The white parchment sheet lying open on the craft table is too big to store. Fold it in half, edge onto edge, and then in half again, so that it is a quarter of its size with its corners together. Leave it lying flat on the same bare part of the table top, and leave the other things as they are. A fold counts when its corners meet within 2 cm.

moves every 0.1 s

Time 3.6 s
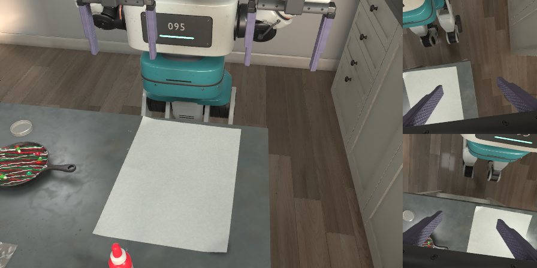C543 R455610433500600500599500487128e398558480 L542604413500600500599500487128e586563468

R500500500500500500493 L500500500500500500487
R500503494501505498500
R500508484502512495486 L500500500500500500475
R500512478503516493500
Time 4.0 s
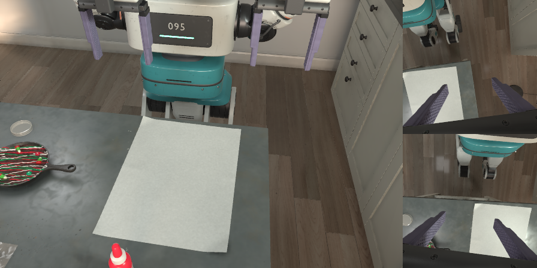C543 R455612428505600502597495476114e397559478 L542604413500600500599500487103e586563468

R500513477503517493493 L500500500500500500487
R501512477503518493500
R501511477502518493493e498506492 L500500500500500500487
R500512476502518493500e498506493
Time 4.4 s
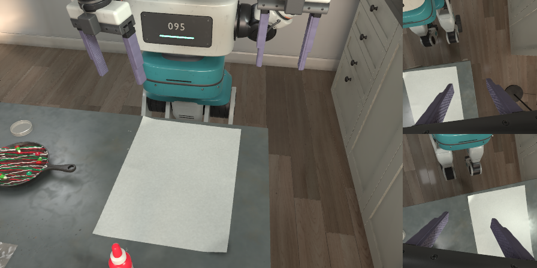C543 R455618418516599503586487450100e396563473 L542604413500600500599500487078e587562468

R500512476502517493494e497508492 L500500500500500500487
R501512477503517493500e497509492
R500511477503517493493e497508493 L500500500500500500488
R500512477502518493500
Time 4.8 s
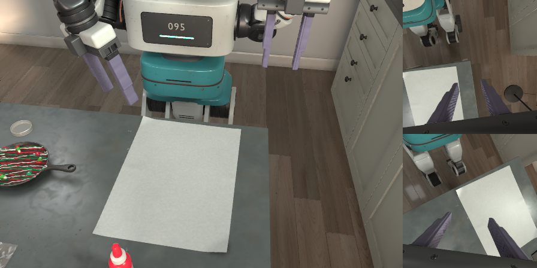C543 R455623408528596502568482429087e395566469 L542604413500600500599500487053e587563468

R501512477502518493493
R500512477503517493500
R500511477503517492493
R500512476502518492500
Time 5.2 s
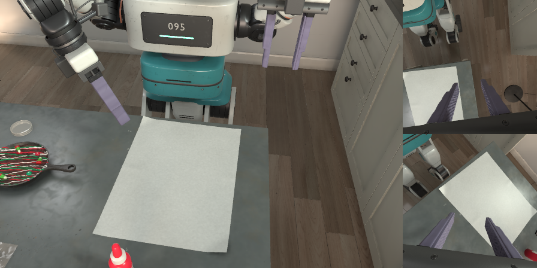C543 R455628398538592497544479413073e393571466 L542604413500600500599500488053e587563468

R500512477502518493493
R501512477502517493500
R501512477502517493493
R500512477503518493500
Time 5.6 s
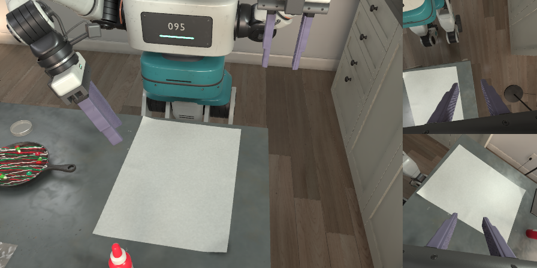C543 R455634388546588489517479404059e392575463 L542604413500600500599500488053e587563468

R500512477503518493493
R501511477502517493500
R500511477502517493494e495512494
R500512476503518493500e495514493
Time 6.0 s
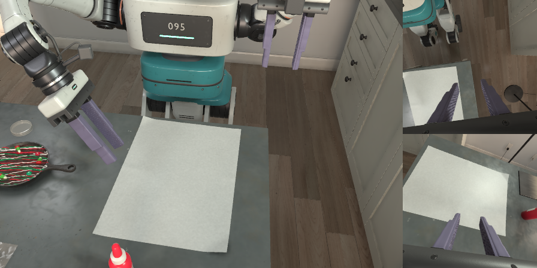C543 R455639377551584480489483402046e390579460 L542604413500600500599500488053e587563468

R500512476503518493493e498511494
R501512477502517493500e500507495
R501512477502517493493
R500511477502518493500
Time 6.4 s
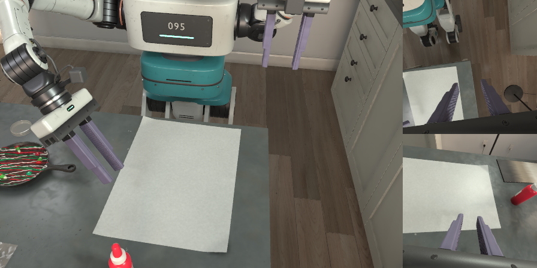C543 R455644367553579470462490408032e390584457 L542604413500600500599500487053e587562468

R500512477503518493493e501510494
R501512477503517493500e501513493
R501511477502517493500e504508493
R500508483501513494500
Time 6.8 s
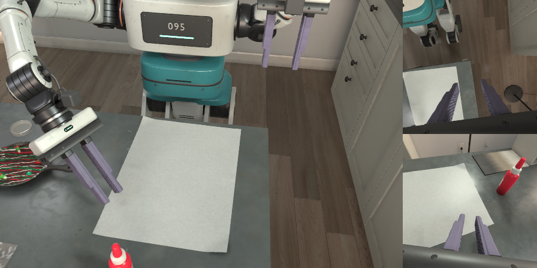C543 R456649357552575459439499421025e392588454 L542604413500600500599500487053e587563468

hold
R499501498500502500500
R500499500
hold
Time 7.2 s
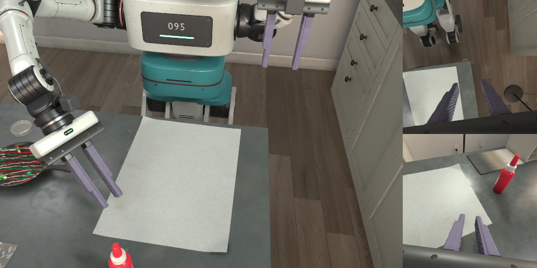C543 R455649356552574458437500423025e392588454 L542604413500600500599500487053e587562468

hold
hold
L503499500500499500500
L508499501499498500500
L513499501498497500500
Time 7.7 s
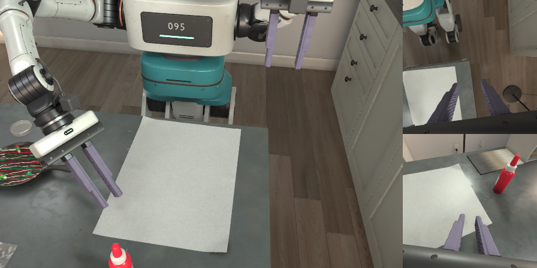C543 R455649356552574458437500423025e392588454 L545604413500600499599500489053e588563469

L518498501498496500500e510502512
L522498502497495501500e512502515
L526498504496494501500e515505518
L530500505496493501500e518507519
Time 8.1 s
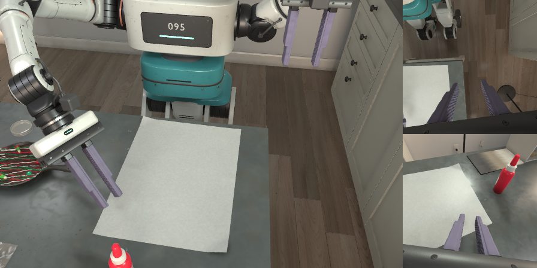C543 R455649356552574458437500423025e392588454 L555603415499600494600501498053e593564475

L533501506497493501500e519509520
L535504507496493502500e521512522
L535507508496492503500e523516523
L534510509497492503500e523520522
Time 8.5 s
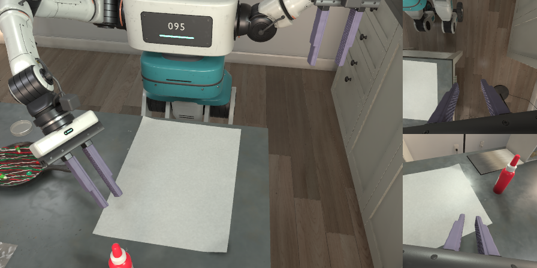C543 R455649356552574458437500423025e392588454 L570605418496599488599506509053e603570485

L532513510497493504500e522523522
L530518510497494505500e523528521
L526522509497496505500e522532518
L519525507498497506500e520534513
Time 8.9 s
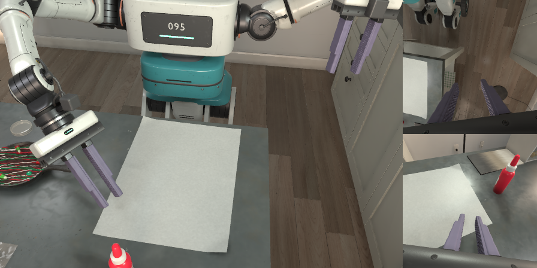C543 R455649357552574458437500423025e392588454 L582614422488598482598515516053e613583494

L512528504498499506500e518537509
L505530501498501506500e516539504
L496530498498503506500e513540498
L488529495497505506500e510540492
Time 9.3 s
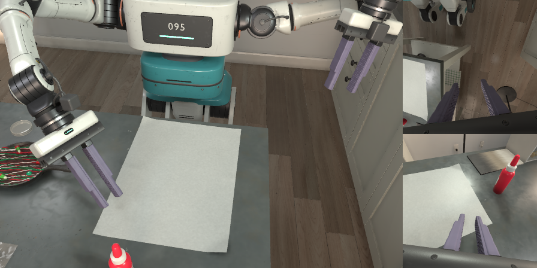C543 R455649356552574458437500423025e392588454 L583627422478595479596525513053e621600495

L479528493497508505500e507539487
L472524491496510504500e504535480
L465520490495512503500
L459515489494513502500e497530470
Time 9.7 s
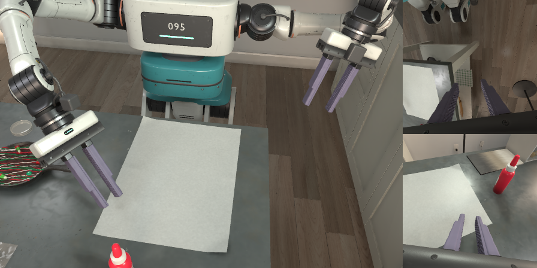C543 R455649356552574458437500423025e392588454 L569637417469592477595531495053e622616488

Re501499500 L455511489494514500500e492528462
L451506490492516499500e489519461
L446501492490517498500e487512461
L447498495490517497500e484506461
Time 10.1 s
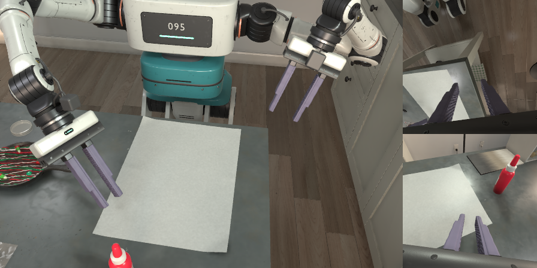C543 R455649356552574458437500423025e392587454 L548639414465590473592526470053e618625471

L452496498490516495500e483500463
L453494501489516494500e482492466
L456493504489516494500e481489469
L459493506489515494500e482487472
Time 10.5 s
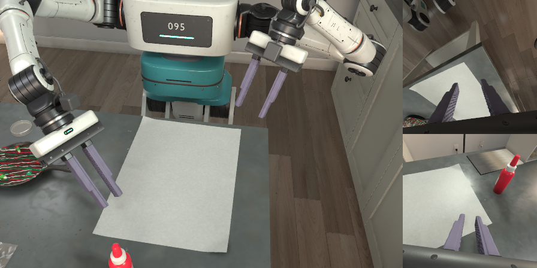C543 R455649356552574458437500423025e393587454 L528637415467589467583510445053e609623455

L463494507489514493500e481483476
L467494508489513493500e483481480
L472495508489512493500e482483482
L476496507490510493500e484482485
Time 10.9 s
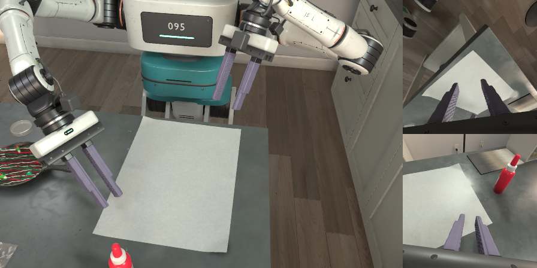C543 R455650356552574458437500423025e392587454 L514634418470586458571491430053e600615445

L480497507491509493500e484481488
L483497507492508494500e487483491
L487499507493507495500e490486494
L490499505494505496500e491488495
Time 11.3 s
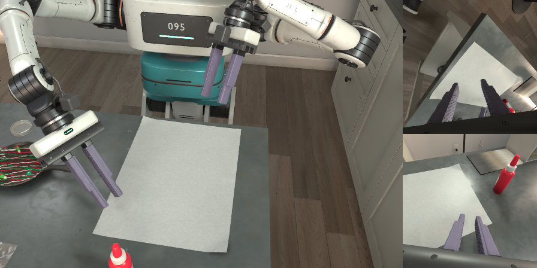C543 R455649356552574458437500423025e393587454 L507633421473583451562476425053e594607441

L492499504496504497500e492491496
L494499502498503498500e496494498
L497500501499502499500
hold
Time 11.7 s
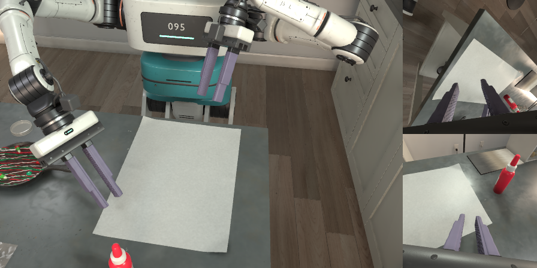C543 R455649356552574458437500423025e393587454 L505633422473582449558472424053e592604439

hold
hold
R500502500 L492503504499505495500
R500503500 L485506507499510490500
R499504500 L481507507499512488500e473484488
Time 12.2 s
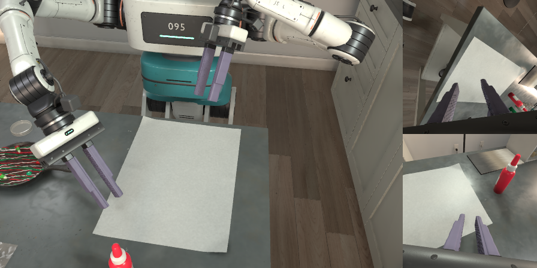C543 R455650356552574458437500423025e392588454 L502634424476583451550467420053e586602436

R499504500 L483508507499512488500e476481492
R500505500 L485509507498512488500e476483493
R500505500 L486509507498512488500
R500507500 L487510506499512488500e478488494
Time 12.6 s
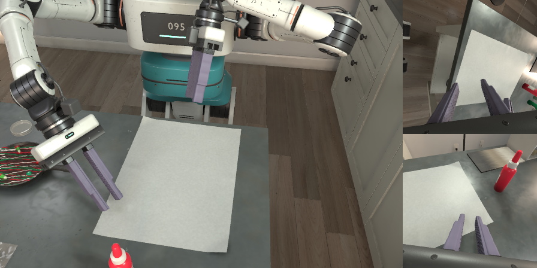C543 R455652356552574458437500423025e392588453 L495638427483586452528458414053e575595433

R500507500 L489511505499512488500e481485498
R500508500 L491511504499512489500e482489498
R500509500 L493512504499512489500
R500508500 L495513503499512488500
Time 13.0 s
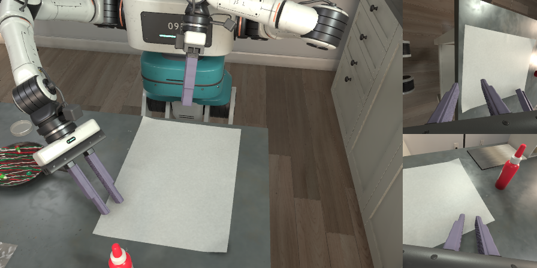C543 R455655356552574457437500423025e392590453 L491643429490588453503453412053e567591431

R500507501 L497513503499512489500
R500507502 L499513502496507494500
R500507503501499500500 L500515501494502499500
R499507505 L500516501493500501500
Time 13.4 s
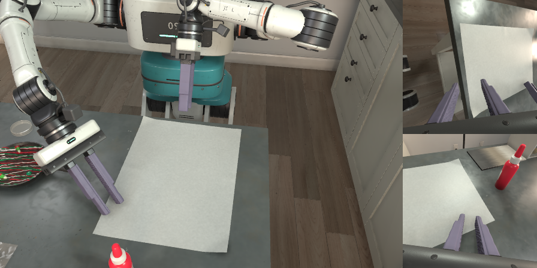C543 R455655357552573457437500423025e391590453 L490649430494586449489449415053e561591430

R499507508501499501500 L500517501492500501500
R499507511 L500518501492500501500e489495500
R499507512502498501500 L500517500493500501500e490489503
R498507513 L500510500e494491503
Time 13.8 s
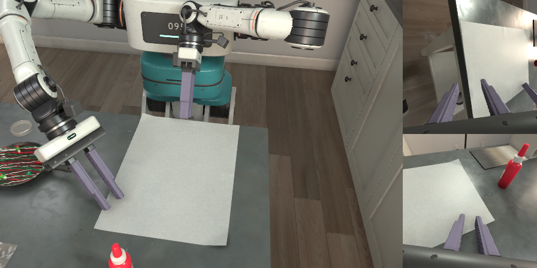C543 R455655360553573457438500422025e389589455 L490657430492579439490439422053e557589430

R498507515
R498507516501499501500
R498507515501498501500
R499507511e494502503
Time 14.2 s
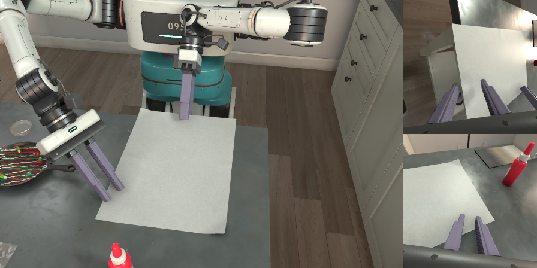C543 R454655366554573458439499421025e385587459 L490658430492579439490438422053e556589430

hold
hold
hold
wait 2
L500501499
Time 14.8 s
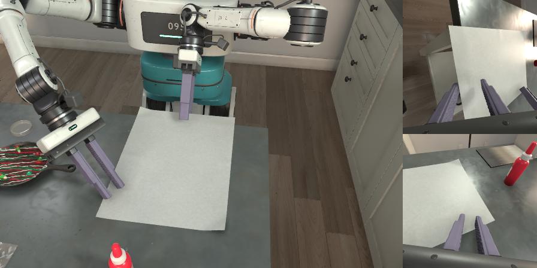C543 R454655366554573458439499421025e384588459 L490658430492579439490438422053e556589430

hold
L500501499
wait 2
L500495499
L500490499
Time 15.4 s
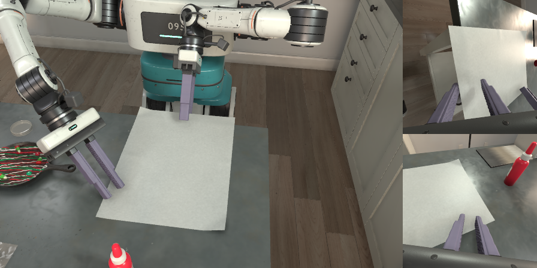C543 R454655366554573458439499421025e384588459 L490657430492579439490438422053e557588430

L500489499
L500491499500500500487
R500506502 L500493499
L500494499500500500474
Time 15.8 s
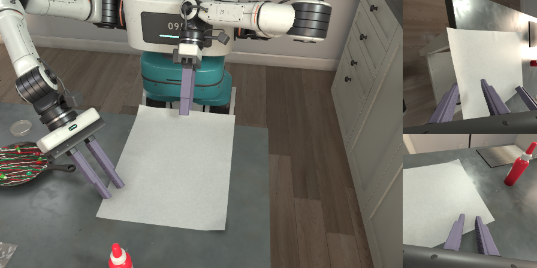C543 R454655367554573458439500421025e384588459 L490653430492579439490438422053e558587431

L500495499
L500496499500500500462
L500497500
L500498500
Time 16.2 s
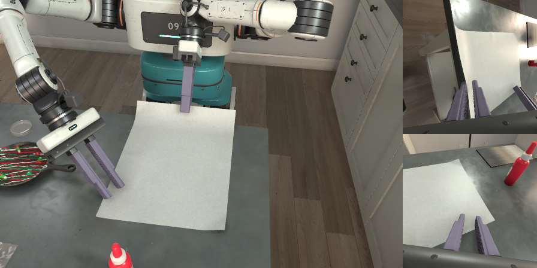C543 R454655367554573458439500421025e384588459 L490651430492579439490438422014e559586432

hold
hold
L500500500500500500487
L500499500
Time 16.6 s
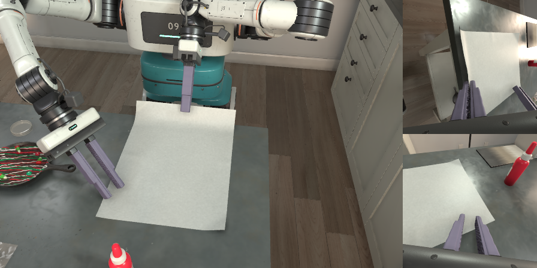C543 R454655367554573458439500421025e384588459 L490651430492579439490438422002e559586432

hold
hold
hold
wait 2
L499496498506500499500
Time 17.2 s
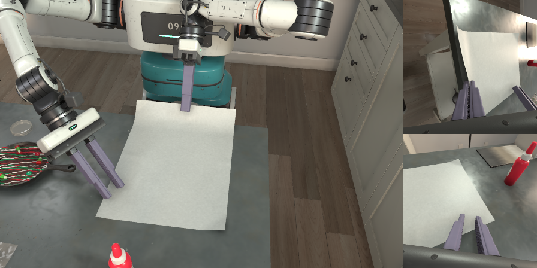C543 R454655367554573458439500421025e384588459 L490650430492579440489439421002e559585432

L499492497512500498500
R500506502 L500489496515500498500
R500506503 L500488496514500499500
R500506505 L499485495514500499500
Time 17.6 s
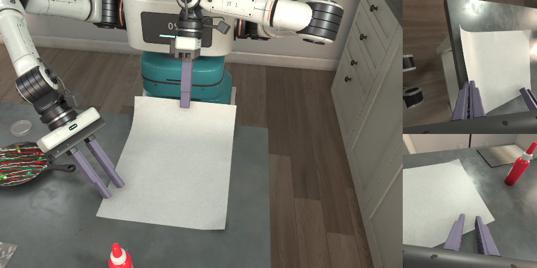C543 R454655367554573458439500421025e384588459 L490645428494591458488458410002e565588432

R500506506 L499483494514500498500
R501506508 L499481493514500498500
R501506510 L499480492514500498500e497497501
R501506513 L499479490514500498500e495489504
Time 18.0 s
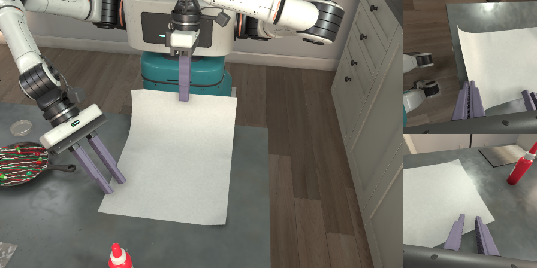C543 R455655370554573458439499421025e383586461 L490636425497598479487479403002e565588432

R502506516e493499506 L498479487514500498500e492487504
R502506519e492499508 L498480485514500498500e489486504
R502506521e493496509 L498482482513500498500e486485506
R502506523e493495510 L497485478507499499500e487485506
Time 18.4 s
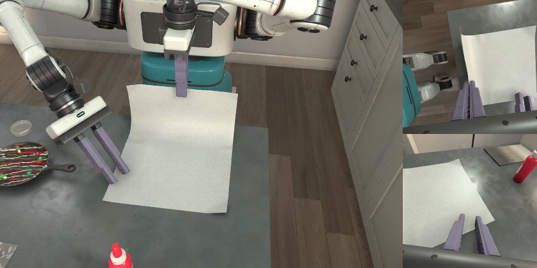C543 R456655378554573458439499421025e379585465 L489628418500600500487500401002e560582434

R502506523e492498509 L497489475e488491503
R503506522e491501508 L496494472e488499498
R503506519e492502507 L496499469e487504496
R502506515e495500505 L496504467500500500500e485505495
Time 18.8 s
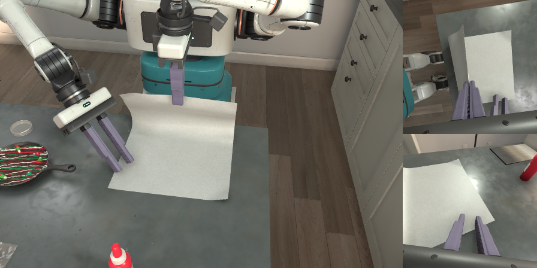C543 R457655386554573458439499421025e375584469 L487626406500600500487500401002e554580434

R501506511 L496507467
R500506507 L496509467
L496511468
L496511472
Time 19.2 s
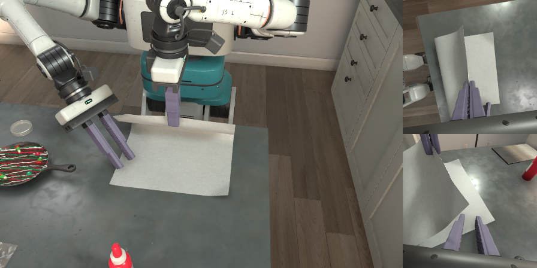C543 R457655388554573458439500421025e374584471 L485630392500600500487500401002e546584431

L497511476
L498511480
L498510484
L498508488
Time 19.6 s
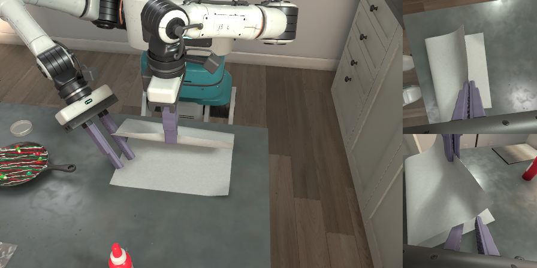C543 R457655388554573458439500421025e374584471 L484634384500600500487500401002e541588430

L498508491
L499507493
R499505502 L499506494
R498501503 L499504496
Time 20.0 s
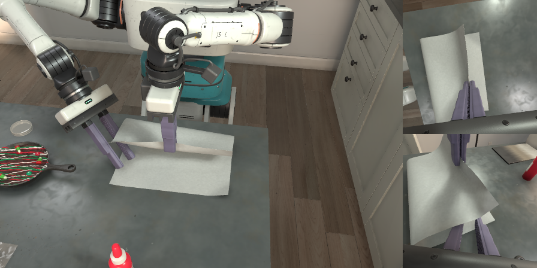C543 R457655388554573459439500420025e374584471 L484637381500600500487500401002e538589429

R496495504501501501500
R489489507501506501500e493494514
R481486512501511500500e488493522
R477486517500513500500e485494528
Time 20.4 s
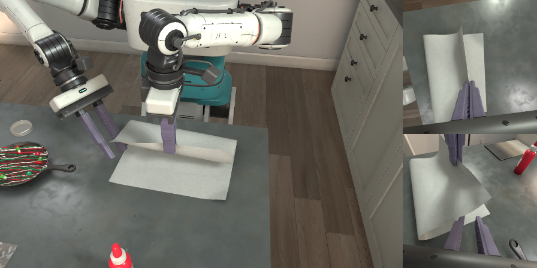C543 R451651392549574454431501428025e371582477 L484637381500600500487500401002e538590429

R479486520500514500500e485496529 L500501500
R486484523501515501500e488495527 L500503500
R493480526501516501500e493493523 L500505500e502499500
R497477528501516501500e495494520 L501507500e503499500
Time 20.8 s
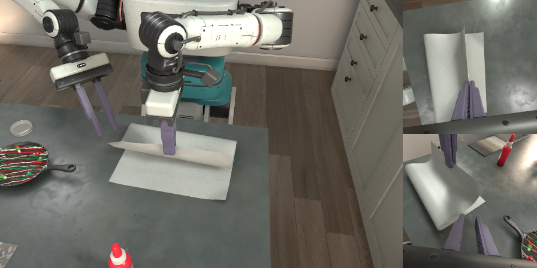C543 R446643403536575444416500445025e366579489 L484638381500600500487500401002e538590429

R499476530501516500500e497495516 L501507499
R500479526501516500500e501493510 L500509499
R501483520501516500512e506489503 L500511500
R507488512502514500500e513486493 L500512500
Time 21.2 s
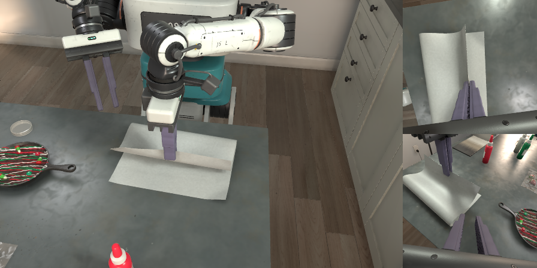C543 R446634413522575438406500467025e366576494 L484643381500600500487500401002e540591428

R515491506502513500523e521483485 L500512499
R524493502501512500500e532476480 L500513499
R532494501501511500535 L500513499
R536495499501511500500 L500508500
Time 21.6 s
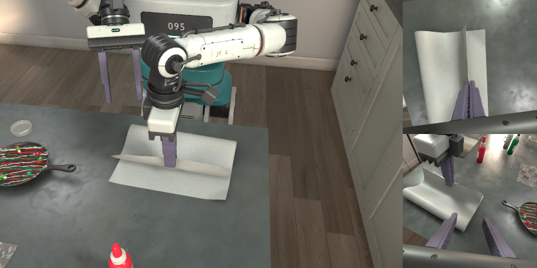C543 R457631414510576436401500484060e379566486 L484648381500600500487500401002e541593427

R536497497501511500513
R535500496500510500500 L500500500
R534504496500509500513e550485486
R534508494500509500500e551489487
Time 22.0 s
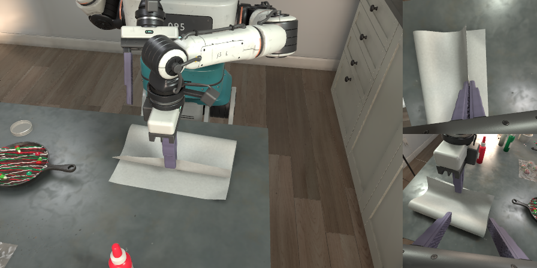C543 R473632412500577436400499500087e402557478 L484648380500600500487500401002e541594427

R534511493500509500514e551495486
R535515492500509499500e551500485
R534515492500508499500
R521510495
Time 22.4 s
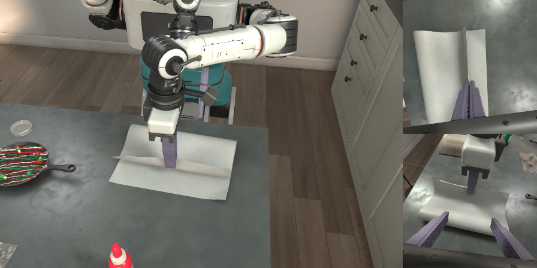C543 R487638409492577437401500513101e424556471 L484648380500600500487500401002e541593427

R507504498499501500500
hold
hold
hold
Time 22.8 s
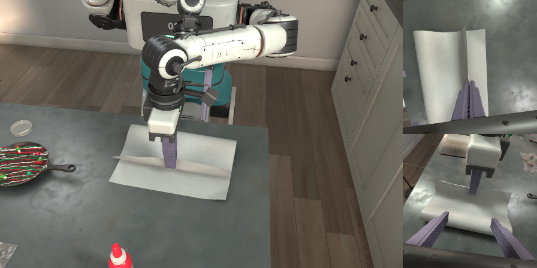C543 R488638409491576436401500513101e427557471 L484648380500600500487500401002e541594427

hold
hold
hold
Re496503496
Re491510487
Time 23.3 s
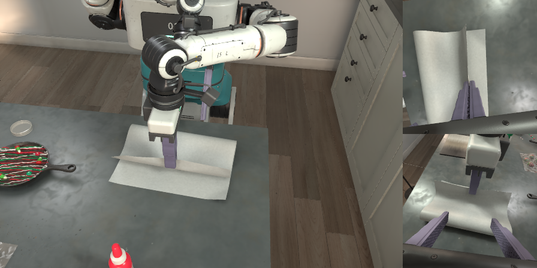C543 R488638409491576436401500513101e426557470 L484648381500600500487500401002e541594427

R500500500e488517479
Re488521476
Re489523476
Re491524477
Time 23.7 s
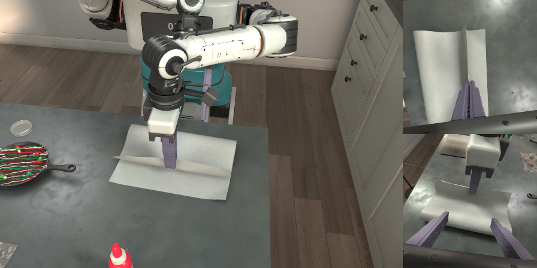C543 R488638409492577436401500513101e421566460 L484648381500600500487500401002e541594427

R501505498500501500500e496521481 L500500499500501500500
R502515493500503500500e506516486 L499501498500503500500
R503521490500504500500 L499502497500505500500
R503522491500505500500 L499502497500505500500
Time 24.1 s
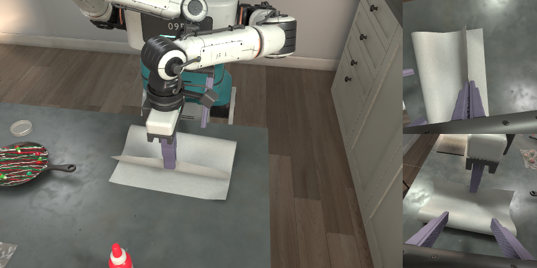C543 R488643406489577437401500517101e423573454 L484648380500600499483500401002e541594427

R502519495500504500500 L499501499500504500500
R501517497500502500500 L500501500
R500515499
R499514499
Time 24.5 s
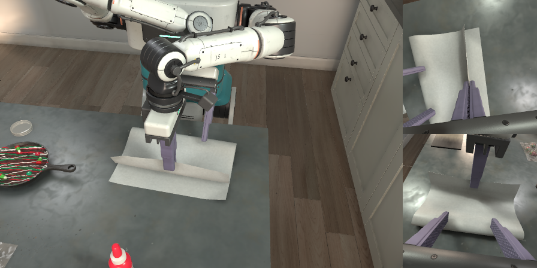C543 R489651404487577437402500521101e426577451 L483649379500600499480499402002e540594427

R500511499 L500500500
R500509500
R500506502
R501503506
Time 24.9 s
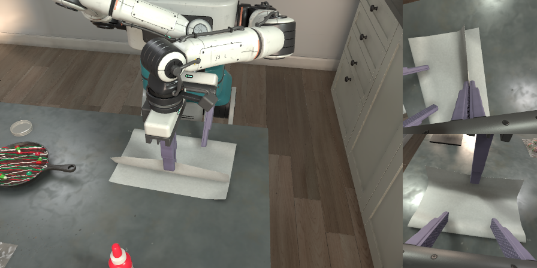C543 R489655405487577437402500521101e427578450 L483649379500600499480499402002e540594427

R503501508
R504500509
R506500507
R510500503
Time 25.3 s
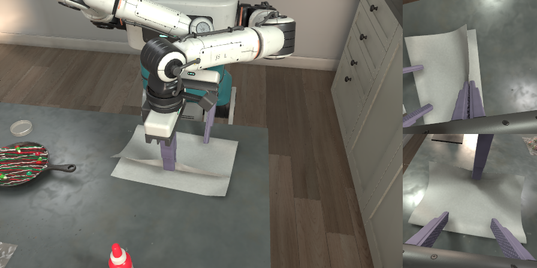C543 R490655408487577437402500520101e429578451 L483649379500600499480499402002e540594427

R515500498
R521500496
R524500496
R524500496e521509498
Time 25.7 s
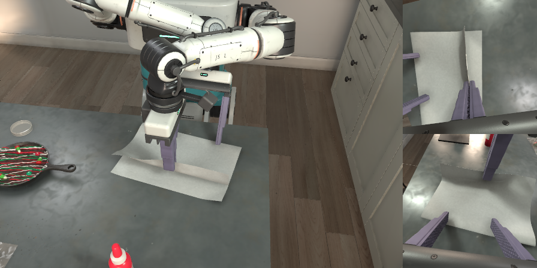C543 R499655407486577438402500521101e437580450 L483649379500600499480499402002e540594427

R521500496e517511497
R516500496e512510497
R508500498e505508496
R498500501e495507495
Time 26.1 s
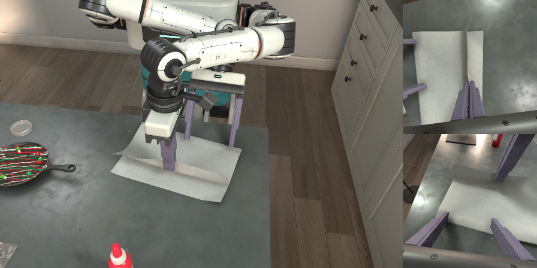C543 R506655405487577438402500521101e442584449 L483649379500600499480499402002e540594427

R487500503e486503495
R479500504
R472500505
R467500506
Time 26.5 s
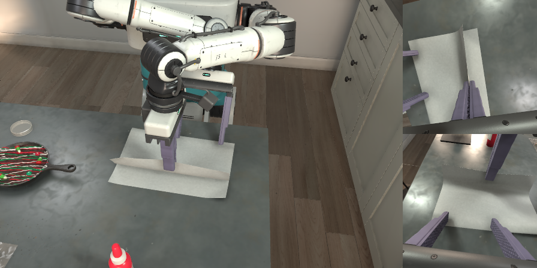C543 R497655407487577437402500520101e433584447 L483649379500600499480499402002e540594427

R464500507
R463500507
R465500507 L500499500500500500518
R469500506
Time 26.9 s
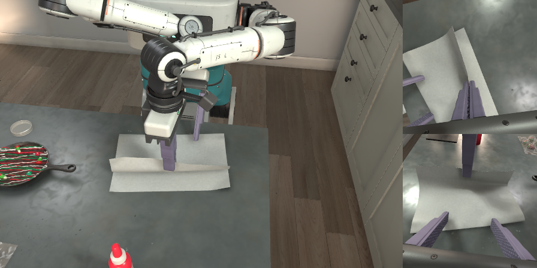C543 R482655410488577437402501520101e418582448 L483649379500600499480499402002e540594427

R475500505 L500498500500500500538
R482500504 L500497500
R489499502 L501495500500504500528
R495496500 L503492501500511500500
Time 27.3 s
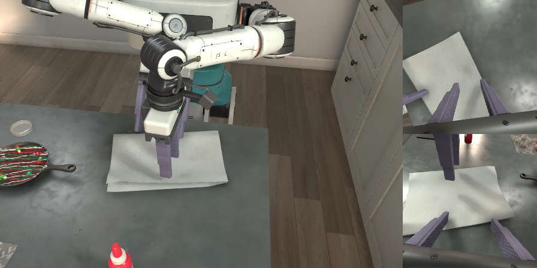C543 R473655412487577437402500520101e410582450 L483647379500600499477499403057e540594427

R499492500 L506488502500516500516
R500489499 L509484503500518500500
R500490498 L511480504500519500517
R500494499 L514477505500519500500
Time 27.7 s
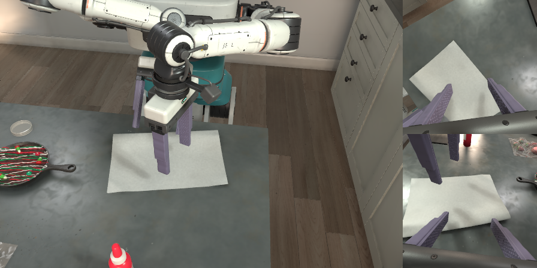C543 R473651412487577437402500520101e409580451 L487641381500600499453499412091e543591428

L512480504500514500500
L506489503501507499500
hold
L500501500500500500500
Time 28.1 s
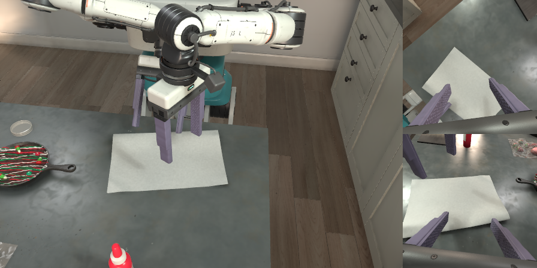C543 R473651412487577437402500521101e409580451 L490635382500600500441500419091e545589429

hold
hold
R490501496500495500500 L503499500500504500503
R481501494500489500500 L507498501500508500506
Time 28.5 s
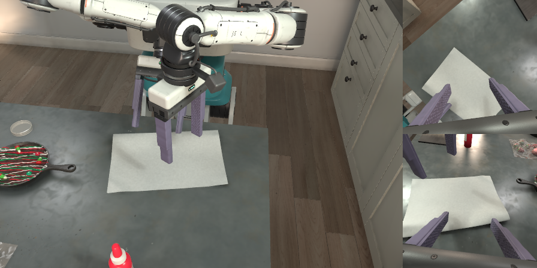C543 R472651411489577437402500518101e406581452 L491635382500600500439500421091e546590429

R478502494500487500500e459506513 L507498502499510500500e509496502
R482503495500488500500 L506499503499511499509
R488503496500488500500 L507499505499510499500
R492504497500488500500 L505499506500510500503
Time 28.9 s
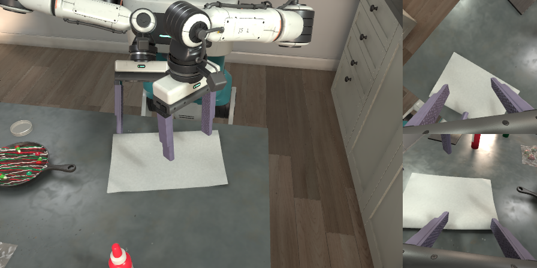C543 R464652409501577436400500498101e390584457 L494635383501600498428499431100e550589429

R496507499500493500500 L504498507500510500500
R499510500 L504499508500510500503
R500511500500500500500 L504500509499511500500
R500510500500499500500 L503500510499511500503
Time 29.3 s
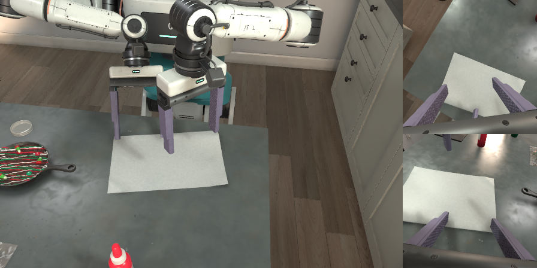C543 R463655408505576436400500492101e386588458 L496634387500600497418499443106e555589430

R497506498500494500500 L502500511500510500500
R495506495501488500500 L502500511500510500504
R494506494501484500500 L501500512500510500500
R494506494501484501500e475511516 L501500513499510500500
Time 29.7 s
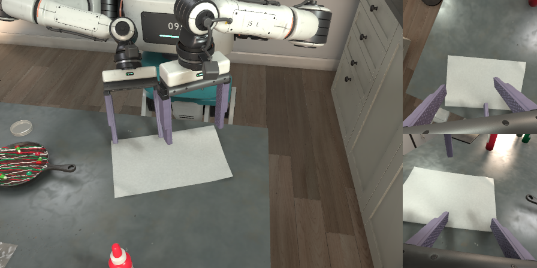C543 R462655407516576436403500476101e378591462 L497634392499600496410498457113e559589430

R495507493502484501500e479510515 L501502517497510499500e512496504
R495507492502484501500e481512513 L500503521495509499500
R495507492502484501500e484512511 L497505528494509499500
R496507492502484501500e487510510 L495507534494510498500
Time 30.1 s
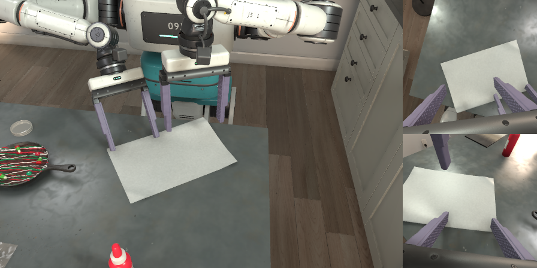C543 R460655403530576442411500454101e370595468 L496635401500599489404496471113e565588432

R498507492501483501500 L494509539494510498500
R499507491501483501500 L493511543495509499500
R499507490501483501500 L493513545495509499500
R500507490501483501500 L493514545495510499500e498492503
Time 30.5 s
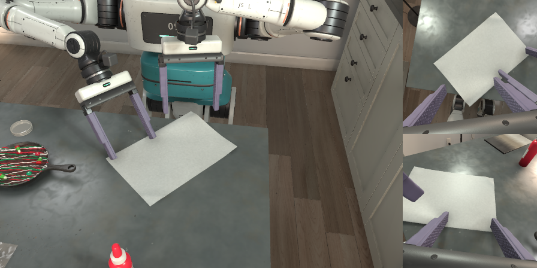C543 R460655400544576452426500433101e366600471 L494640420499598479401496485113e568587434

R501507491501483501500 L492514544494510498500e493489503
R502507491501483501500 L492515541494509498500e488490501
R503507491501483502500 L493516536495509499500e486493500
R505507491501484502500 L494515530495510499500
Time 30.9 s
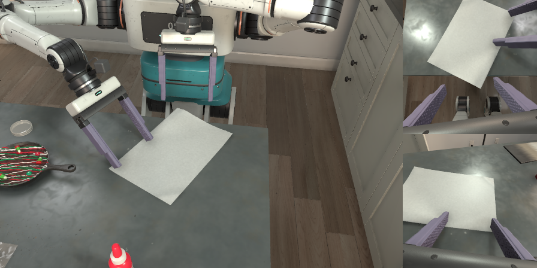C543 R461655396555576464445500416101e367604468 L491646438498595469400498500113e564582435

R506507491501484501500 L496515522495510499500
R506507492500483501500 L497515513495509499500
R507507493500483501500 L498514505496505499500
R508507493501484501500 L500514501497502500500
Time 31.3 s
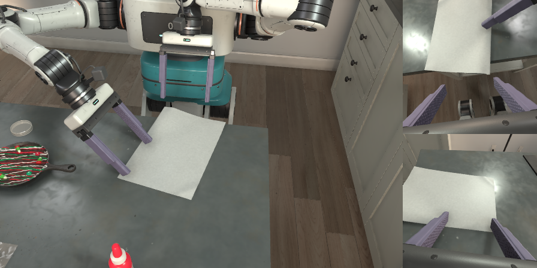C543 R464655392562576479468500405101e371609462 L490652445495592461401500513113e558581434

R508507493500484501500 L500514498497500500500
R509507494500485501500 L500515496497500500500
R506507496500491501500 L499516494497500501500
L499516491497500501500
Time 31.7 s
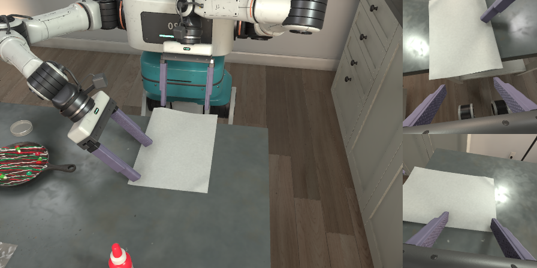C543 R467655390565576491487500401101e378612455 L489659443494590457401500513113e555583433

L498515487497500500500
L498515485497500500500
L499510490
L500503496
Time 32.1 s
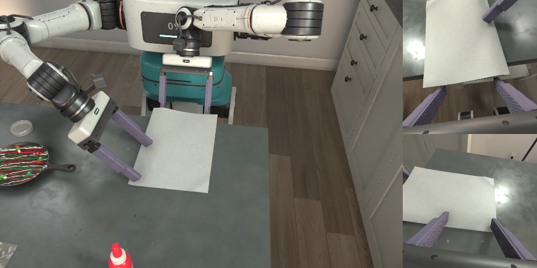C543 R467655390565576491487500401101e378612455 L489665438494588454401500513113e554586431

L500500499
hold
L500499500
R500507501 L500491499499500500500
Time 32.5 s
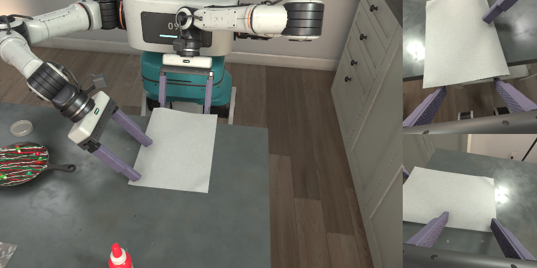C543 R467655390565576491487500401101e378612455 L489664438494588453401500513113e554586431

R499507501 L500484498e504489507
R498507501 L499483497499500500500
R498507500500501502500 L499485496498500500500
R498507496 L499487491495500501500
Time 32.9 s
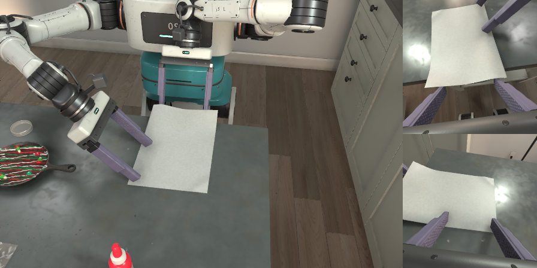C543 R467655390564576491486500401101e378612455 L489657437494587451401500513113e556582433

R498507491 L499489486491500501500
R498507487 L498493483489500501500
R497507485 L497495481489500502500
R497507483500500501500 L497496479489500502500
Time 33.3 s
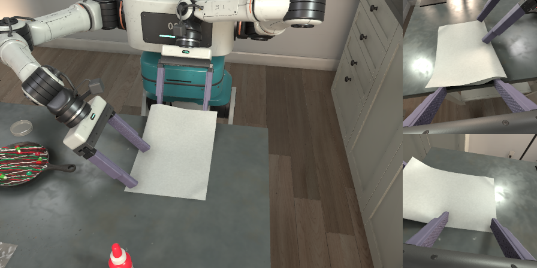C543 R466655384564576491486500401101e381612453 L488654430492578437401500513113e555580435

R498507483 L498498480489500501500
R498507485 L498499482489500501500
R498507488 L498499485490500501500
L499499491494500501500
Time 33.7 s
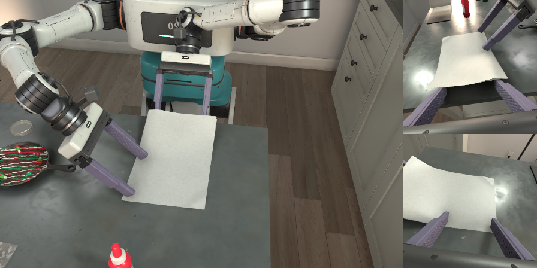C543 R465655379565576491486500401101e385613450 L487653423491567426401500513113e552579434

hold
R499507499
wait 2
R499507499 L499499492497498500500
R499507498 L498499485494496500500
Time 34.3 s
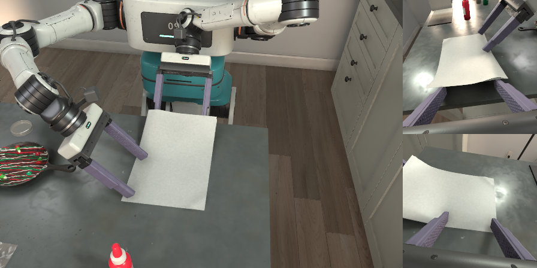C543 R465655379565576491486500401101e385613450 L487653421491565425401500512113e551579434

L498500482493495499500
L498500483493494498500
L497500483493493497500
L498501485494494497500
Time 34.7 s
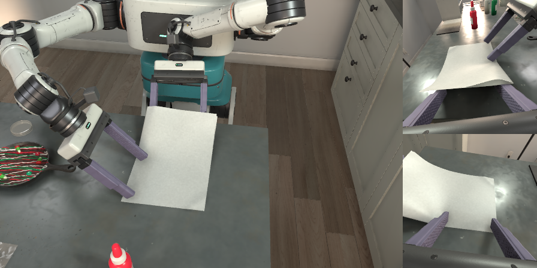C543 R465655378565576491486500401101e386613450 L486652414500557418400504503113e542579434

L499501491496496498500
hold
L500500499
hold
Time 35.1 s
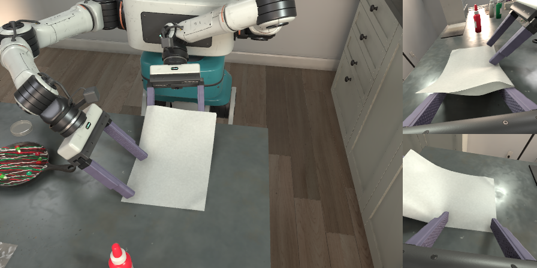C543 R465655378565576491486500401101e386613450 L485653412504554416400505499113e539580434

hold
hold
L499501493498497499500e489492506
L498500486496494497500e478488511
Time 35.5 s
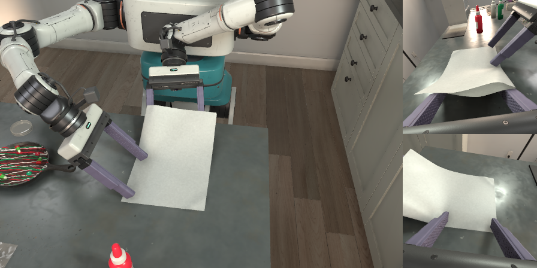C543 R465655378564576491486500401101e386613450 L485653410507552415400507496113e537578435

L497499484495492496500e475493509
L498500484495492496500e476495509
L497500483496494497500e480493510
L497499483498495498500e486496507
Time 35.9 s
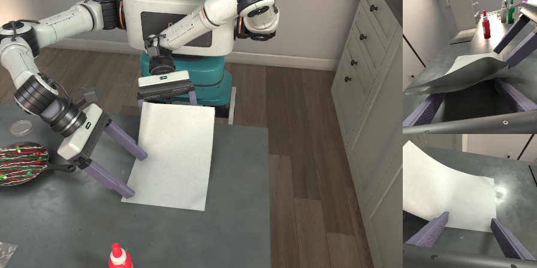C543 R465655378565576491486500401101e386613450 L484652402519545413402511484113e527575440

L498498485499494498500
L498499489499495498500
L498500494499497499500
hold
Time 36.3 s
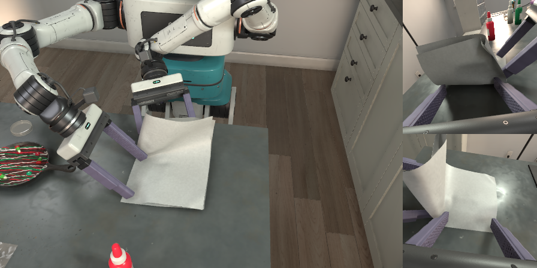C543 R465655378565576491486500401100e386613450 L483652399525544414403513478112e523576440

L500500498
hold
hold
hold
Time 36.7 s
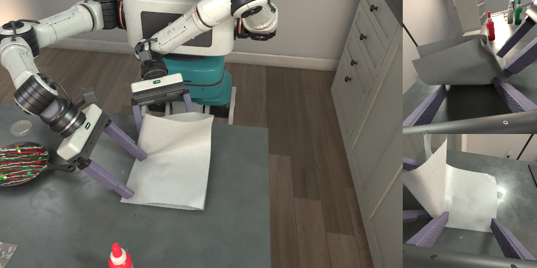C543 R465655378565576491486500401100e386613450 L483652399525544414403513478112e523576440

hold
hold
hold
hold
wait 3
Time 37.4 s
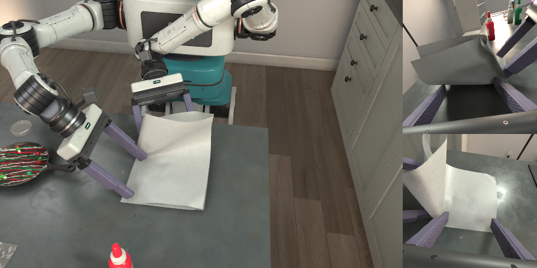C543 R465655378565576491486500401100e386613450 L483652399525544414403513478112e523576440

R500504500505500501500 L500499498501500501500
R500502500509500500490 L500497499503499503500
R500503497507500500490 L501495500504499503500
R499505494504499501490 L501494500504500503500
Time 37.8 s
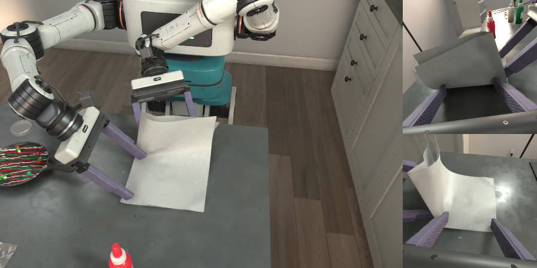C543 R465654377565576496486507401100e389612448 L483650399524548416403511478113e526575440

R498506490 L500494498505501504500
R498507486 L500494496506501504500
R498507485502501500490 L499493494507501504500
R498508485502501500490 L499493491507502505500
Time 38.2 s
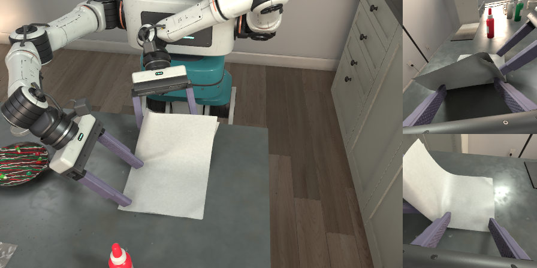C543 R464655371565576496486507401090e396613444 L483647397519557420402506481113e534573439

R498508488502500501490 L498494486508503506500
R499508491 L498496481510504506500
R499508496503500501490 L499499479508505504500
R500508499503500501490 L500502481505505503500
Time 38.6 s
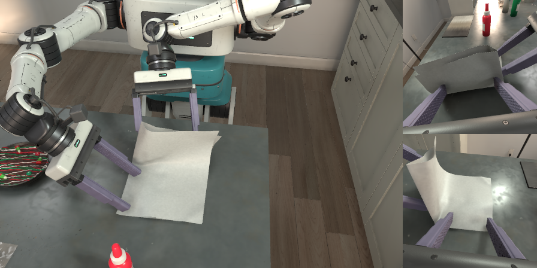C543 R464655367565576496487507401080e402613442 L483645390510568427401501487113e546575437

R500508501503501501490 L500502488503503501500
hold
hold
R500508502503499501490
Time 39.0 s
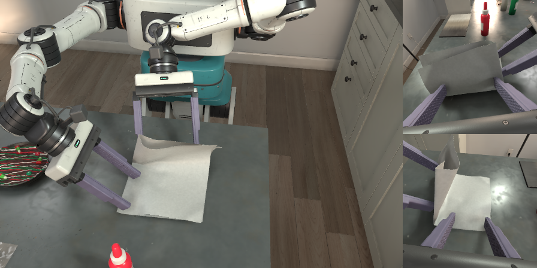C543 R463655367565576496486507401061e401613442 L483645388509569428401501489113e548576436

R500508502503499501490
R500507502502500501490
R500507502502500501490
R500507502503500501490
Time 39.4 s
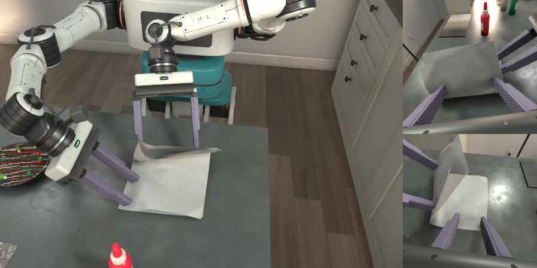C543 R463655367565576496486506401041e402613442 L483645388509569428401501489113e548576436

R500507502503500501490
R501507502502500501490
R501507502502500501490
R500506502502500500485
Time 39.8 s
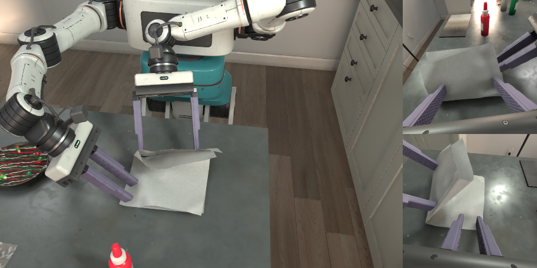C543 R463655367565576496486507401020e402613442 L483645388509569428401501489113e548576436

hold
hold
hold
hold
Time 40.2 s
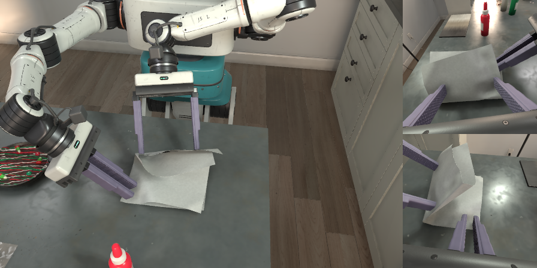C543 R463655367565576496486507401015e401613442 L483645388509569428401501489113e548576436

hold
hold
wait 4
L498501492505503499500
L497502485509506498500
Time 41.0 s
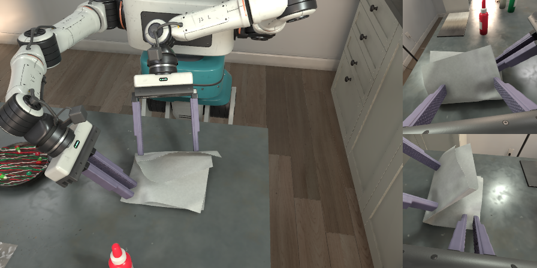C543 R463655367565576496486507401015e402613442 L482646385508572431400503492113e549577436

R501506501 L498502482511507498500
L498502483511507498500
L498502483510507497500
L498502484509507498500
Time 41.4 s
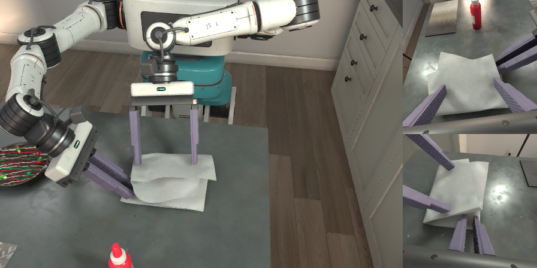C543 R463655367565576496486507401015e401613442 L481646378504582443400507503113e551581433

L498501490506505499500
hold
hold
hold
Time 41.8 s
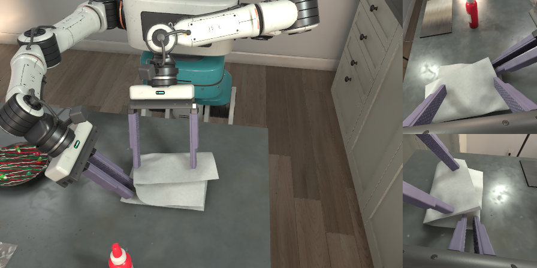C543 R463655367565576496486507401015e402613442 L481646377503584446401508507113e551582432

hold
hold
R499502501
R496498502 L500501499
R489495502 L499502498502501500500
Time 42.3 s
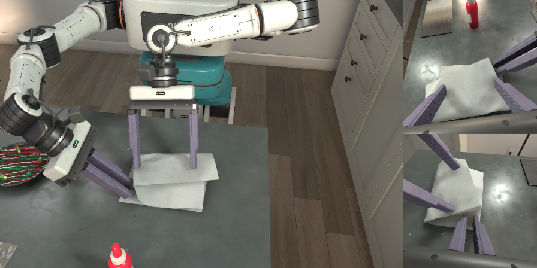C543 R462655368565576497486508401015e401613442 L481647376503584446401508507113e551582432

R481492503 L499502497504503500500
R476492503 L499503496505504500500
R476492504500500500522 L499504495505504500500
R482491504499500498500 L498505495506504499500
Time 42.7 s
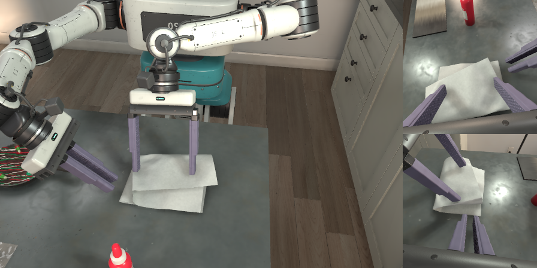C543 R452651369565576497486508401015e396611444 L481648375500588453401507513113e552585431

R490490506497499496540 L498506496506504498500e493504498
R494490509496499495540e474500513 L498506495506504497500e491503499
R496489512495500494540e470501516 L499506494506503497500
R498488514495500494538e471502517 L499507495506503497500
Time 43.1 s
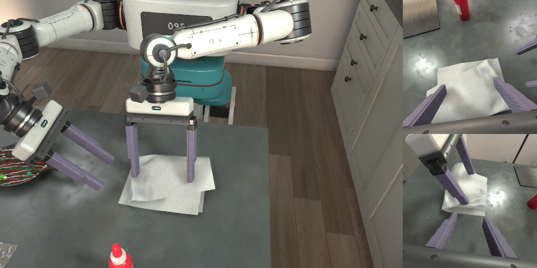C543 R450646374571570492487502401071e386612450 L480651372502592461402510519113e548587430

R499490515496499494500 L499507495505503498500
R500493510 L499504497503502499500
R500498504
R501500501500500500500
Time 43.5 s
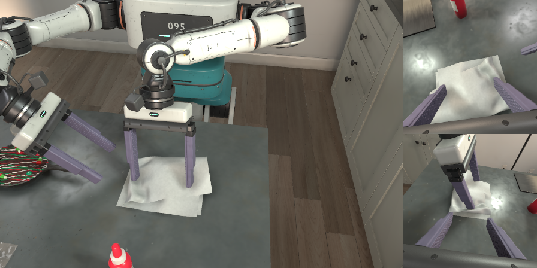C543 R450644377574567491487500401080e379613454 L479652371502594465403510522113e545589429

R500500500
R500500498500500500460
R502500492500500500460
R505501485500500500460
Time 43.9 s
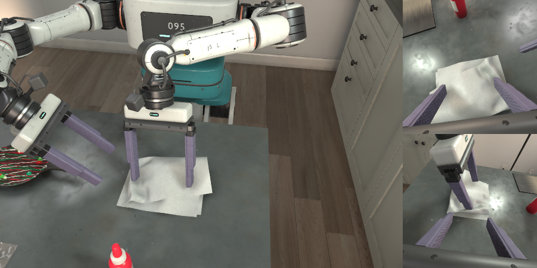C543 R450644376574567490487500401080e380612453 L480652371502594465403510522113e545589429

R509501480500497500500
R514501479500494500460
R520501482500494500460
R524502486500494500460
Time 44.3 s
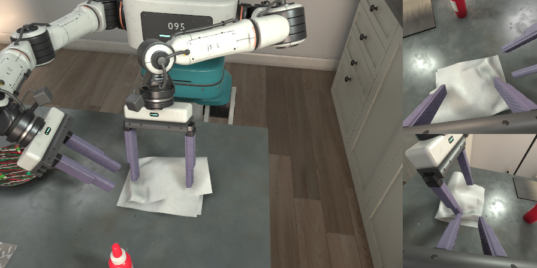C543 R457644367575567497496500400030e397612444 L480652371502594465403510521113e545589429

R529503491
R533505495
R529507497
R525509498
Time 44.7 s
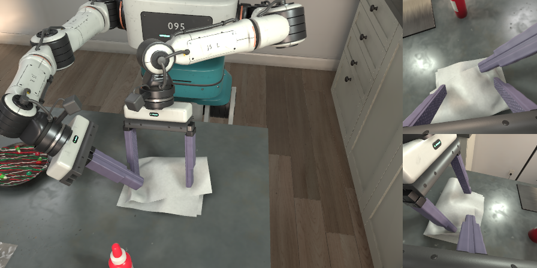C543 R470647365574567499498500400000e410612440 L480652371502594465403510521113e545589429

R517511499
R509512500
R504513500
R502513501 L500499500
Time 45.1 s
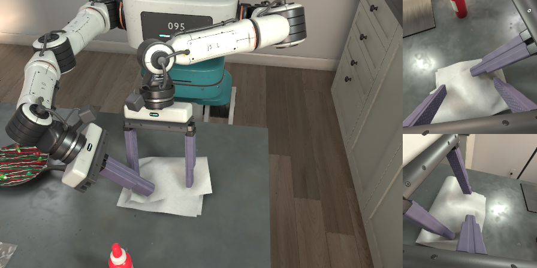C543 R474652365574567498497500400000e411615440 L480652371502594465403510521113e545589429

R501509501 L502493501500500502500
L504485502500499504500
L507479502501499504500
L509479501501499504460
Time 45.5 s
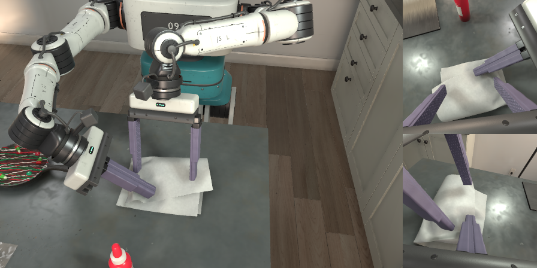C543 R474654365574567498497500400000e410616440 L482645372498594466402505521113e549587430

L514484495502498503460
L518490490504497502460
L519494484505498502500
L520497480505498501460
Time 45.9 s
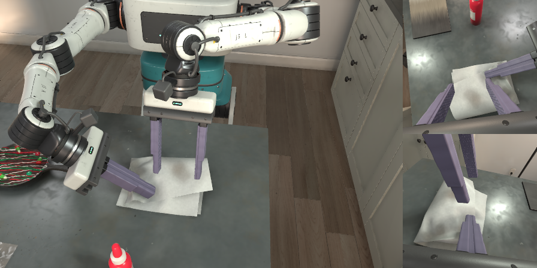C543 R474654365574567498497500400000e410616440 L489641367495596471402500518073e553587430

L516502475504497500460
L511508472502497500460
L507513474502498500460e481510495
L505515478502498499460
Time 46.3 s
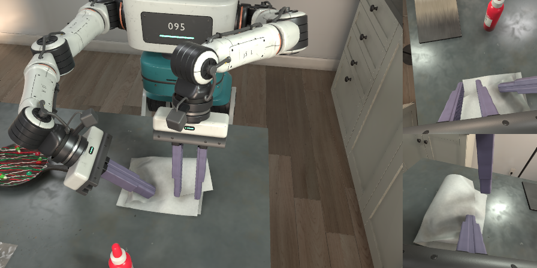C543 R475654365574567498497500400000e410616440 L494645356496597476401500514019e547592428

L501515486500499499471
L500515494
L501515498
L500517499
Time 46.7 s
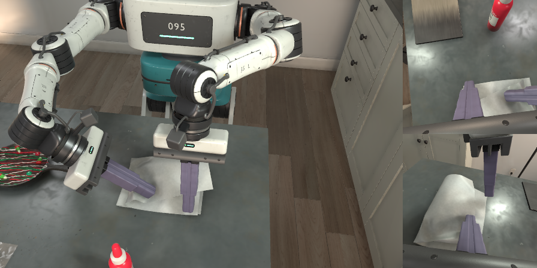C543 R474654365574567498497500400000e410616440 L494652353497597476401500513000e544596426

L500517499
L500516499
L500510500
hold
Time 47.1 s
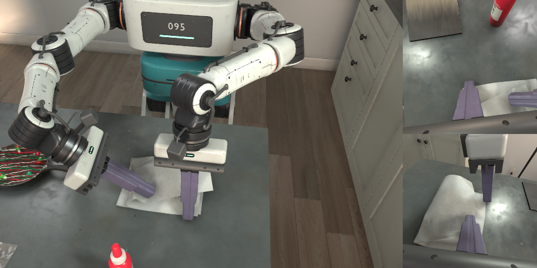C543 R474654365574567498497500400000e410616440 L494657353497597475401500513000e546598425

L500502500
hold
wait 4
R501502499500500505500
R501504499500500510500
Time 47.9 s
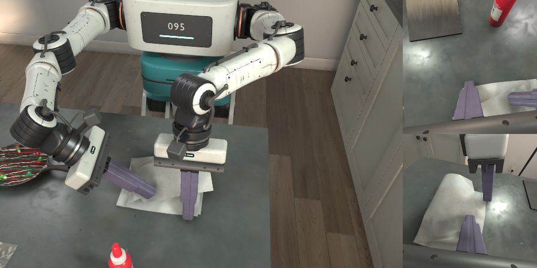C543 R475654365571570498497500400000e411615440 L494657353497597475401500513000e546598425

R501504500500500512500 L500503500
R499504500500500511500
R498502499500501507500
R497501498500503503500
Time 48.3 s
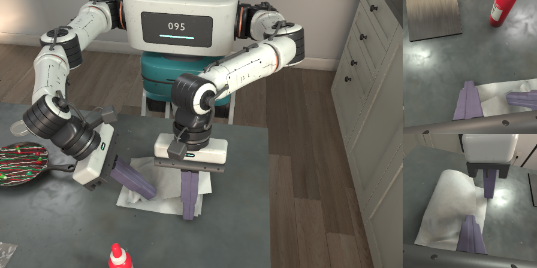C543 R474655365561579498496500400000e416611439 L494657353497597475401500513000e546598425

R494501496500506500500
R493501495500508500500
R492501496500509500500
R490500496500509500500
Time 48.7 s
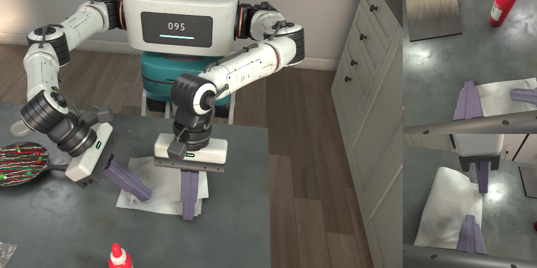C543 R471655363561579490484500401000e408611441 L494657353497597475401500513000e546598425

R489500496500509500500
R491501496500509500500
R494501498500507500500
R496501499501504500500
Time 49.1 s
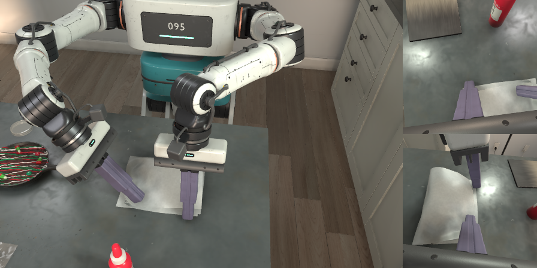C543 R468655362559579483473500404000e401610443 L494657353497597475401500513000e546598425

Re498497501
hold
R500501500500500500500
hold
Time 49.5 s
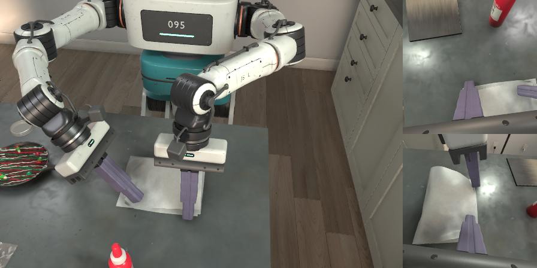C543 R468655362559579483472500404000e400610443 L494657353497597475401500513000e546598425

hold
hold
R498501499500502500500
R497501498500503500500
R494501498500505500500
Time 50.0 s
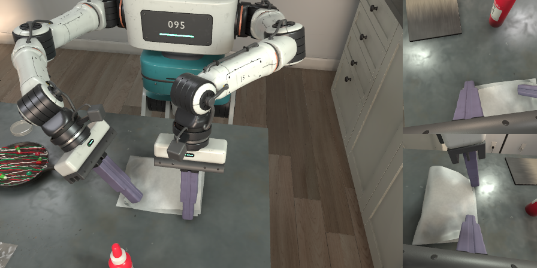C543 R467655362559579481470500405000e399610443 L494657353497597475401500513000e546598425

R493501499500506500500
R493501499500505500500
R495501498500504500500
hold
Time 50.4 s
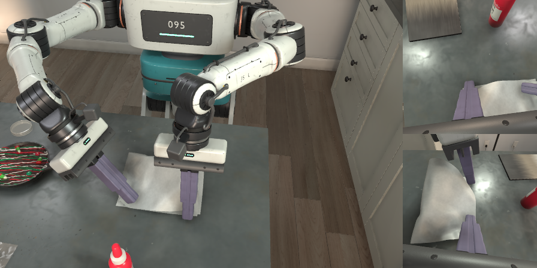C543 R465655362557578477463500407000e395609445 L494657353497597475401500513000e546598425

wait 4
R499502500
R499503500 L501499499
R499504500 L501493499
R500504500 L499485496
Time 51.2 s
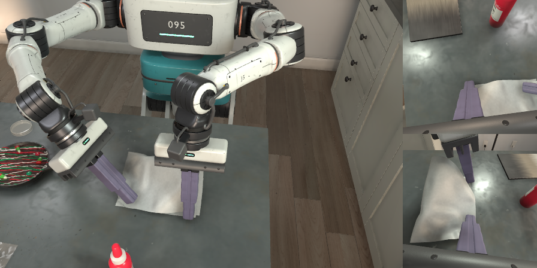C543 R464655361557578476462500407000e394609445 L494656353497597476401500513000e546597425

L498480494
L499480494
L499484496
L499492505
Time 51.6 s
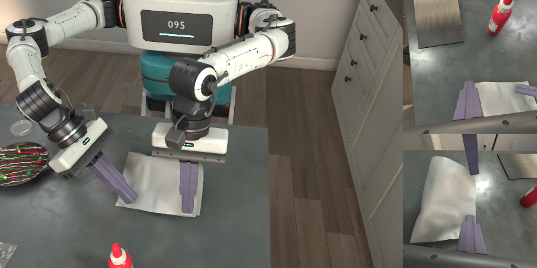C543 R464655362557578476462500407000e394609445 L494647351497597476401500513000e540595426

L499499515
L500502520
L500503520e521493503
L499506514e513495502
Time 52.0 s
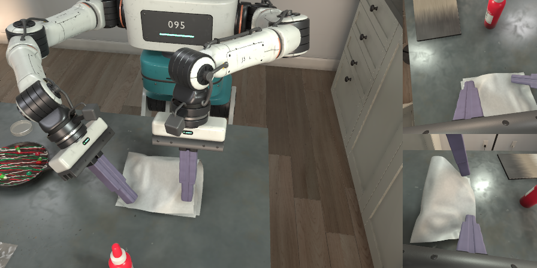C543 R464655362558578476462500407000e394609445 L493647358497597475401500513000e549593427

L500509506
L500512502
L500514501
L500517501
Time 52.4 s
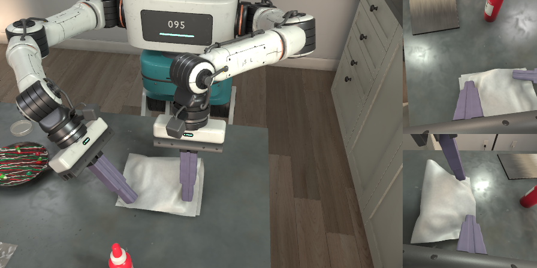C543 R464655362557578476462500407000e394609445 L493652360497597475401500513000e551594427

L500518500
L500512500
hold
hold
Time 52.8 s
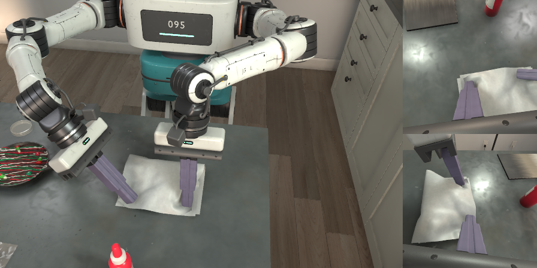C543 R464655362557578476462500407000e394609445 L493657361497597475401500513000e552596426

hold
hold
L500493499
L500484499
L500481500
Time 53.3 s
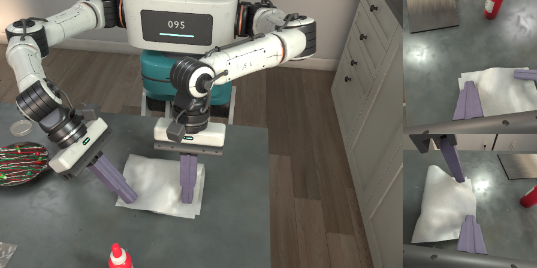C543 R464655362557578476462500407000e394609445 L493652360497597475401500513000e552595426

L500484500500500500532
L498487502
L495488507498500500540e502490504
L492489513497500500540e505488505
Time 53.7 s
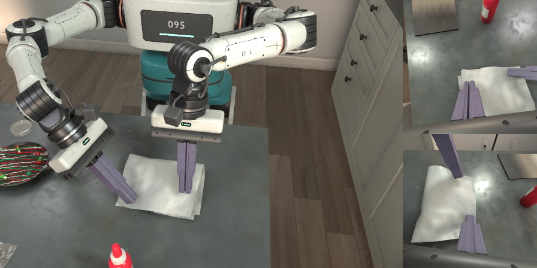C543 R464655362557578476462500407000e394609445 L492646363497596473401500513013e552591428

L490490518498500500540e506489506
L486492524498500501540
L482494529498500501540
L480495533498500500540
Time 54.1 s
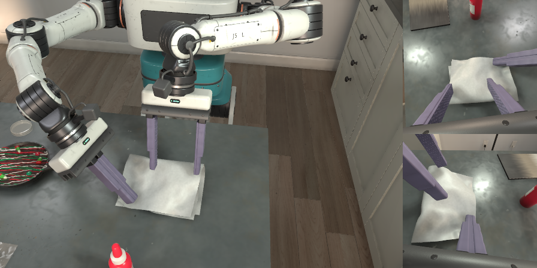C543 R464655362557578476462500407000e394609445 L486643374496595470401500513092e554587430

L480497533499500500540
L487498521500500500526
L495500507
hold
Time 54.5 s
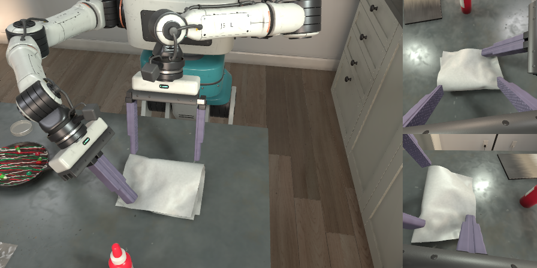C543 R464655361557578476462500407000e394609445 L481642382496595469401500513128e553584431

hold
L501501499500500500500
hold
hold
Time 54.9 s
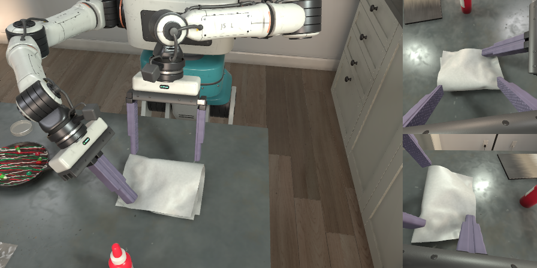C543 R464655362557578476462500407000e394609445 L481642382496595469401500513128e553585431

R500500500 L499503507502494499500e494495502
R500497500 L498506514504487498500
R501495500500495498500 L498507515505485498500
R502494500499491495500 L498507513505486498500
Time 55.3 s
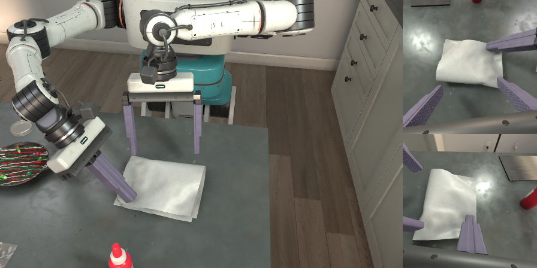C543 R464654361560577479467500406000e395609445 L481644387504597474400502495128e549583431

R502497501498489494500 L499508511505486498500
R502498502498488494500 L499508508504486498500
R503498502498488494500 L499509504503491499500
R504499502499489494500 L499510501502497500500
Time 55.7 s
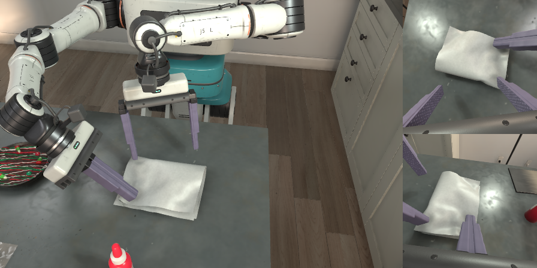C543 R465653362570571488484500401000e399613443 L480648390509598481402505479128e544584431

R502499502499494496500 L499510501
R501500501 L499510501501501500500
R500500500500500500500 L499510501e500502499
L500511500501500500500e500502499
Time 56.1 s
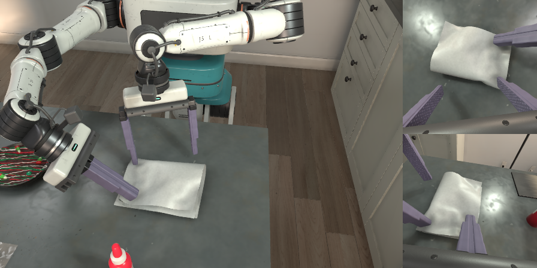C543 R466653363572569491487500401000e402615442 L480653390509598482402506480128e544586430

L500511500502500501500e501504498
L500511500
L500507500
hold
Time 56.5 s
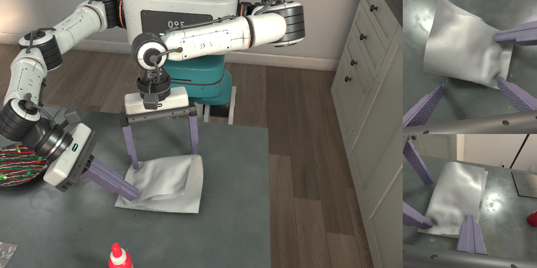C543 R466653363571569491487500401000e402615442 L480656390508598484402505480128e544588429

hold
hold
hold
hold
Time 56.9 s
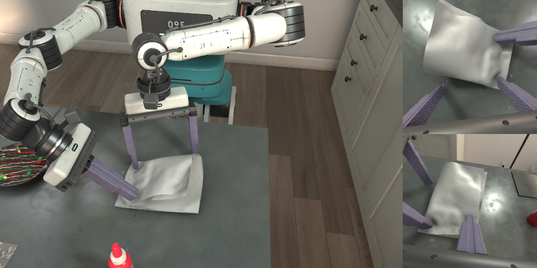C543 R466653363571569491487500401000e402615442 L480656390508598484402505480128e544588429

hold
hold
hold
R500503500
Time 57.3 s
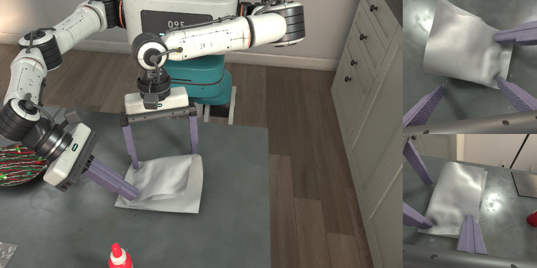C543 R466653363571569491487500401000e402614442 L480656390508598484402505480128e544588429

R500506500
R500507499
R500507499 L500500500
R500505500 L500492500
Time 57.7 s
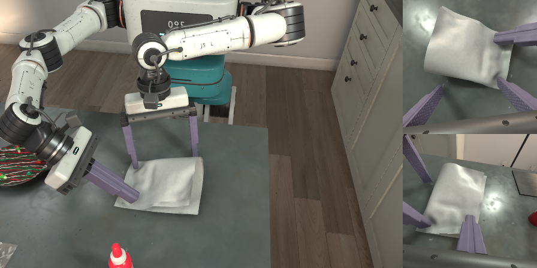C543 R466655362572569490487500401000e402616442 L480656390508598484402505480128e544588429

L500483500
L500477500
L500476500501501500460
L501480498503506501460
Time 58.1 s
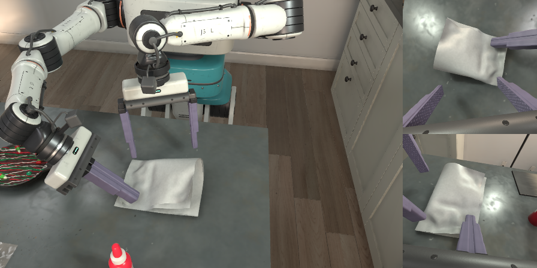C543 R466655362572569490487500401000e401616442 L480646390508599484402505482128e544585430

L502486495506511502460
L503490491508514502500
L503492489508514502460
L503494486507514502460
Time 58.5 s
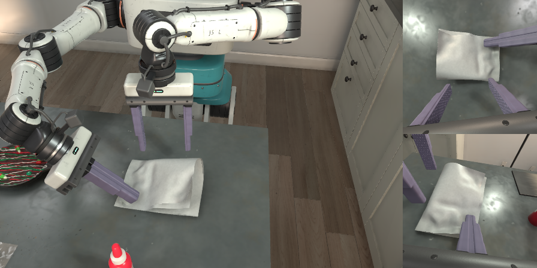C543 R466655362572569490487500401000e401616442 L481641386502600495400502503088e543587429

L504497485507513502460
L502499490504508502460
L501500497501503501500
L500500499499501500460
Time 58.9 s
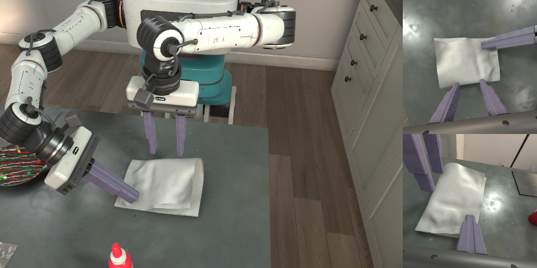C543 R466655362572569490487500401000e401616442 L482641383500600500401500513048e540589428

L500500499499500500460e500496501
L500500499500500500460
L500500500500500500460
L500501500500500500478
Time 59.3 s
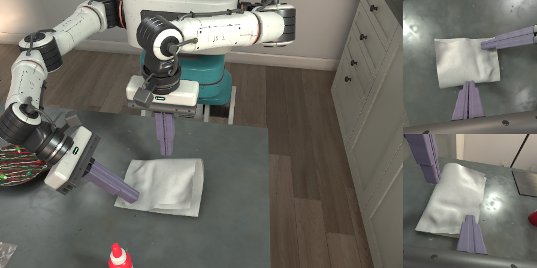C543 R466655362572569490487500401000e401616442 L482641383500600500401500513000e540588429

hold
hold
hold
hold
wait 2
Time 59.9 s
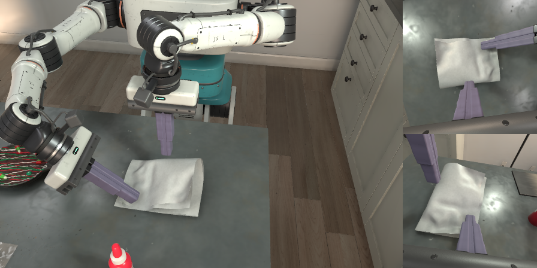C543 R466655362572569490487500401000e401616442 L482641383500600499401500513000e540588429

L500512498
L499523497
L499526497
L499522498
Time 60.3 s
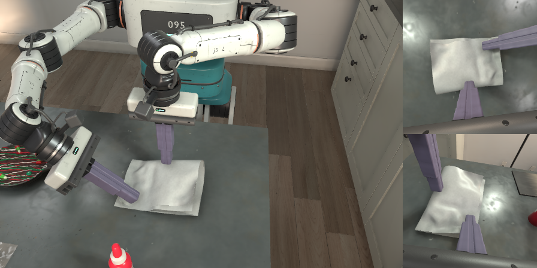C543 R466655362572569490487500401000e401616442 L482648382500600500401500513000e541592427

L499518499
L499515500
L499512500e500503498
L499511500e501500500
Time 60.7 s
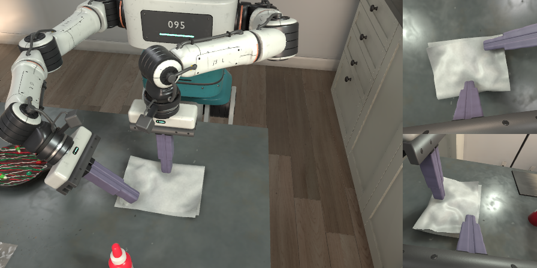C543 R466655362572569490487500401000e401616442 L481654382500600499401500513000e542595426

L500508503e503499500
L501504504e504501499
L501502504e503501499
hold
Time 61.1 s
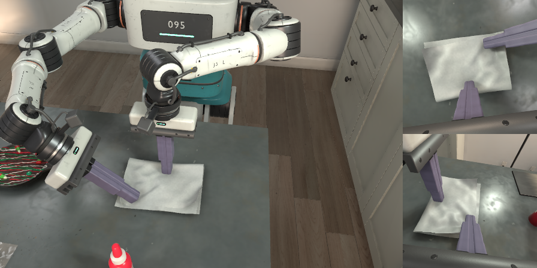C543 R466655363572569491487500401000e401616442 L481656383500600499401500513000e543595426

hold
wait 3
L500501501501500500521
L500501501501500500540
L500501501500500500540
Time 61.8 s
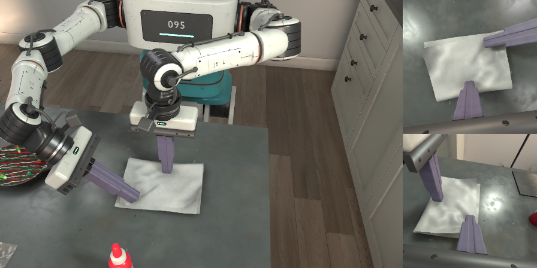C543 R466655363572569491487500401000e401616442 L481656384500600500401500513008e543595426

L500501501500500500540
L500501501500500500535
L499501501500500500538
hold
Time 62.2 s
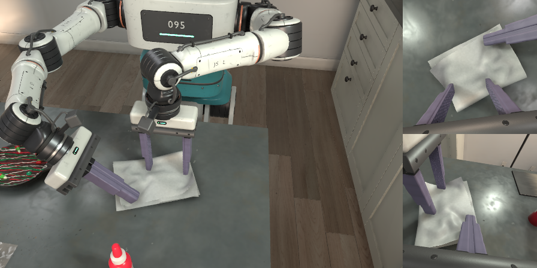C543 R466655362572569490487500401000e401616442 L481657385500600500401500513085e544595426

hold
hold
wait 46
L500500500500499500521
hold
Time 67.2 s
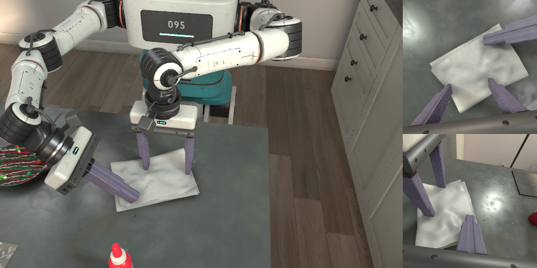C543 R466655362572569490487500401000e401616442 L481657385500600500401500513086e544595426

hold
L500501500
hold
hold
L500501500500501499521
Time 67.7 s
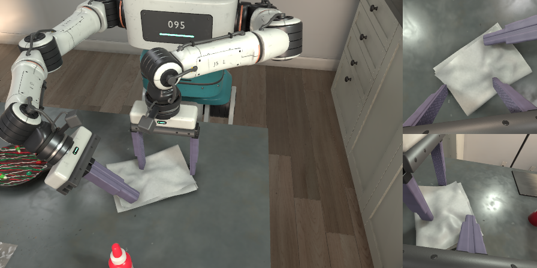C543 R466655362572569490487500401000e401616442 L481657385500600500401500513107e544595426

hold
L500500500500500500500
hold
hold
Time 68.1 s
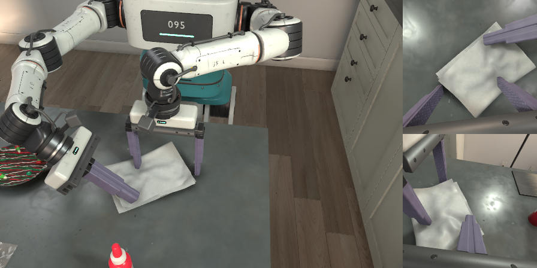C543 R466655362572569490487500401000e401616442 L481657385500600500401500513128e544595426

hold
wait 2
L500488500
L500475500
L499474500
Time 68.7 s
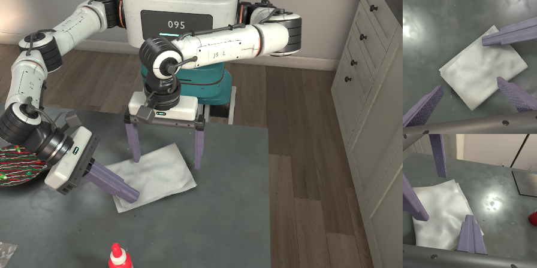C543 R466655362572569490487500401000e401616442 L481650385500600499401500513128e543593427

L499482500500499500491
L499490500500492500500
L497496501500485500481e496494503
L493499503500482500500e494494503
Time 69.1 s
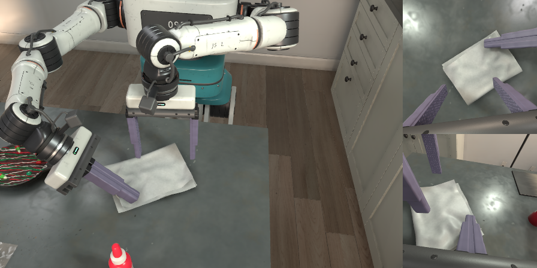C543 R466655362572569490487500401000e401616442 L480646386500600499400500498109e542590428

L490499505500482500491
L488499507500482500500
L485500509501482500490
L482500511501483500500
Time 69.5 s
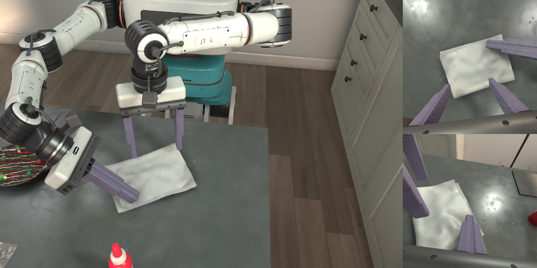C543 R466655362572569490487500401000e401616442 L474645389500600500404500471090e538589429

L483500511500484500500
L489500506500490500500
L497501502500496500500
L500501500
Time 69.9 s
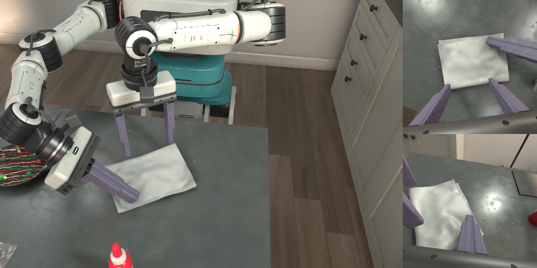C543 R466655362572569490487500401000e401616442 L471645392500600500409500459090e534588430

hold
hold
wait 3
L502510499500501500500
L504519498e507504497
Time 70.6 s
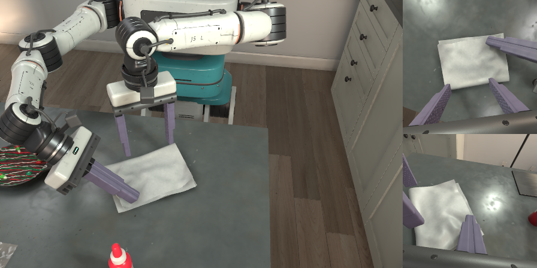C543 R466655362572569490487500401000e401616442 L471647392500600500409500460090e535589429

L504520498500501500500
L502516499
L501514499500501500500
L501511499
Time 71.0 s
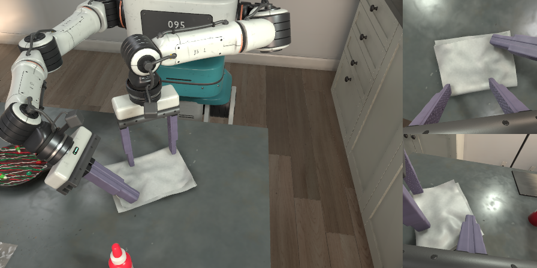C543 R466655362572569490487500401000e401616442 L472654391500600500408500461090e537591428

L500508500
L500507500
hold
hold
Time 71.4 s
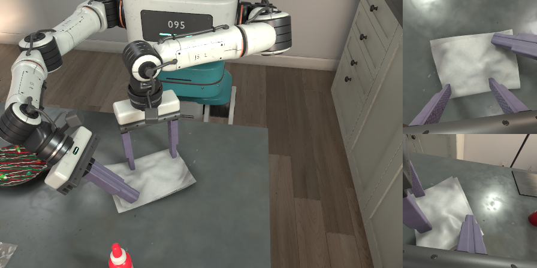C543 R466655362572569490487500401000e401616442 L472657391500600499408500461090e538592427

L500501500
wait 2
L500488500
L500476500
L500475500
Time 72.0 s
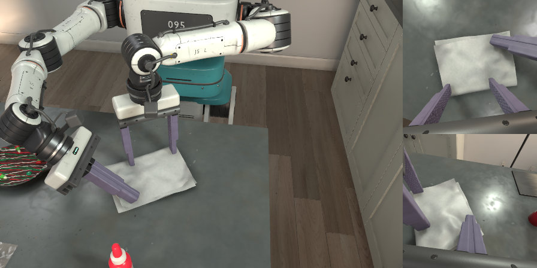C543 R466655362572569490487500401000e401616442 L472652391500600499408500461090e537591428

L500481499500501500478
R499501500 L502488497500503500500
R498498500 L505493495500504500460e501495502
R498491500 L511496491500505500460e505497501
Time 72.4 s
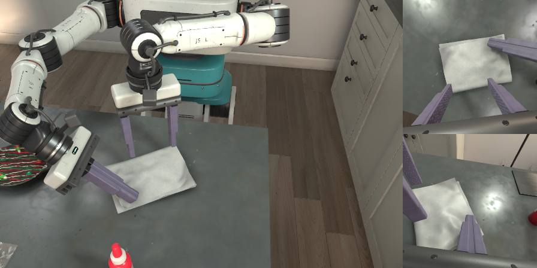C543 R465655362572569491487500401000e402615442 L473646390500600500407500464074e537588429

R497484501 L517496487500506500460e508500499
R497479501 L522497483500506500471e510502498
R496479501 L525498480500506500460e511503498
R498486500 L528499478500505500460e511504498
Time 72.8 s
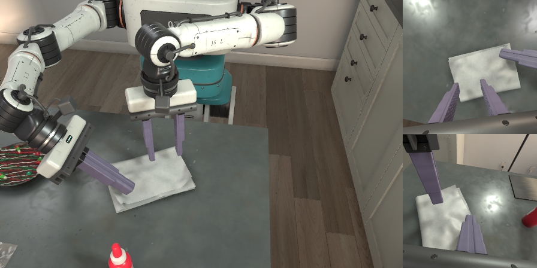C543 R464647363571569491487500401000e402611442 L482644383500600500404500473044e541589429

L529500478500505500460e510504497
L519500485500503500478
hold
L500500500
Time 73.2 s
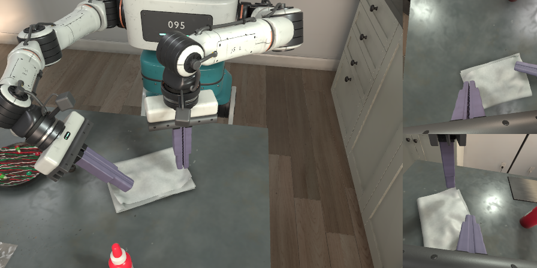C543 R464646363571569491487500401000e402611442 L490644377500600500403500477002e544590428

hold
hold
hold
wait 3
L499499501
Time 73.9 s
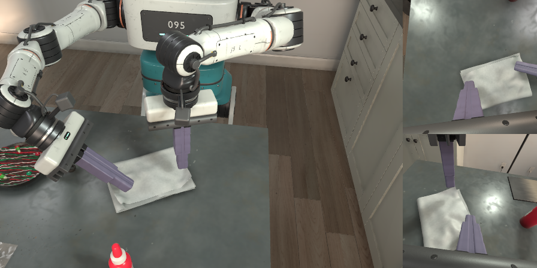C543 R464646363571569491487500401000e402611442 L490644377500600500403500477000e544590428

hold
hold
hold
R498501496 L497501498500507500517
R497502493 L495503496500514500533
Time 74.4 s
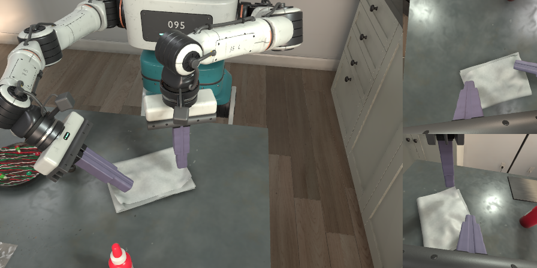C543 R464646362571569491487500401000e404611442 L490644377500600500402500481000e543590428

R498503493 L495505495500516500500
R498504494 L496506496500515500540
R498505495 L497507498500515500540
R499506497 L498508498500514500521
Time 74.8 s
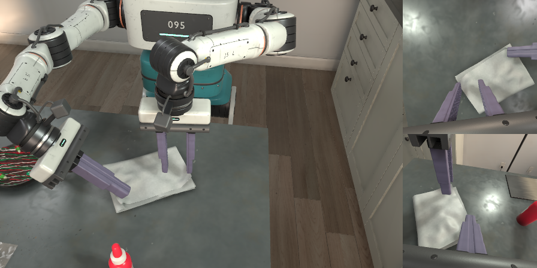C543 R462647359572569491487500401000e410611440 L488646375500600500400500505048e540593427

R500508499 L500511499500509500500
R499510499 L501513500
R499512499 L502514499e505502499
R500511500 L501514499
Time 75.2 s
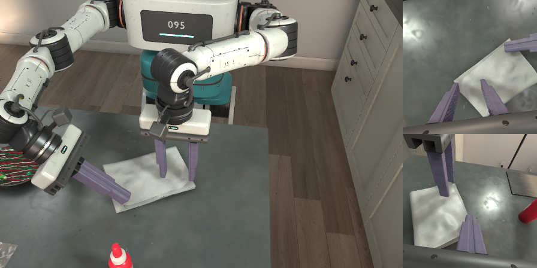C543 R462652359572569491487500401000e410613440 L488652375500600500401500513051e542595426

R500510500 L501511500
R500508500 L501509500
R500506500 L501507500
R500505500 L501506500
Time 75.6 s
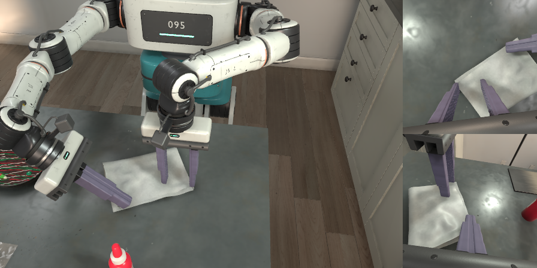C543 R462655359572569491487500401000e408615440 L488656375500600500401500513051e543596426

R500504500
L500501500500500500497
L500500500500500500490
L500500499500500500490
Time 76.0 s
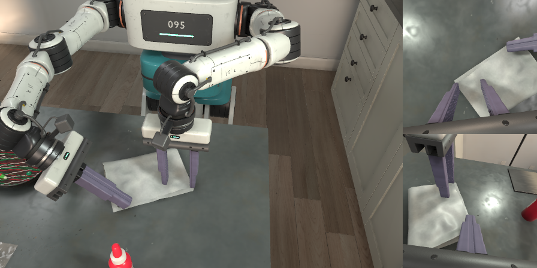C543 R463655359572569490487500401000e408615440 L488657375500600500401500513051e544597426

L500500499500500500490
L500501500500500500510
hold
hold
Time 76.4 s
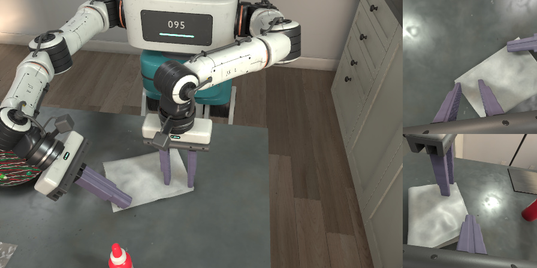C543 R463655359572569490487500401000e408615440 L489657375500600500401500513041e544597426

hold
hold
L499500500500500500495
L498500500500500500490
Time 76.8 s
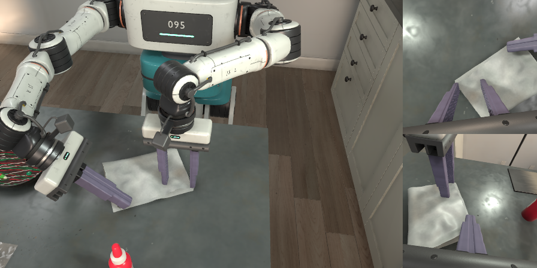C543 R463655359572569490487500401000e408615440 L488657375500600500401500513051e544597426

hold
hold
hold
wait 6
L500502499
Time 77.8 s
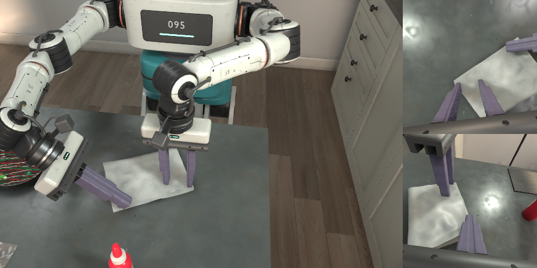C543 R463655359572569490487500401000e408615440 L488657375500600500401500513041e543597426

L500503499
hold
L500502500
hold
hold
L500501499500500500493
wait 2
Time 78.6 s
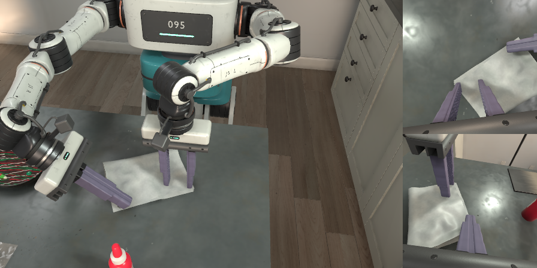C543 R463655359572569490487500401000e408615440 L488657375500600500401500513041e543597426

L500501500500500500504
hold
hold
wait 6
L500502500500500500493
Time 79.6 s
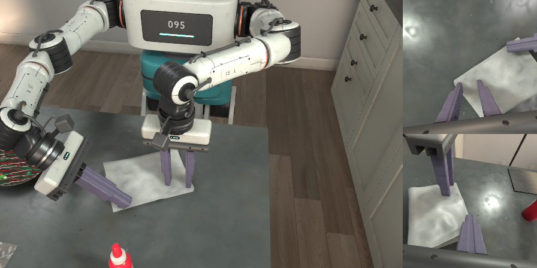C543 R463655359572569490487500401000e408615440 L488657375500600500401500513035e544597426

L499502500
hold
hold
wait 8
L500498499
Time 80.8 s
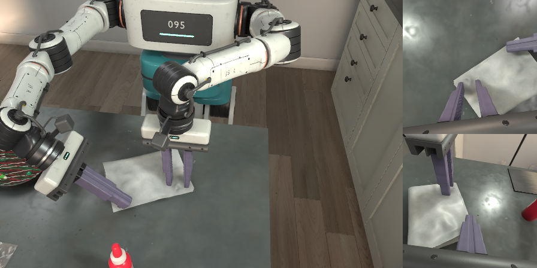C543 R463655359572569490487500401000e408615440 L488657375500600499401500513028e544597426

L500493500500500500513
R498501500 L500488501
R497497501 L500485502500500500525
R495490501 L500483503
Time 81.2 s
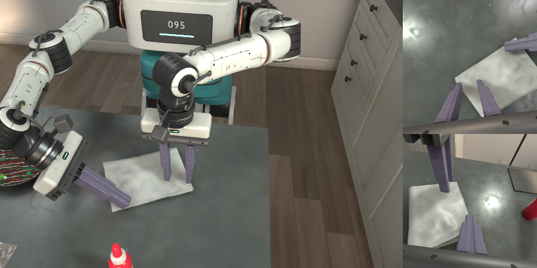C543 R462655359572569491487500401000e408615440 L488653375500600499401500513047e543595426

R492482501 L500481505500500500519
R489476501 L501479507
R489475502 L501479508e500487504
R493483501 L501487505
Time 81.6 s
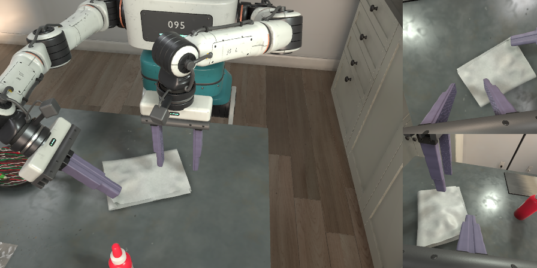C543 R458645360571569491487500401000e409610440 L488644378500600499401500513066e544591428

L500495502
hold
hold
L507491503497500500516
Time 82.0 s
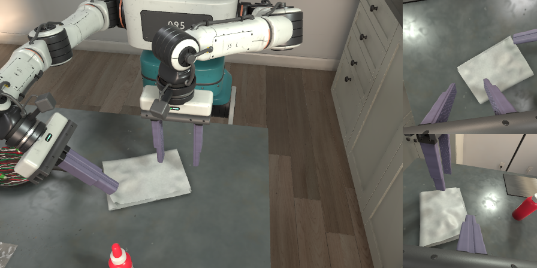C543 R457644360571569491487500401000e410609440 L488643379500600499401500513066e544590428

L515481505494501500531
L519476505492500501500
L517477505492500501540
L517478505492500501540e526485512
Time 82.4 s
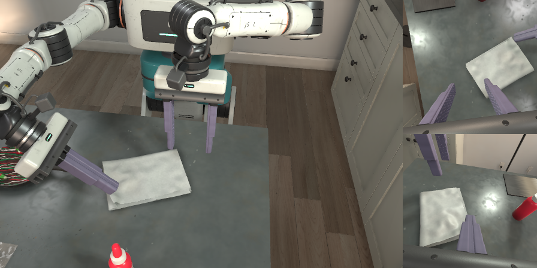C543 R457644360572569491487500401000e410609440 L495634381499599488401500513080e556584431

L517477506493500501540
L518477506493500501527
L517479505493500501500
L510487503
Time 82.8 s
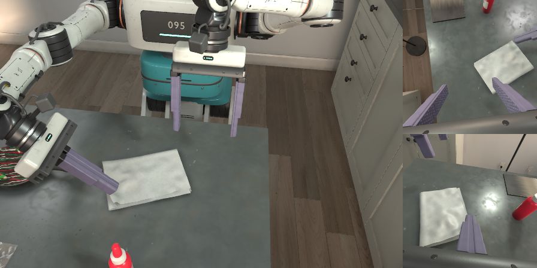C543 R457644360572569491487500401000e410609440 L503624383497597477401500513106e566579437

L503495501499500500500
hold
L500501500
hold
hold
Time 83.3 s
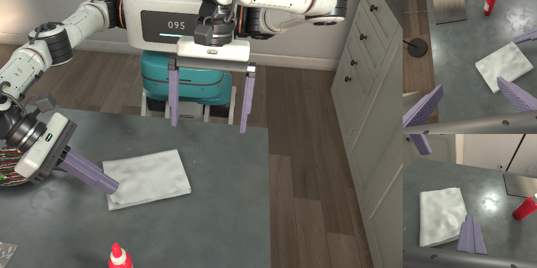C543 R457644360571569491487500401000e410609440 L504623383497597476401500513128e567579437

hold
R502506500
R504513499
R504515498
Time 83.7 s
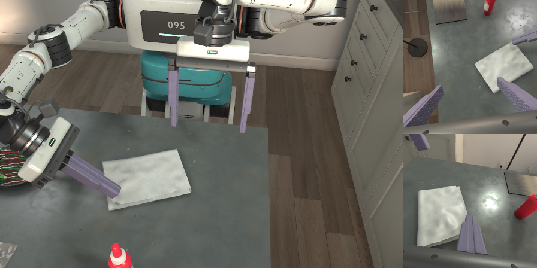C543 R458648359571569491487500401000e409611440 L504623383497597476401500513128e567579437

R503513499
R501512500
R499511500
R499509500
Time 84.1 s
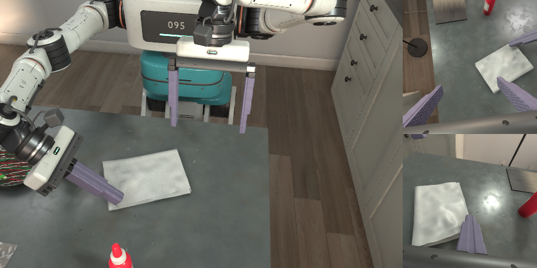C543 R458653359572569491487500401000e408614440 L504623383497597476401500513128e567579437

R498509500
R498508500
R498507500
R499505500
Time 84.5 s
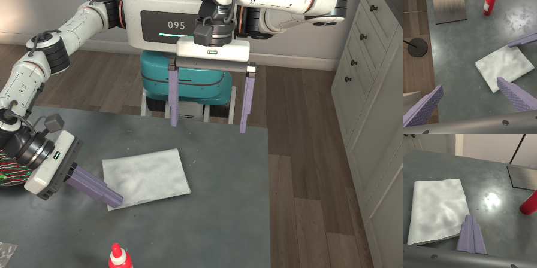C543 R458655359572569490487500401000e407615440 L504623383497597476401500513128e567579437

hold
hold
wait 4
R499495500
R498486500
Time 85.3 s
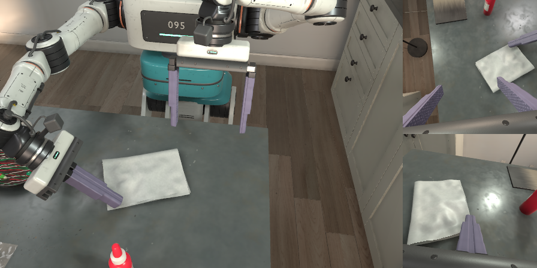C543 R457655359572569491487500401000e407615440 L504623383497597476401500513128e567579437

R498477500
R497474501500500500540
R494473503500500500540
R489472505500500500540
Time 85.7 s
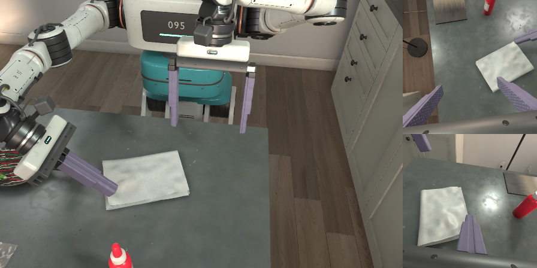C543 R456644360572569491487500401000e409609440 L504623383497597476401500513128e567579437

R482470509500500500540
R477469512500500500540
R471467516500500500540
R470467517500500500540
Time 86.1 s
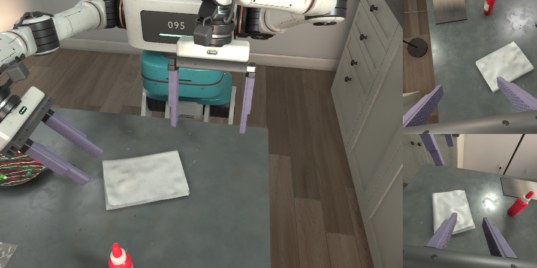C543 R446630365571569490487500401071e401603444 L504623383497597476401500513128e567579437

R480479511500499500540
R494493504501499500538
hold
R501501500500500500500
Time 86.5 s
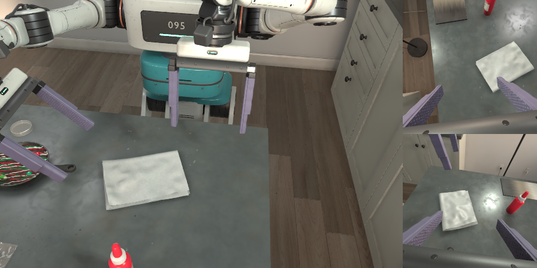C543 R441625368571569491487500401128e399600445 L504623383497597476401500513128e567579437

hold
hold
hold
hold
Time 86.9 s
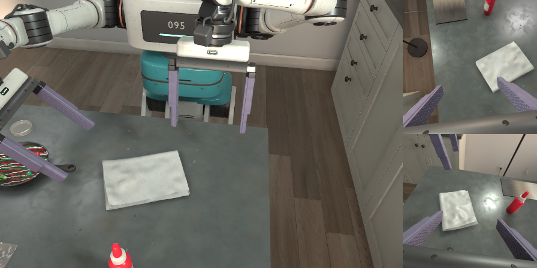C543 R441625368571569491487500401128e398600445 L504623383497597476401500513128e567579437

hold
R500500500
hold
hold
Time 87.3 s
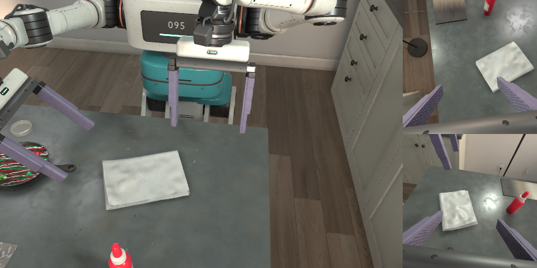C543 R441625368571569491487500401128e399600445 L504623383497597476401500513128e567579437

hold
hold
hold
hold
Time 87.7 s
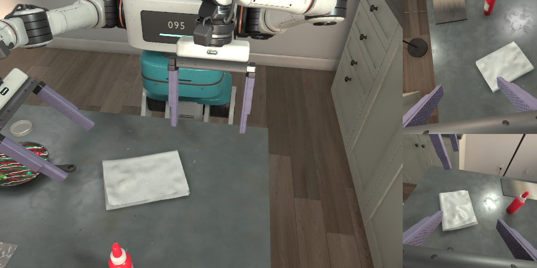C543 R441625368571569491487500401128e399600445 L504623383497597476401500513128e567579437

done
